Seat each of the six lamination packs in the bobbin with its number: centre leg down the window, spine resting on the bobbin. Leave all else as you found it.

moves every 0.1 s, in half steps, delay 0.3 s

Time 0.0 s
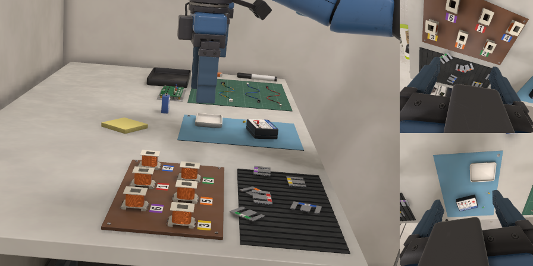C516 R515554617500600500493500600094e582519580 L505555506500600500492500600094e577512474

hold
L511510492501496496500
L525524481504488491500
L540542467510478480500
L555558458516466468500
L559564457517456464500
L556566462518452460464
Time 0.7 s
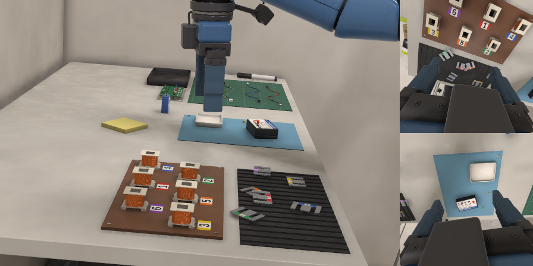C516 R515554617500600500493500600094e582519580 L509558503505600503486498599094e579513473

L549566468518450460500
L543568473516450460500
L533566481514458467500
L520558490511468475500
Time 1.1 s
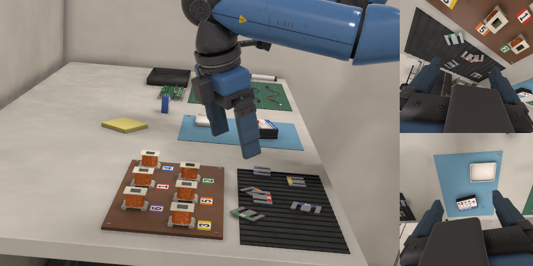C516 R515554617500600500493500600094e582519580 L520571495527594519457494590094e582516465

L509544494505482487500
L504530497501494496500
L500514500
L500504500
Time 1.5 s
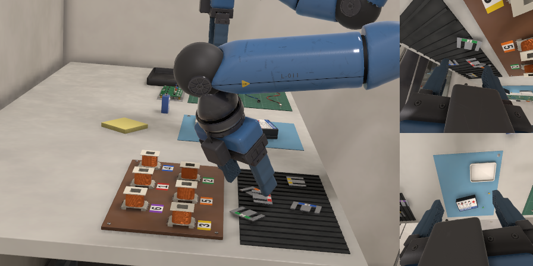C516 R515554617500600500493500600094e582519580 L527587490541581541429501570058e580516459

hold
hold
L500514500500500502500
L500530500
L500528500
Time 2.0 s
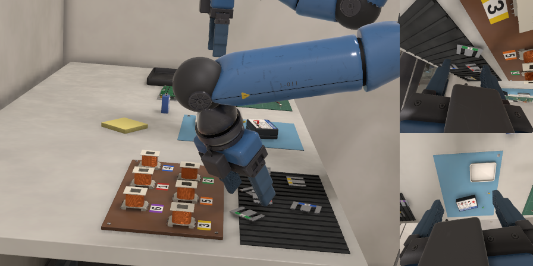C516 R515554617500600500493500600094e582519580 L527590490541581541428501569058e578515459

L500520500
L500514500
L500508500
hold
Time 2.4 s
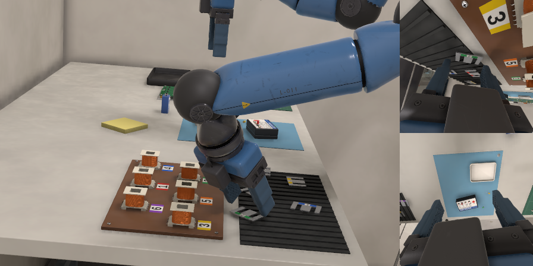C516 R515554617500600500493500600094e582519580 L528594490541581542428501569058e576514459

L500500500
L500500500500500500478
hold
hold
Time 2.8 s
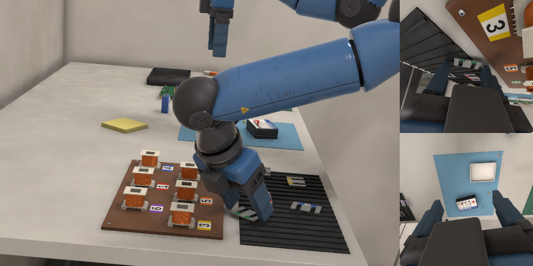C516 R515554617500600500493500600094e582519580 L527597490541581542428501569058e575513459

hold
hold
hold
hold
hold
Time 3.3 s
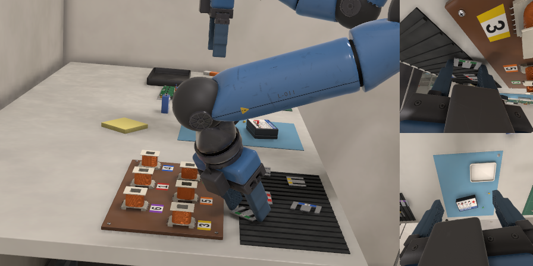C516 R515554617500600500493500600094e582519580 L527597490541581542428501569047e574513459

L500486500
L500472500498500502500
L495470507488504511500
R502498500 L489470515476510521500
L482476524468516531500
L478484533464518536500
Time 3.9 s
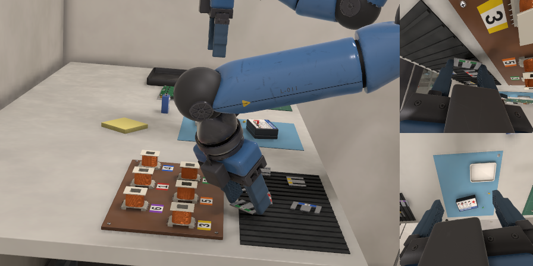C516 R515554617500600500493500600094e582519580 L527593490539583540428501570047e577514459

L475488538465520540500
L471488540468522543500
L470488543472524544500
L466486544475526546500
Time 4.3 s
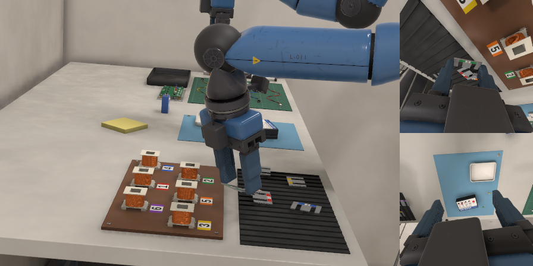C516 R515554617500600500493500600094e582519580 L523589495523596517436502576047e586518465

L466488546477528549500
L469488547481530549500
L469488549483534548500
L468490551486536550500
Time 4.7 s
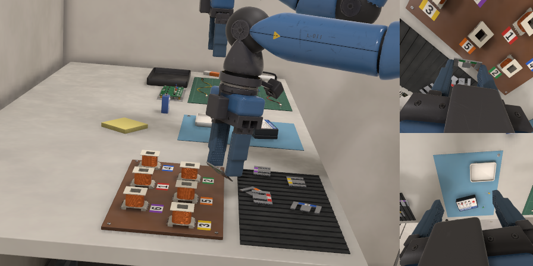C516 R515554617500600500493500600094e582519580 L516586505491599494450501587047e592520471

L470492551490538549500
L473494546491540547500
L475502540493538544500
L484512530495534538500
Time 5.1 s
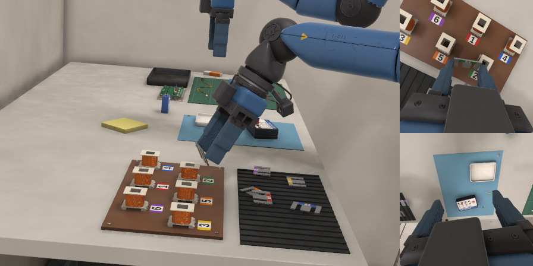C516 R515554617500600500493500600094e582519580 L509583516452587489474498597047e600522473

L493518516498522521500
L499520504
hold
L500504498
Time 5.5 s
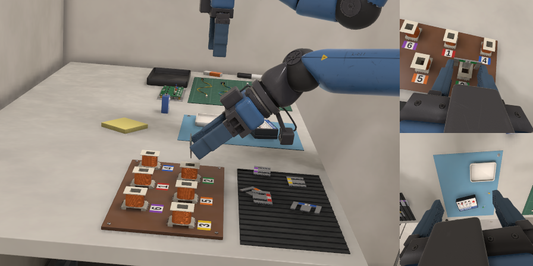C516 R515554617500600500493500600094e582519580 L504583525425566502502500600047e605523471

hold
hold
L502504500
L502510500
L500510500
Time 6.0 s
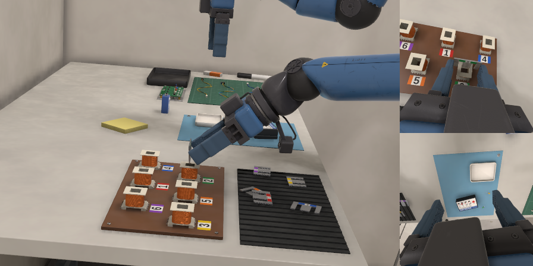C516 R515554617500600500493500600094e582519580 L504586526424564505506500600047e605523471

L500510498
L500508500
L502506500
L502504500
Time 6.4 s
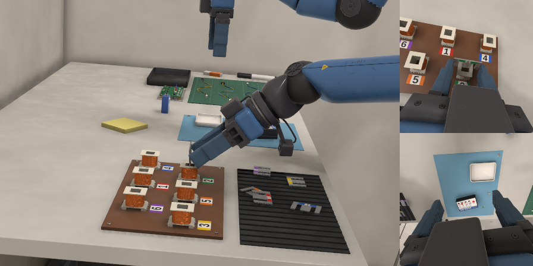C516 R515554617500600500493500600094e582519580 L504587526424564505506500600047e604523472

hold
L500500500
hold
L500500500
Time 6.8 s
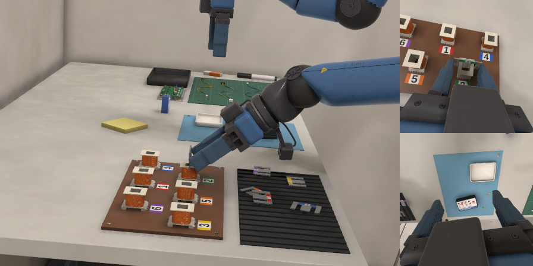C516 R515554617500600500493500600094e582519580 L504589526424564505506500600047e604523472

L500508500
L502516500
L502518500
L502518500
L502514500
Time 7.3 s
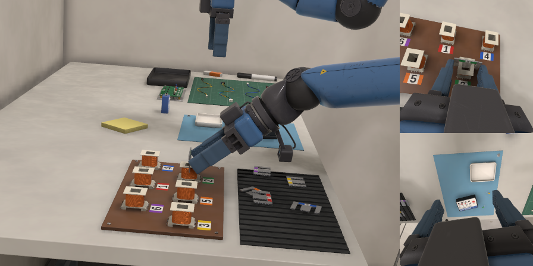C516 R515554617500600500493500600094e582519580 L504591526424564504506500600047e604523472

L502510500500500500511
hold
hold
hold
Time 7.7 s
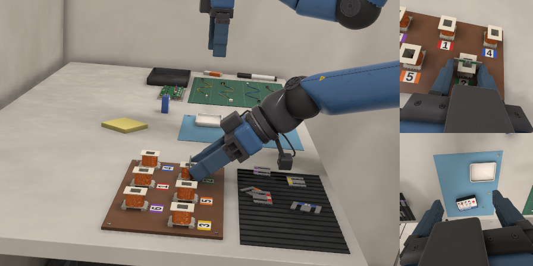C516 R515554617500600500493500600094e582519580 L505594526424564504506500600047e602522473

hold
hold
L508488498
L516474499496504501500
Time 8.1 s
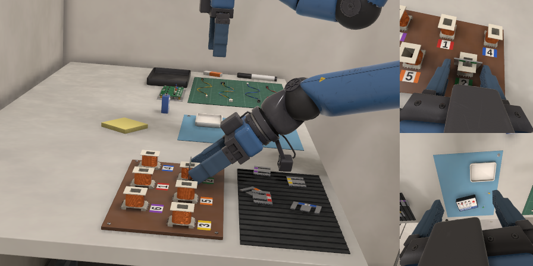C516 R515554617500600500493500600094e582519580 L505595526424564504506500600058e602522474

L522468496480516502500
L525468493460532502500
L528476488444546503500
L527484482434556505500
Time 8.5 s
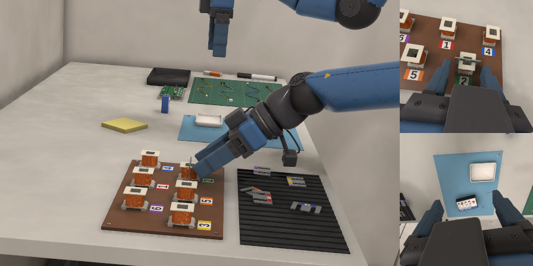C516 R515554617500600500493500600094e582519580 L507591525423564505509503600058e605523472

L527490480429558504500
L529492480429558504500
L529492480429558504500
L529494480427558505500
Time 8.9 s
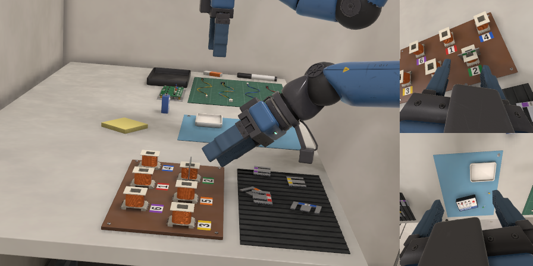C516 R515554617500600500493500600094e582519580 L513586522423564504542545579058e611525466

L529494480427560505500
L529494480427558503500
L528496478427558503500
L526498478429558504500
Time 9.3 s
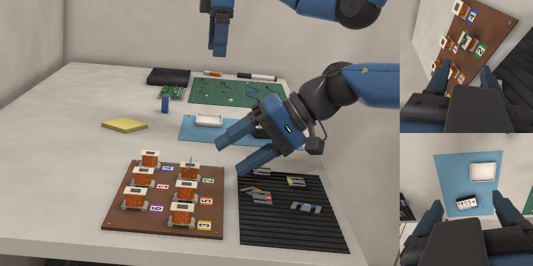C516 R515554617500600500493500600094e582519580 L519585518423563504563575519058e617526460

L527500480429558504500
L527500480427558505500
L527500480427558505500
L525504481429558502500
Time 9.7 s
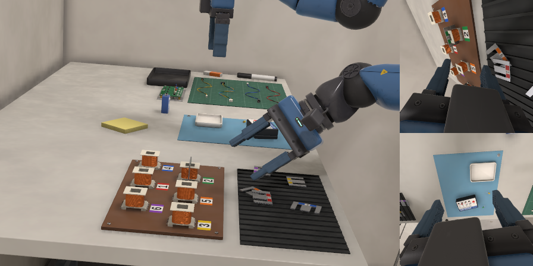C516 R515554617500600500493500600094e582519580 L525584513423563504556571458058e623526454

L521510483431556502500
L516514487437550503500
L509518494462530504500
L502518500
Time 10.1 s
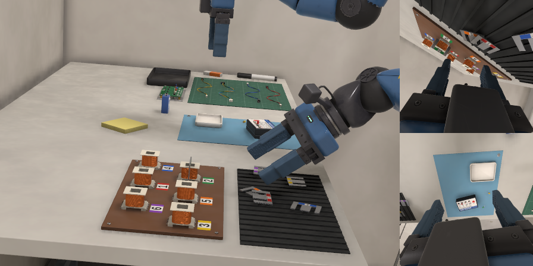C516 R515554617500600500493500600094e582519580 L531585509422563504519528406058e627526449

L500510500498502500500
hold
hold
hold
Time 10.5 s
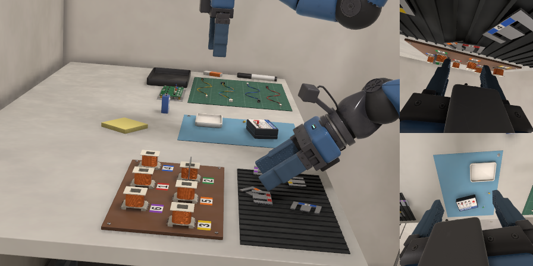C516 R515554617500600500493500600094e582519580 L533588507422562503500505400058e628526448

L500514500
L498528500502498498500
L498528502
L500522500500500500500
L502514500
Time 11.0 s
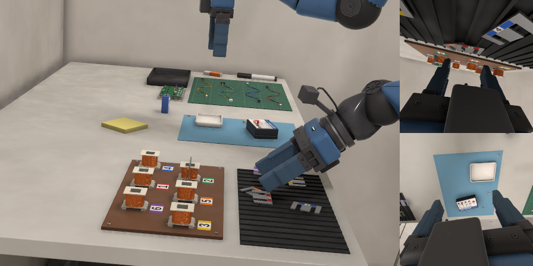C516 R515554617500600500493500600094e582519580 L533590507422562503500505400058e628526448

L502508500
hold
hold
L500500500500500500478
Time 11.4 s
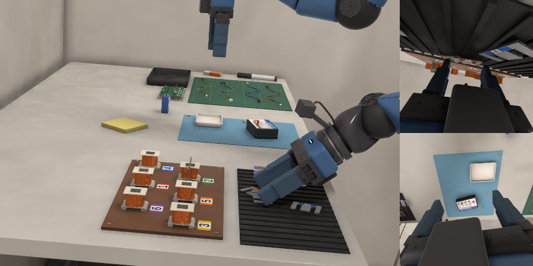C516 R515554617500600500493500600094e582519580 L533595507422563503500505400058e626526450

hold
hold
hold
hold
hold
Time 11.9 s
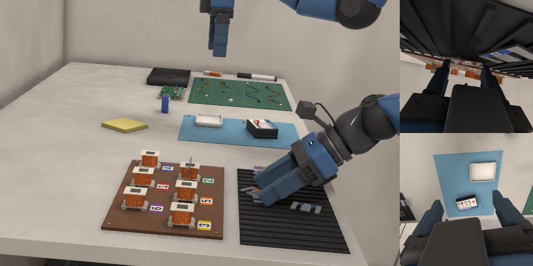C516 R515554617500600500493500600094e582519580 L533595508422563503500505400058e626526450

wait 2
L500486500
L498472500504496499500
L488464500524480497500
L476466503546460495500
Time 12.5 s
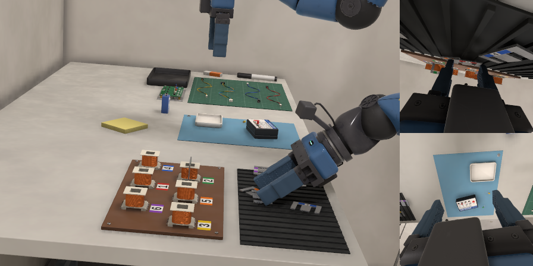C516 R515554617500600500493500600094e582519580 L533595508422563503500505400047e626526450

L464472503560448492500
L454478505566442493500
L448482506566438493500
L446486507566438493500
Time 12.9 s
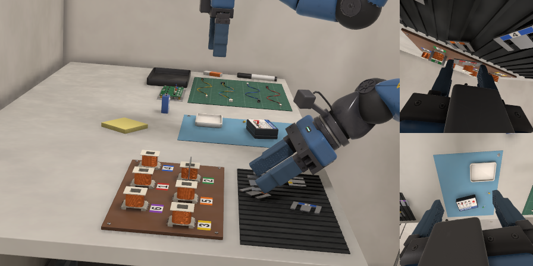C516 R515554617500600500493500600094e582519580 L531589508423564503511518402047e627526450

L446486507568438492500
L446488507568438492500
L444488507566436495500
L444490507564436495500
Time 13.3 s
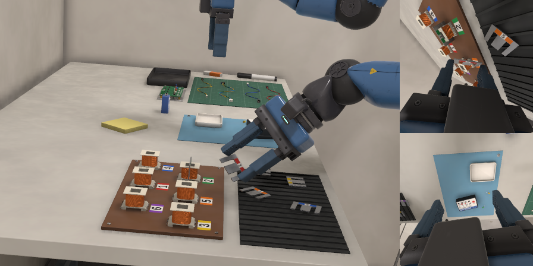C516 R515554617500600500493500600094e582519580 L519585509426568502555562444047e620526457

L444492507564436493500
L446494507564436493500
L446494507564436495500
L447496509564434495500
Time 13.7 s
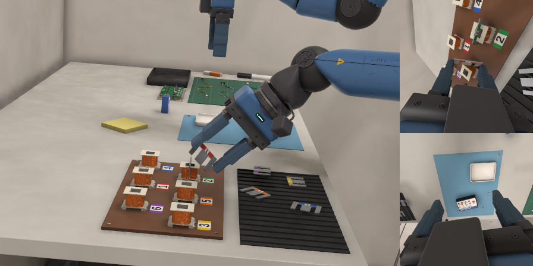C516 R515554617500600500493500600094e582519580 L506582511429570502570570512047e611525463

L448498506564434493500
L454502505564436493500
L462510506558440496500
L473518506550448496500
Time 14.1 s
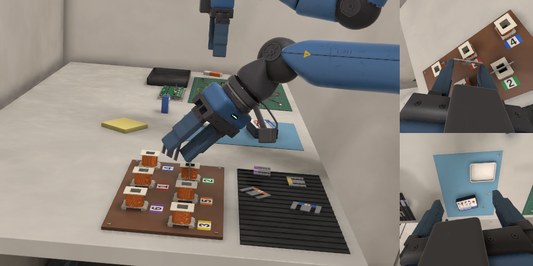C516 R515554617500600500493500600094e582519580 L494581513431573503551545573047e600523469

L486520503530470498500
L498518500
hold
L500500500500500500500
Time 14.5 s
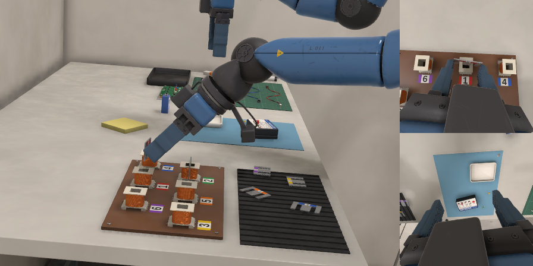C516 R515554617500600500493500600094e582519580 L486583514433574504516508598047e592519473

L500500500
hold
hold
L502504500
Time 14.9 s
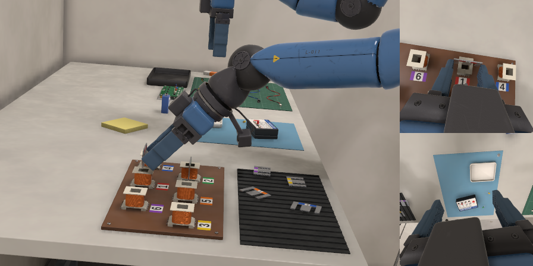C516 R515554617500600500493500600094e582519580 L485586514433574505507500600047e591519473

L502510500500502498500
L502510500
L500508498
L500508500
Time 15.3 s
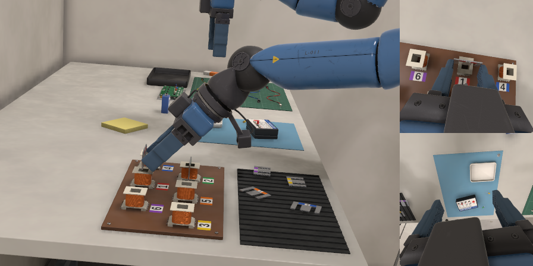C516 R515554617500600500493500600094e582519580 L485587514433574505508500600047e590519473

L500508500
hold
hold
hold
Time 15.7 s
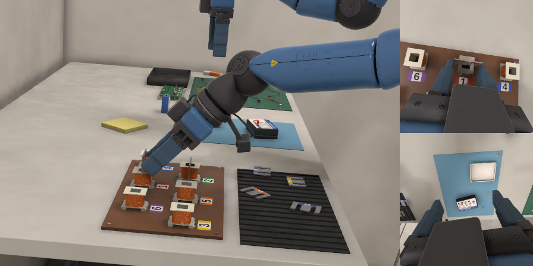C516 R515554617500600500493500600094e582519580 L485589514434575506508500600047e589518474

L500508500
L500516500
L502518500
L502518500
L500514500
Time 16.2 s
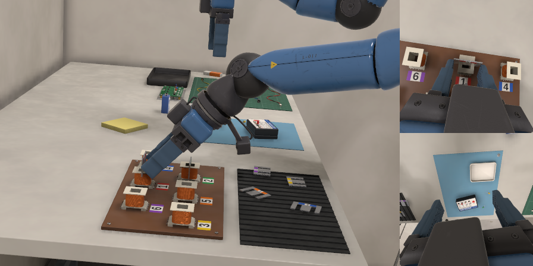C516 R515554617500600500493500600094e582519580 L485590514434575506508500600047e589518474

L500510500500500500511
hold
hold
hold
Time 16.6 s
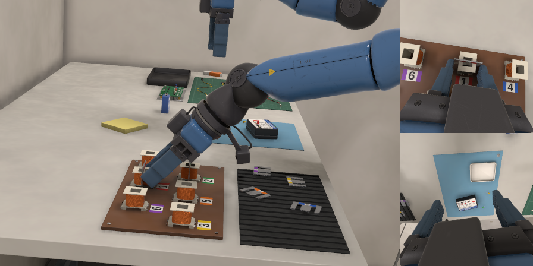C516 R515554617500600500493500600094e582519580 L485594514434575506508500600047e587517475

hold
hold
L506488499
L514474499
L531460500501498494500
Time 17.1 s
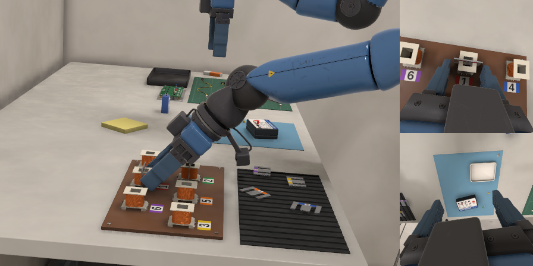C516 R515554617500600500493500600094e582519580 L485595514434575506508500600058e587517475

L548450505501494484500
L569454510500490471500
L583464518502488461500
L591474524501490457500
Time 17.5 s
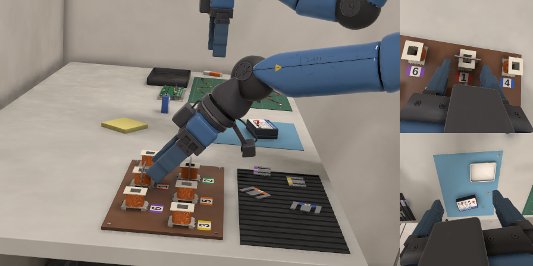C516 R515554617500600500493500600094e582519580 L487591514434575506508500600058e592520473

L593480526501492455500
L593488528501492453500
L593492528500494451500
L593494528500498451500
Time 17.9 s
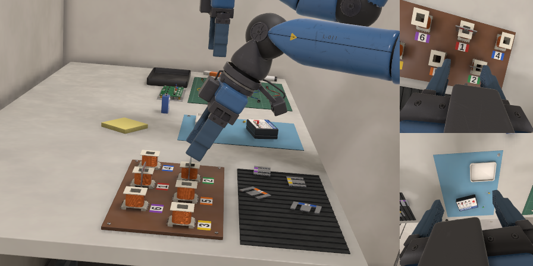C516 R515554617500600500493500600094e582519580 L506581518457590502500497600058e597521472

L591498528500500451500
L589504527500502449500
L587508527500504449500
L585516526500506451500
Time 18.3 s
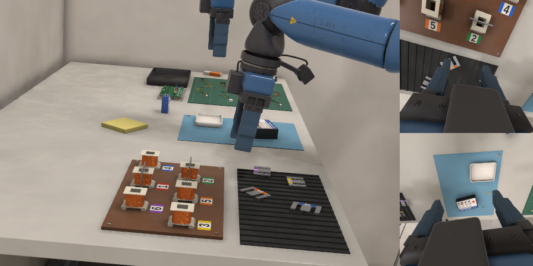C516 R515554617500600500493500600094e582519580 L527579523490600501495498600058e596520475

L576524523499508453500
L554534516500508461500
L533538510501506473500
L515530503501504485500
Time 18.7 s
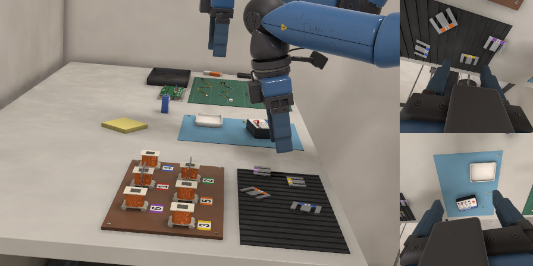C516 R515554617500600500493500600094e582519580 L546581529527596501498500600058e592518479

L504520499
L500510500
L502502500
hold
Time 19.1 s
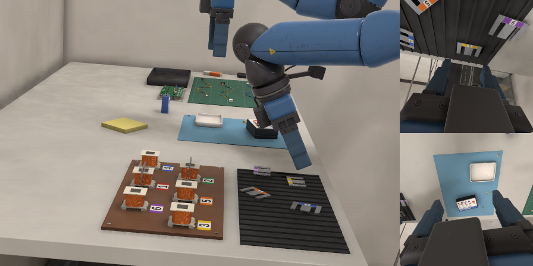C516 R515554617500600500493500600094e582519580 L554589532547588498503500600058e586514484

hold
L500516500
L498530500500500498500
L498528500
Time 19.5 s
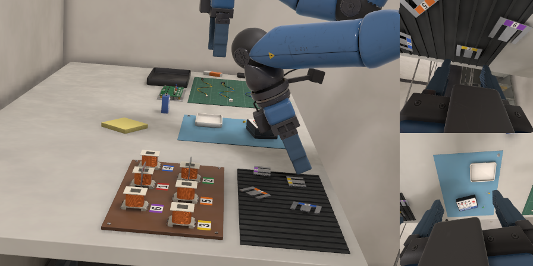C516 R515554617500600500493500600094e582519580 L554590532547588499503500600058e586514484

L498520500
L502514500
L500508500
hold
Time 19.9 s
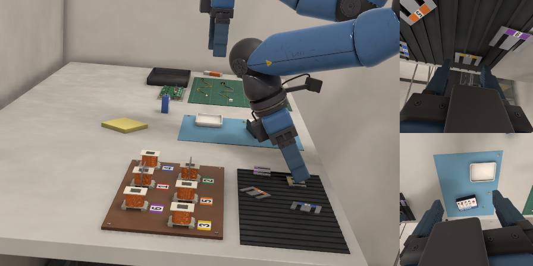C516 R515554617500600500493500600094e582519580 L554594532548588498503500600058e583511486

hold
hold
L500502500498500500478
hold
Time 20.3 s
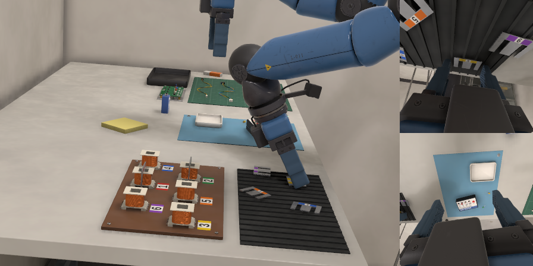C516 R515554617500600500493500600094e582519580 L554597532548588499503500600058e582511487

hold
hold
hold
hold
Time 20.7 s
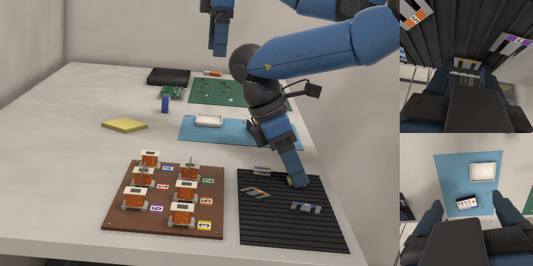C516 R515554617500600500493500600094e582519580 L554597532548588498503501600058e582510488

hold
hold
L502488498
L499472496500498502500
L485464489505496513500
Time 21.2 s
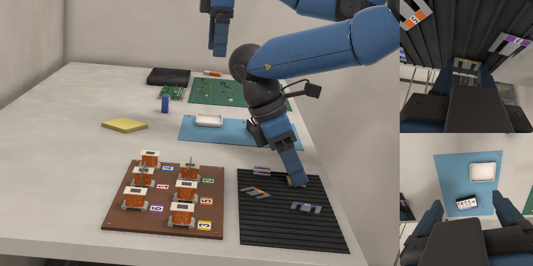C516 R515554617500600500493500600094e582519580 L554597532548588498503501600047e582510488

L475462477507494525500
L461466459507492535500
L445474442507490544500
L435480432505492546500
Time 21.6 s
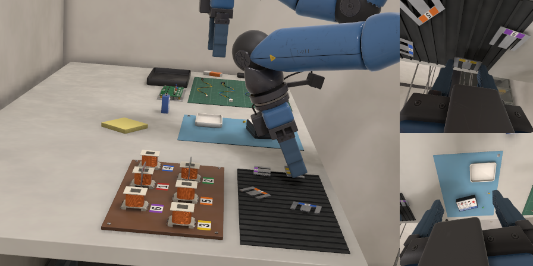C516 R515554617500600500493500600094e582519580 L552592531543590500501499600047e587514483

L430482428504494548500
L428484427502494549500
L428486425502494549500
L427488423500496549500
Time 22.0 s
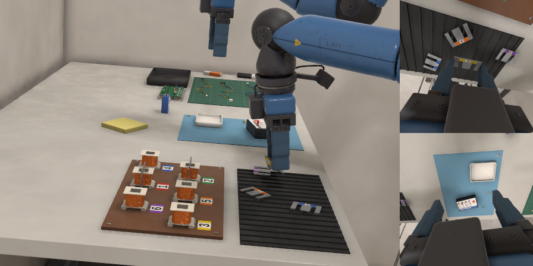C516 R515554617500600500493500600094e582519580 L539585517510599508496493600047e599522470

L429488423496498550500
L429490421494500550500
L429492421494500550500
L430496425492502551500
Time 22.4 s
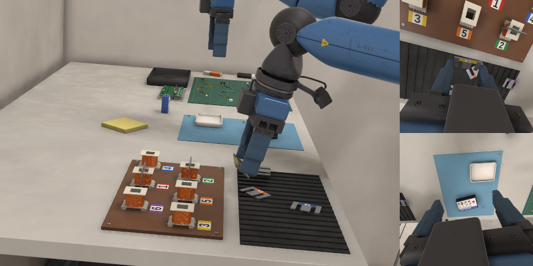C516 R515554617500600500493500600094e582519580 L523582501474596509496490599047e610525461

L434498428490502551500
L445508438489502545500
L460520453487502537500
L476522474491502524500
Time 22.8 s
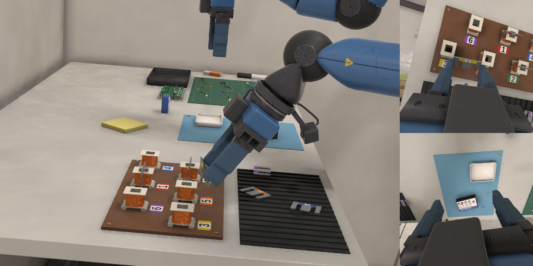C516 R515554617500600500493500600094e582519580 L510581486445583506499493600047e618526457

L493520493496502511500
L500514500
hold
hold
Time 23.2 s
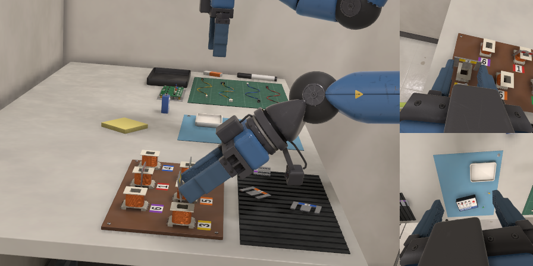C516 R515554617500600500493500600094e582519580 L500585476424565501502501600047e620526456

L500504500502500500500
L502510500
L502510500
L502508500
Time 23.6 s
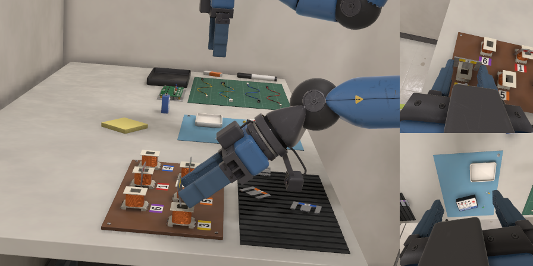C516 R515554617500600500493500600094e582519580 L500586476423564501502501600047e620526456

L502506500
L502506500
L502504500
hold
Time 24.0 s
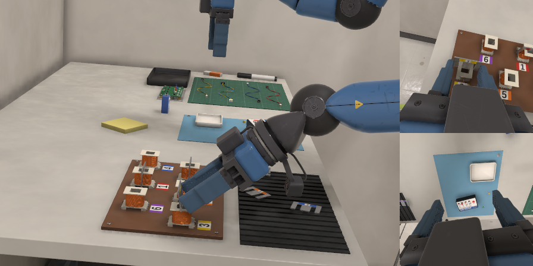C516 R515554617500600500493500600094e582519580 L501588476424564502502500600047e620526456

hold
L502508500
L504518499
L504520499
L504516499
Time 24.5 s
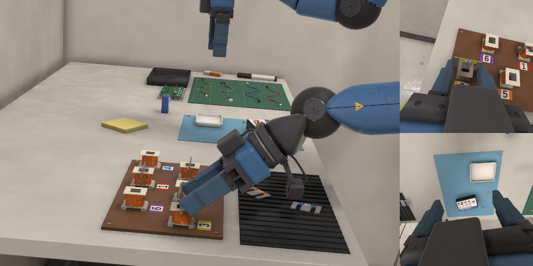C516 R515554617500600500493500600094e582519580 L501589476424564502502500600047e620526456

L504514499
L502510500500500500511
hold
L502500500
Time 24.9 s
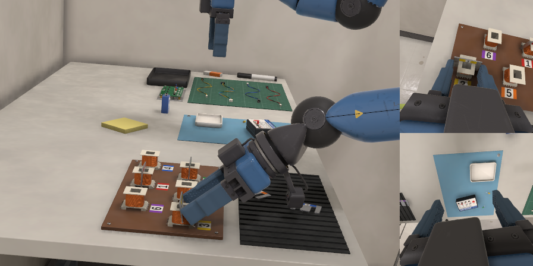C516 R515554617500600500493500600094e582519580 L502593476423564502502500600047e619526456

hold
hold
hold
R509504474498504502500 L506488501
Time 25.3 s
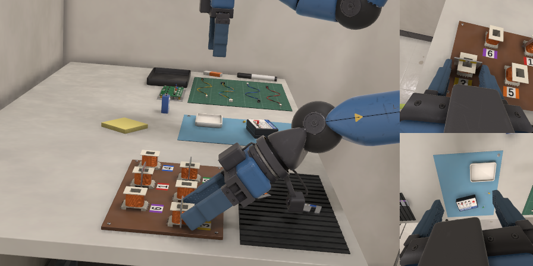C516 R515554617500600500493500600094e582519580 L502594476423564502502500600058e619526456

R517508445497508505500 L514474499
R528512417495514507500 L529456492500498500500
R536516397492522510500 L542442483500494500500
R538518386486528513500 L558440466500488500500
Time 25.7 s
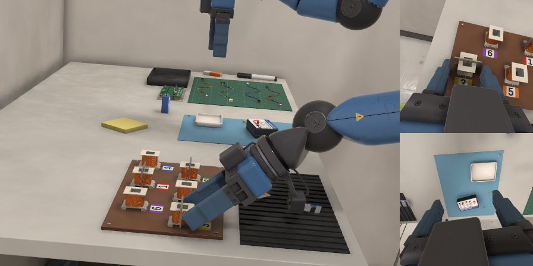C516 R515554616500600500493500600094e583520579 L502594476424564502502500600058e620526456

R538518384482530512500 L573444446500482500500
R536520387480534510500 L577452435500480500500
R534522387477536509500 L578458431498480500500
R534522387473538506500 L577462429498482502500
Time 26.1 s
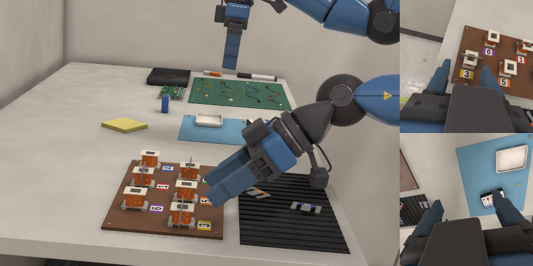C516 R522558593491599494509507599094e598525569 L512582472424565498498500600058e632526452

R536522385468542502500 L574464432500484502500
R536522387465544499500 L557470448500490500500
R536524387462546495464 L538478466500494500500
R535524389459548490500 L519490482
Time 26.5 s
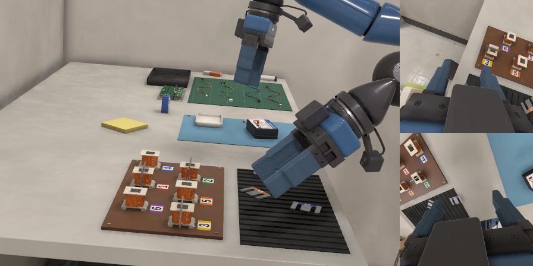C516 R530562568482597482535524591094e616526562 L529572457425564487484500599058e651522449

R533524391458548484500
R533528393455550479500
R534530395454550475500 L498500500
R534530397455550468500
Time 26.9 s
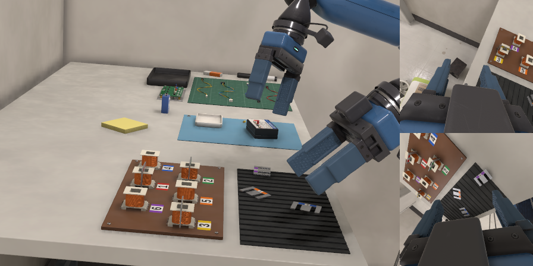C516 R538567543476590464564543564094e631525562 L538567449425564484479500598058e661518452

R533532401456552462500
R532538408456552456500
R528542417458550453500
R518546439465542458500
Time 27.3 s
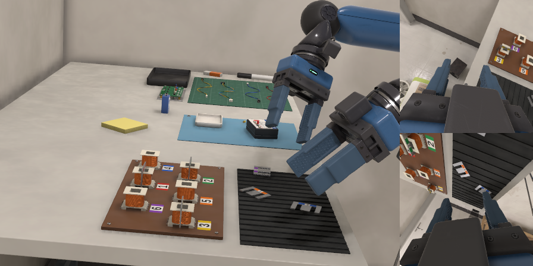C516 R545574519475580445589542520058e638523567 L538567449425564484478500598058e661518452

R512548461475534466500
R506538480486520480500
R501524496
R498510500
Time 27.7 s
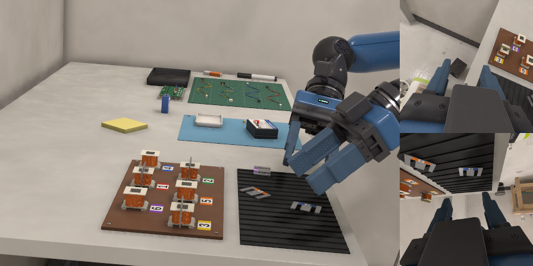C516 R551583502476569432597510477058e636523572 L538567449425564484478500598058e661518452

hold
R500500500
hold
R500502500
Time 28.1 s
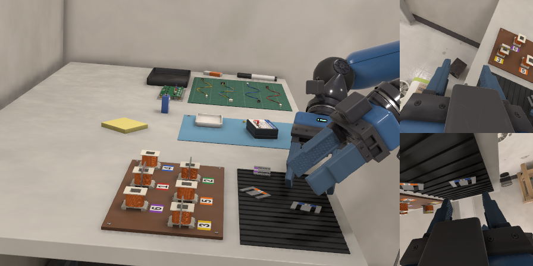C516 R552589499476567430595500468058e635524572 L538567449425564484478500598058e661518452

R500516502
R500528502
R500528502
R500522500
R500514500
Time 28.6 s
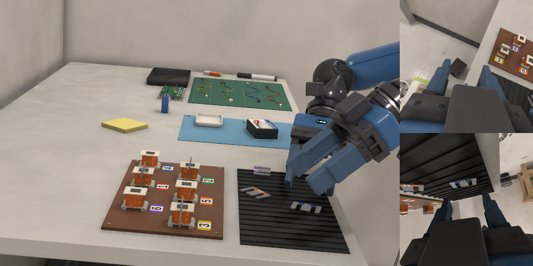C516 R552590499476567430595500468058e634524572 L538567449425564484478500598058e661518452

R500508500
R500504500
hold
hold
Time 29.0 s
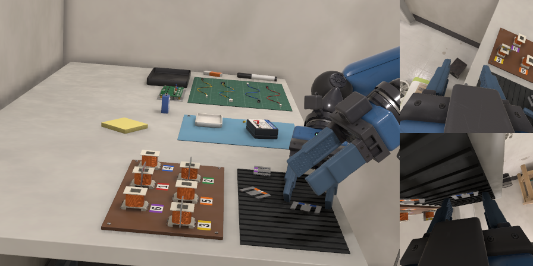C516 R552596500476567429595500468058e633524571 L538567449425564484478500598058e661518452

R500502500500500500478
hold
hold
hold
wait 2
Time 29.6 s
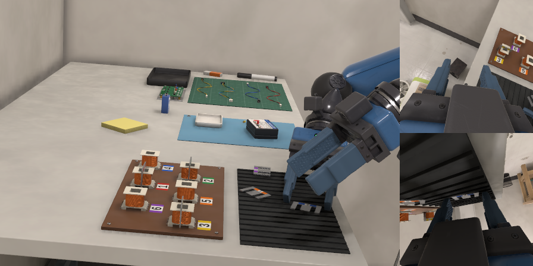C516 R552596500476567429595500468058e633524571 L538567449425564484478500598058e661518452

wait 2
R500488500
R496472501502498502500
R482460510514486518500 L500498500
R464456522528474535500
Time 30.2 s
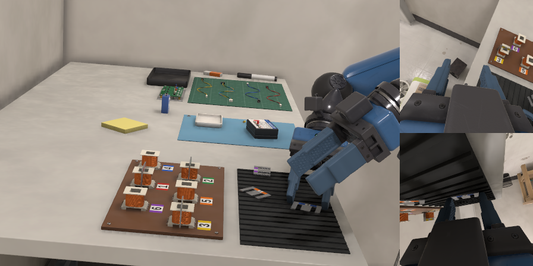C516 R552596500476567429595500468047e633524571 L538567449425564484478500598058e661518452

R444462534538466545500
R425472544545462550500
R416478548549460551500
R412482550551458549500
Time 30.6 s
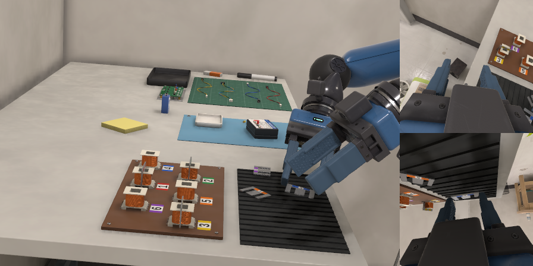C516 R548588502474571434596516479047e634524571 L538567449425564484478500598058e661518452

R410484551552458545500
R410486551553458542500
R410488551555458540500
R411490553557460537500
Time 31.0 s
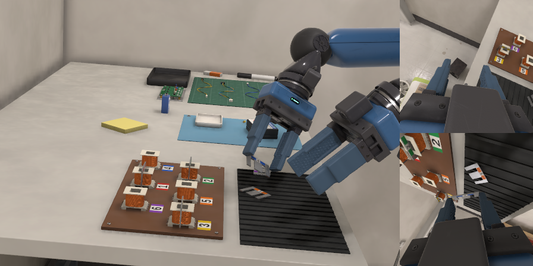C516 R533583511464579450586549514047e627525567 L538567449425564484478500598058e661518452

R411492553560460533500
R412494550561458530500
R414498550563458528500
R420504547564462526500
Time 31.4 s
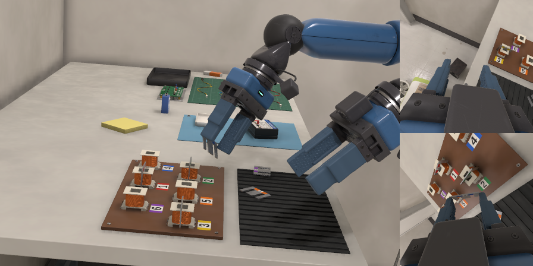C516 R511580524450582472552554566047e616526563 L538567449425564484478500598058e661518452

R438514537557468521500
R460524524548474515500
R480524512528484509500
R496520503
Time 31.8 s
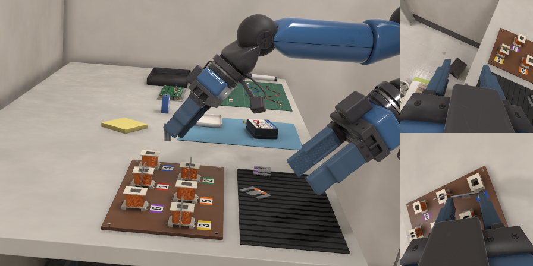C516 R492580536439579494518521596047e605526560 L538567449425564484478500598058e661518452

R502512500
hold
hold
R500500500
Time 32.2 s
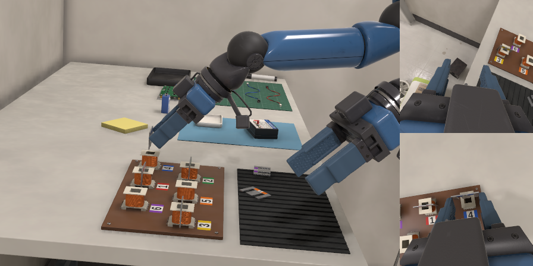C516 R486585539434575504505499600047e601525559 L538567449425564484478500598058e661518452

hold
R500506502
R500512502
R500510500
R500508500
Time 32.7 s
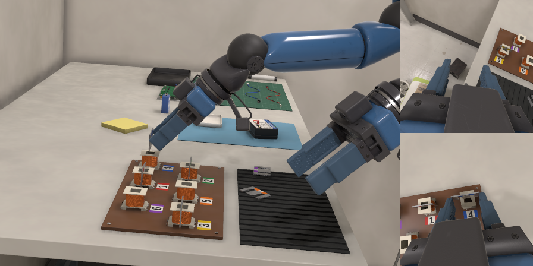C516 R486585539434575503505500600047e601525559 L538567449425564484478500598058e661518452

R500508500
R500508500
hold
hold
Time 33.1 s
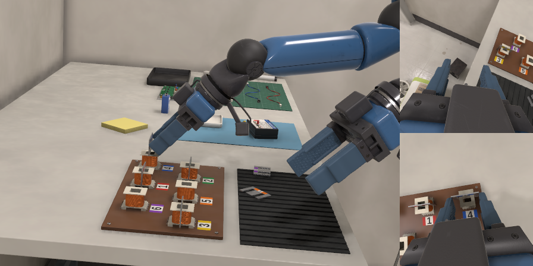C516 R486588539434575503505500600047e600525559 L538567449425564484478500598058e661518452

hold
R500508500
R500518500
R500520500
R500518500
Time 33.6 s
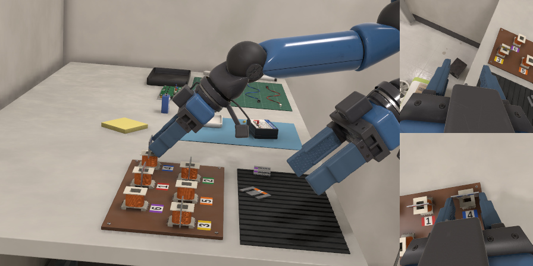C516 R486589539434575503505500600047e600525558 L538567449425564484478500598058e661518452

R500512500
R502508500500500498511
R500504500
hold
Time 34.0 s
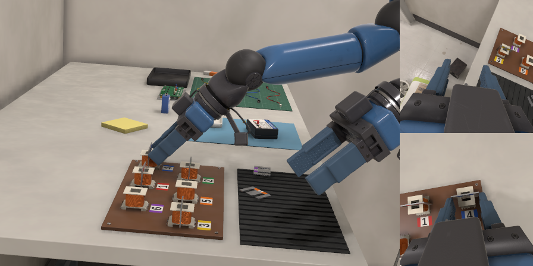C516 R486593539434575503505500600047e599525558 L538567449425564484478500598058e661518452

hold
hold
hold
R508488500
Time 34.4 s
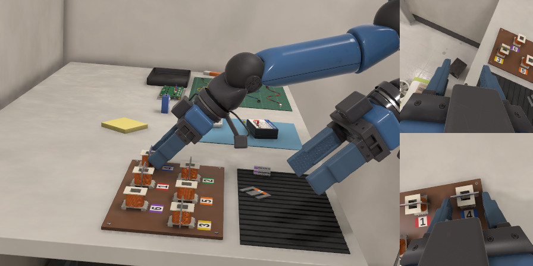C516 R486594539434575503505500600058e598525558 L538567449425564484478500598058e661518452

R516474501
R531462500500504492500
R546458503502508479500
R560464506501510467500
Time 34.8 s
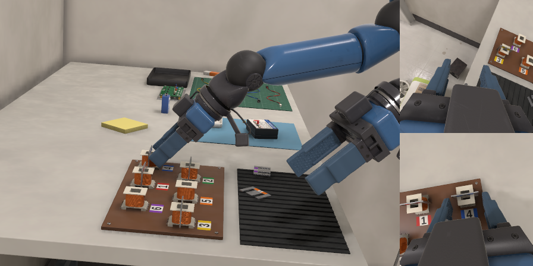C516 R487593539434575503505500600058e599525558 L538567449425564484478500598058e661518452

R573476510499512457500
R577484509498512451500
R580490510498510449500
R580492510496506448500 L500500500
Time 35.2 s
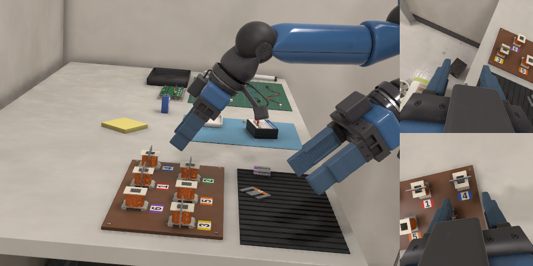C516 R499584540449586507511498599058e604526559 L538567449425564484478500598058e661518452

R579496508494504448500
R577500509494504448500
R577504509492502449500
R575508507490500449500
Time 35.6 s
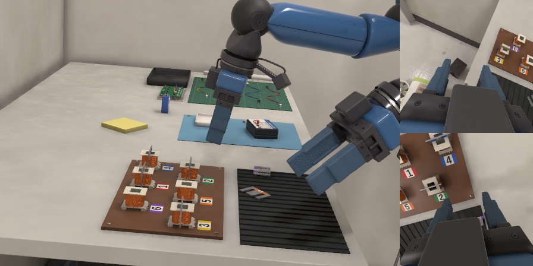C516 R514582542480598507516496599058e603526559 L538567449425564484478500598058e661518452

R569514506490496449500
R554524505491496457500
R535532503491496467500
R519530502494498481500
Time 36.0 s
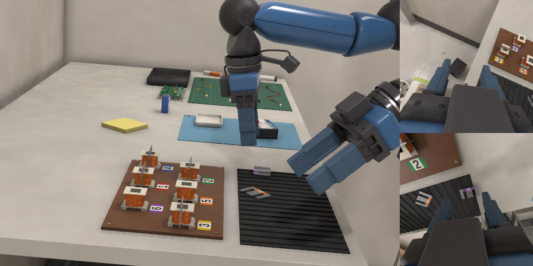C516 R531583543518598500515497599058e599525559 L538567449425564484478500598058e661518452

R504520501
hold
hold
hold
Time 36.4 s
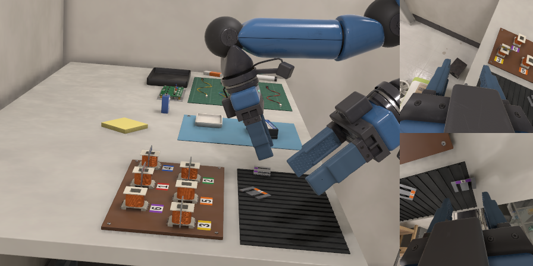C516 R539589544541591495512500599058e593524559 L538567449425564484478500598058e661518452

R502500500
R500502500500500498500
R500506500500500490500
R500510498498500482500
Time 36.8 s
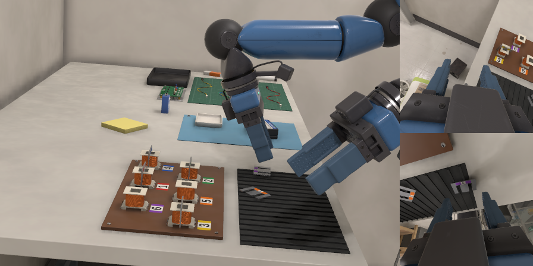C516 R539590544541591495512500599058e593524559 L538567449425564484478500598058e661518452

R500512498498500478500
R498512500497500476500
R498512500497500476500
R500510500498500478500
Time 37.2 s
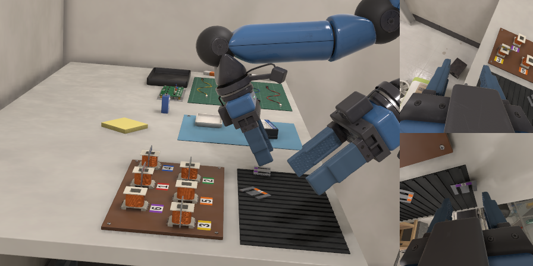C516 R540592544548588495512500599058e588523559 L538567449425564484478500598058e661518452

R500510500500500488500
R500510500
R502508500500500500500
R500506500
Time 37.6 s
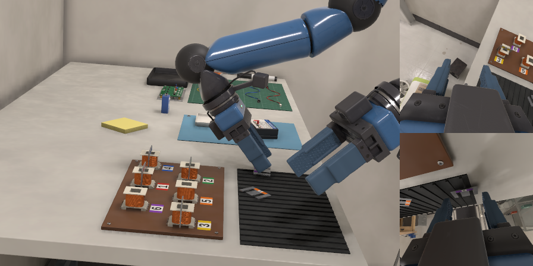C516 R539595544564576493512499599058e575518558 L538567449425564484478500598058e661518452

hold
hold
R500500500500500500478
hold
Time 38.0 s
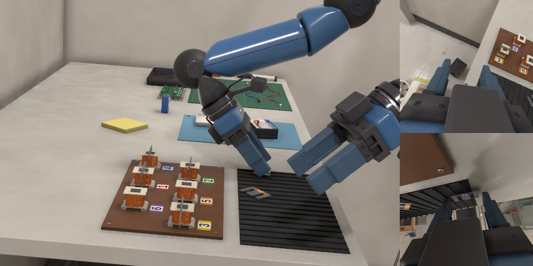C516 R539596544565576493512499599058e573516557 L538567449425564484478500598058e661518452

hold
hold
hold
hold
hold
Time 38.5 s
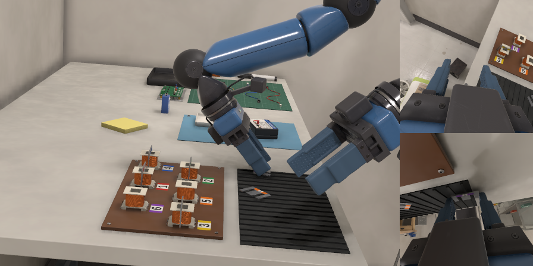C516 R539596544565576493512499599047e573516557 L538567449425564484478500598058e661518452

hold
R500490500501500506500
R502480500501500514500
R504476499503500526500
R504474499505500536500
R494470489512502540500
R476466470525506542500
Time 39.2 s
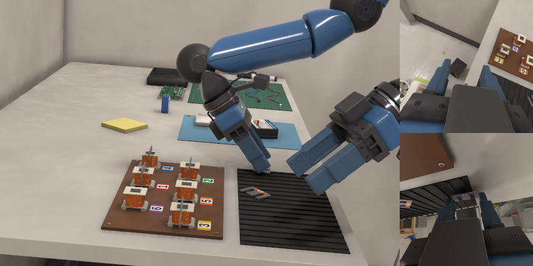C516 R539594544560579493512499599047e578519558 L538567449425564484478500598058e661518452

R456468454533506540500
R441476443531506541500
R432482436525504544500
R427484433521502545500
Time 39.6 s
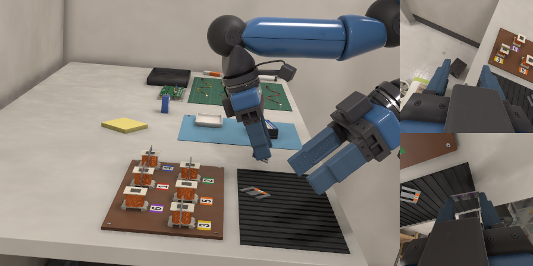C516 R538589542538593500514495599047e594524558 L538567449425564483478500598058e661518452

R427486433515500546500
R427486431512496547500
R427488431508492547500
R424490430504490548500
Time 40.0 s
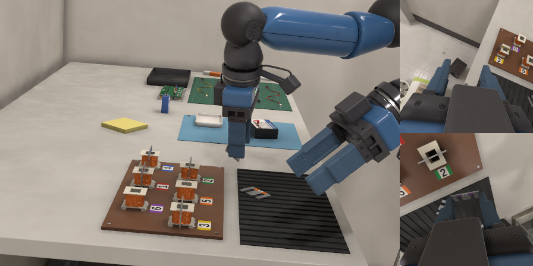C516 R523583528503597523524477595047e592523551 L538567448425564484478500598058e661518452

R424494428501488547500
R426496427497484546500
R428498427492478542500
R430502428490476541500
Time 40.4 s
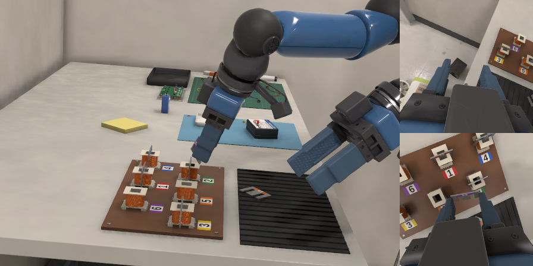C516 R506581512468590529527480594047e588521543 L538567449425564483478500598058e661518452

R441510441487476537500
R456520454488476531500
R474526473490482520500
R490524490
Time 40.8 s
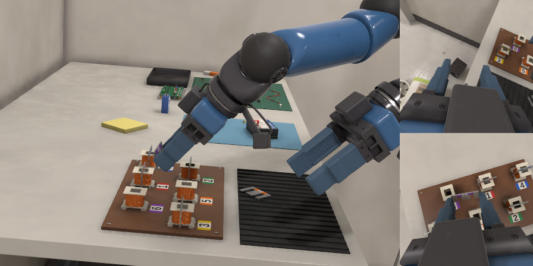C516 R490580496437575519519491598047e585518537 L538567448425564483478500598058e661518452

R498518500
hold
hold
hold
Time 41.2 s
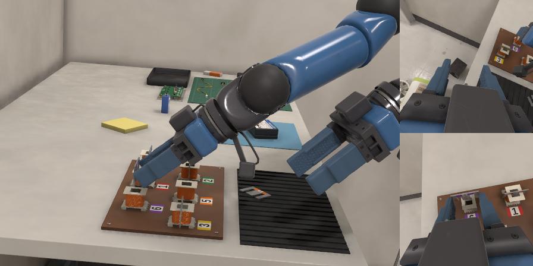C516 R483584489424565506507500600047e583516535 L538567448425564484478500598058e661518452

hold
R500500502500498500500
hold
R500500502500500500500
hold
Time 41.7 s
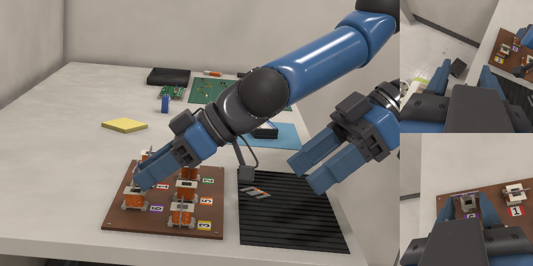C516 R483586489424565505507500600047e583516535 L538567448425564484478500598058e661518452

hold
R500504500
R500510500
R500510500
R502508500
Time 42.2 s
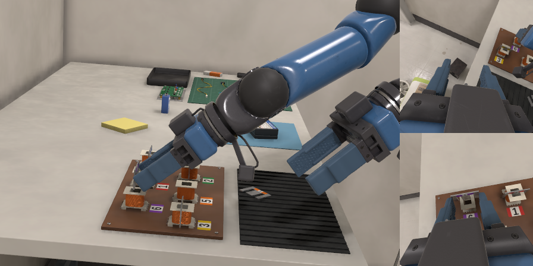C516 R483586489424565505506500600047e583517535 L538567449425564484478500598058e661518452

R502508500
R500508500
hold
hold
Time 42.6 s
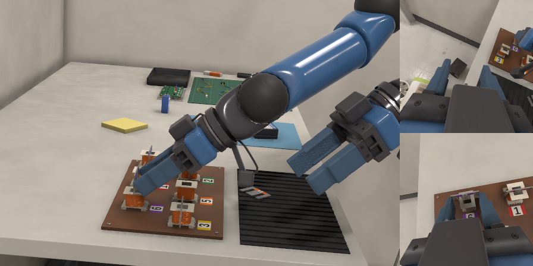C516 R483589489424565505506500600047e582516534 L538567449425564484478500598058e661518452

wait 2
R500508500
R502516500
R500520500
R500520500
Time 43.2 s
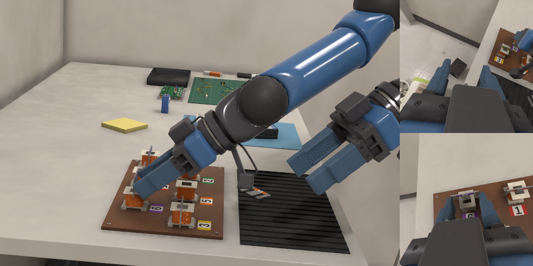C516 R483589489424565505506500600047e582515534 L538567449425564484478500598058e661518452

R500514500
R502508500500500500511
R500504500
R500500500
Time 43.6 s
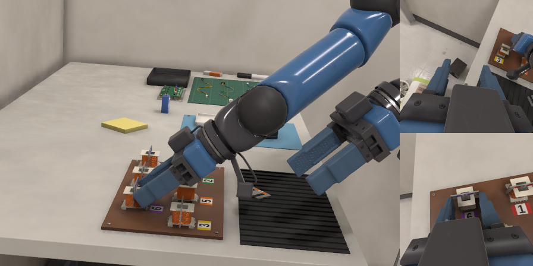C516 R483593489424565505506500600047e579514532 L538567449425564484478500598058e661518452

hold
hold
hold
hold
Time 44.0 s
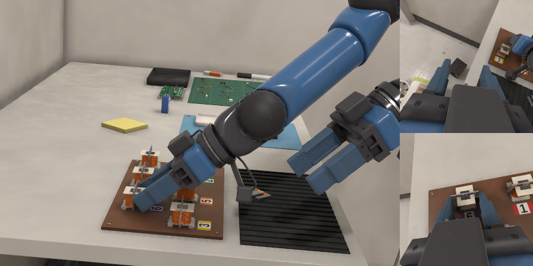C516 R483595489424565505506500600047e578513531 L538567449425564484478500598058e661518452

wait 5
R506486499
R516472499498502500500
R532460506481514496500
R545452511463526491500
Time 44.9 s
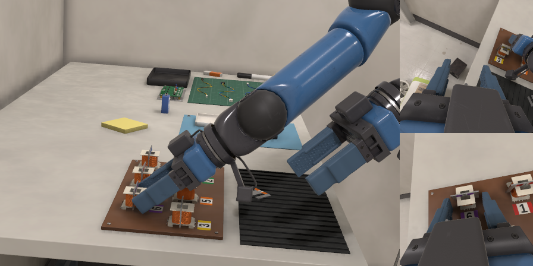C516 R483594489424565505506500600058e578513531 L538567448425564484478500598058e661518452

R555458519446538486500
R560468526433550483500
R562478532427556480500
R560486533427558480500
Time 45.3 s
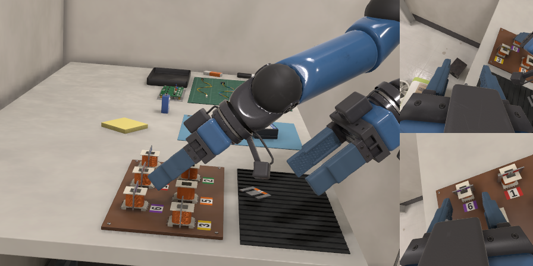C516 R490586490427568503517514598058e589520539 L538567448425564484478500598058e661518452

R560490535427560480500
R560492535428560478500
R558494535428560478500
R556498536428560476500
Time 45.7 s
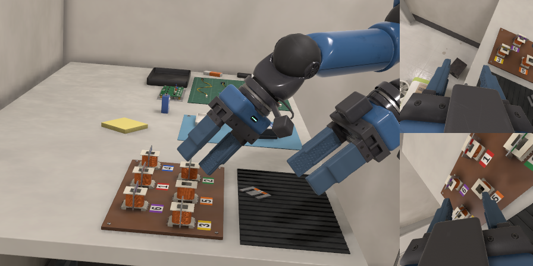C516 R505580497437577489560557556058e602525552 L538567449425564484478500598058e661518452

R554502536430558476500
R554506534432558475500
R551512532429558474500
R547516529431556473500
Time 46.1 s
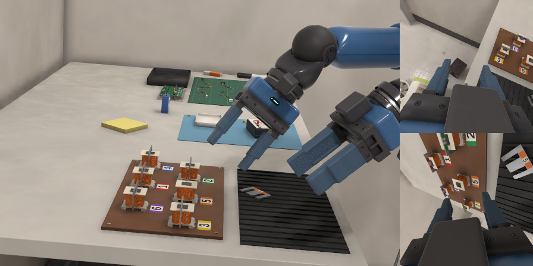C516 R517579504442578476580559497058e616526564 L538567449425564484478500598058e661518452

R535528523438550474500
R526538517449542478500
R514534509469526488500
R505524503
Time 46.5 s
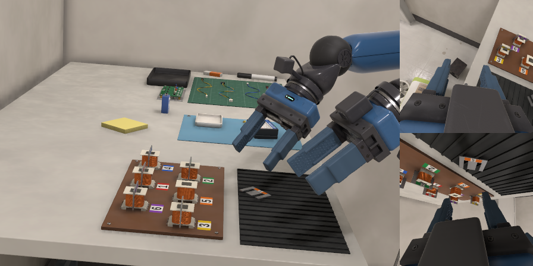C516 R529582512442571459571519433058e631524572 L538567449425564484478500598058e661518452

R500512500
hold
R500500500
hold
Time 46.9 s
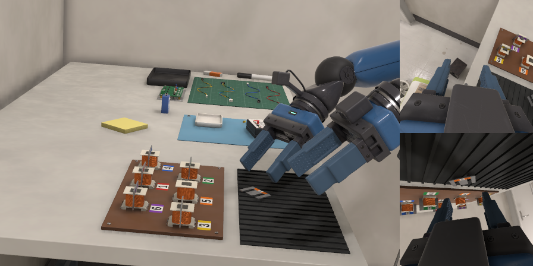C516 R532589513441567455560499420058e635524572 L538567449425564484478500598058e661518452

R500502500
R500514500
R498528498
R498530498
R500522500
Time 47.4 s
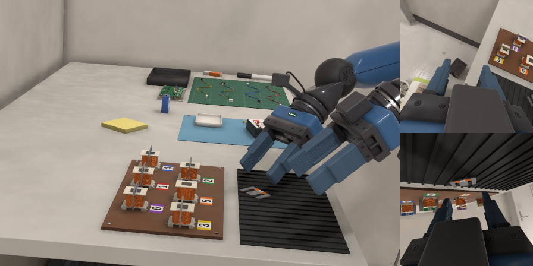C516 R532590513441567455560500420058e635524572 L538567449425564484478500598058e661518452

R502514500
R500508500
hold
hold
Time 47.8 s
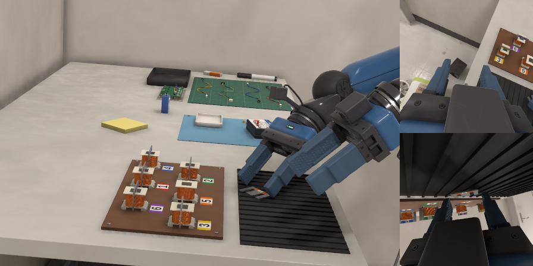C516 R531595513441567455560500420058e633524571 L538567449425564484478500598058e661518452

R500502500500498498478
hold
R500502500500500500500
hold
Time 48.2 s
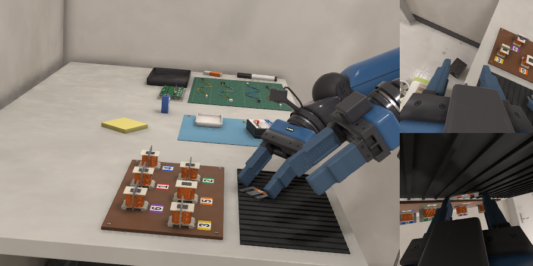C516 R531596513441567455560500420058e632524571 L538567449425564484478500598058e661518452

hold
hold
R502488500
R500474500504496501500
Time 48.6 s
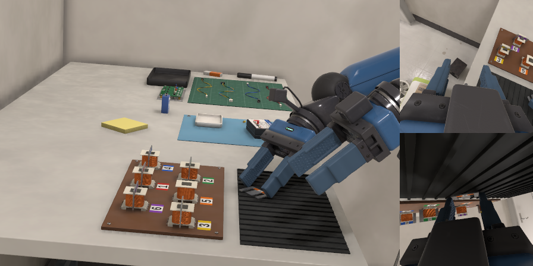C516 R531596513441567455561500421047e632524571 L538567449425564484478500598058e661518452

R493466495520480510500
R486468493540462518500
R479474488552450524500
R472480485559444527500
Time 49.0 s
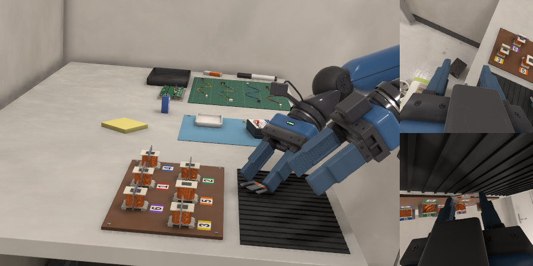C516 R531592513442568455563503423047e633524571 L538567449425564484478500598058e661518452

R468484484562440526500
R466486482562440526500
R464486483562440526500
R464486483564440524500
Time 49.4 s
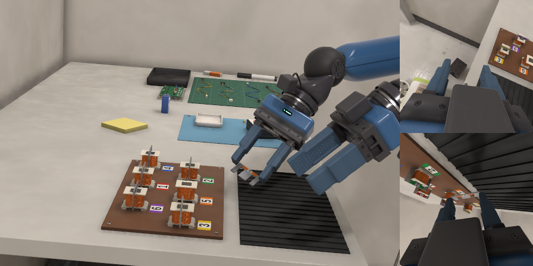C516 R526587510445574462583542462047e628525570 L538567449425564484478500598058e661518452

R464488483564440524500
R464488483564440524500
R464490483566442521500
R462490481567444519500
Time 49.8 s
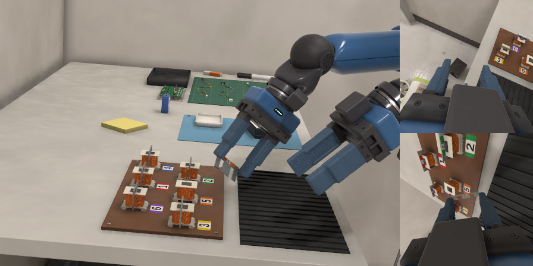C516 R519585507445579473578560519047e618526565 L538567449425564484478500598058e661518452

R462492483567444519500
R464494485569444517500
R471502488564450515500
R478510492556460513500
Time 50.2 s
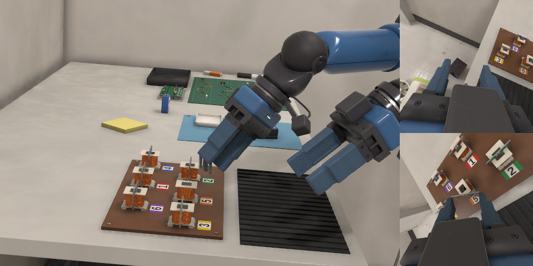C516 R511582503441580489547545576047e609526558 L538567449425564483478500598058e661518452

R489516496532476508500
R498516498511492502500
R502510500
R500502500
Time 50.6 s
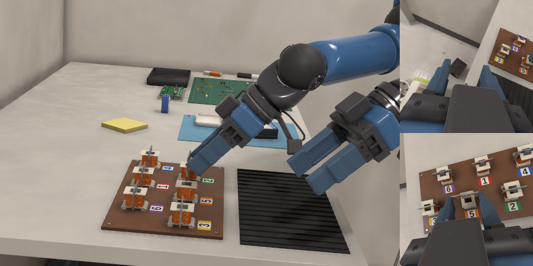C516 R504584501433574504507501600047e602525551 L538567448425564484478500598058e661518452

hold
hold
R502506502
R502512502500500498500
R502512502
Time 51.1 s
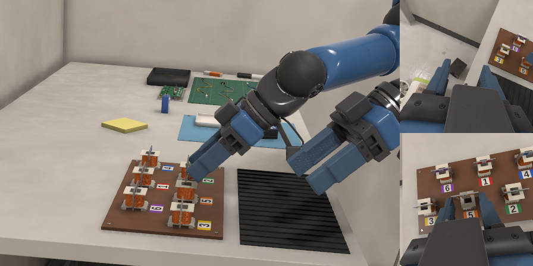C516 R504585501433574504506499600047e601525550 L538567449425564484478500598058e661518452

R500508500
R500508500
R500508500
hold
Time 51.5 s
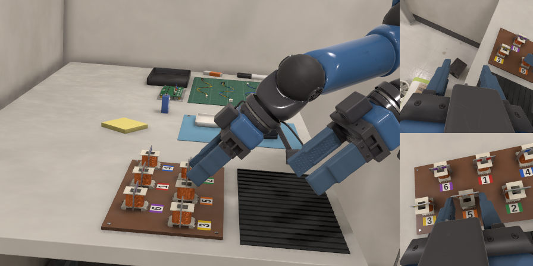C516 R504587501434575504506499600047e601525550 L538567448425564484478500598058e661518452

hold
hold
R500508500
R500516500
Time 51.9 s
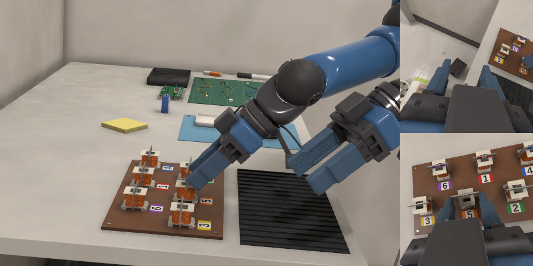C516 R504589501433575504505499600047e600525550 L538567448425564484478500598058e661518452

R500518500
R500518500
R500514500
R500510500500500500511
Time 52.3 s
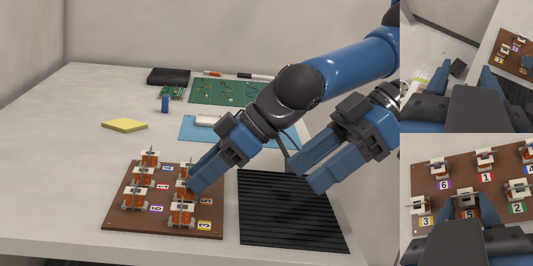C516 R504591501433575504506499600047e600524550 L538567449425564484478500598058e661518452

hold
hold
hold
hold
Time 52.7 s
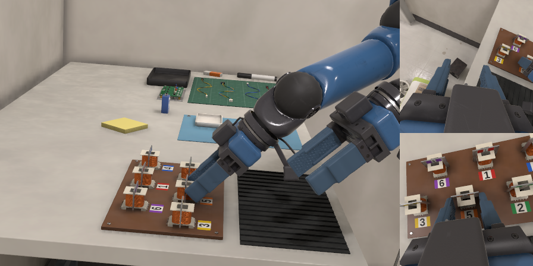C516 R504594501433574504506499600047e599524549 L538567449425564484478500598058e661518452

hold
R506490501
R514478499500500500522
R524462499
R535450499
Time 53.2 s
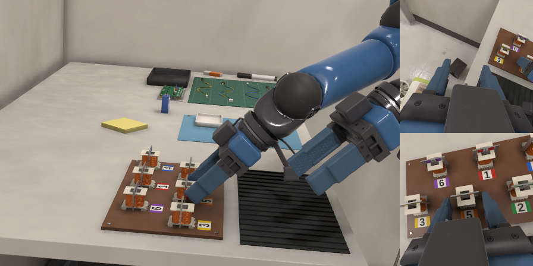C516 R504594501434575504506499600058e599524549 L538567448425564484478500598058e661518452

R555446497
R571446496
R581448496
R579452498
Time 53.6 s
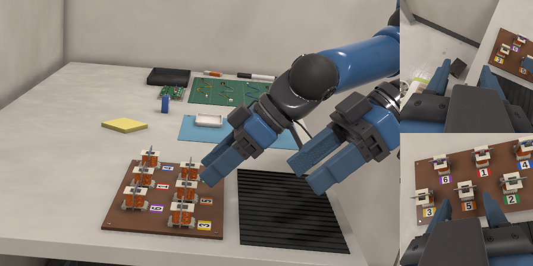C516 R511585500434575504505499600068e604525553 L538567448425564484478500598058e661518452

R563464499
R540476498
R518490498
R504498499
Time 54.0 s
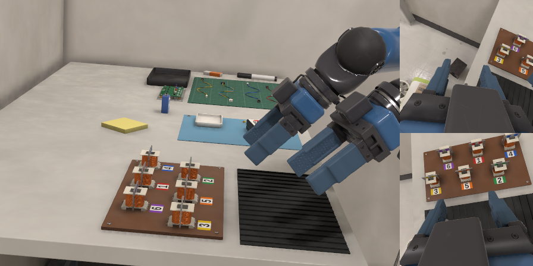C516 R528574500433575504505499600080e613526561 L538567449425564484478500598058e661518452

R500500500
hold
hold
hold
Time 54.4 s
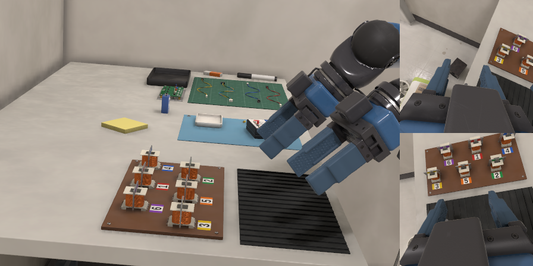C516 R531572499434575504506499600080e615526563 L538567449425564484478500598058e661518452

hold
hold
hold
hold
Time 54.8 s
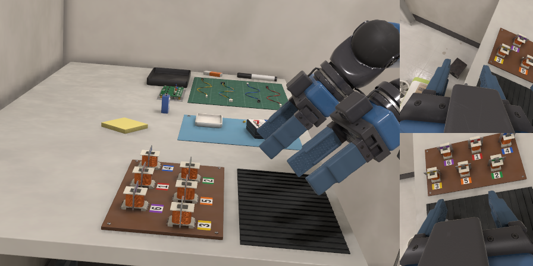C516 R531572499434575504506499600080e615526563 L538567449425564484478500598058e661518452

hold
hold
hold
hold
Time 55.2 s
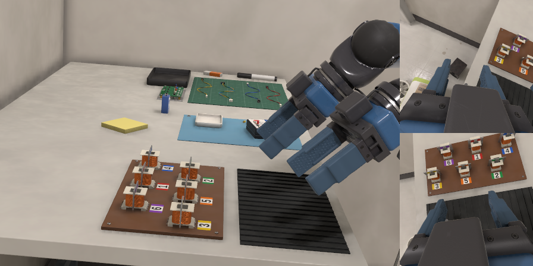C516 R531572499434575504506499600080e615526563 L538567449425564484478500598058e661518452

done
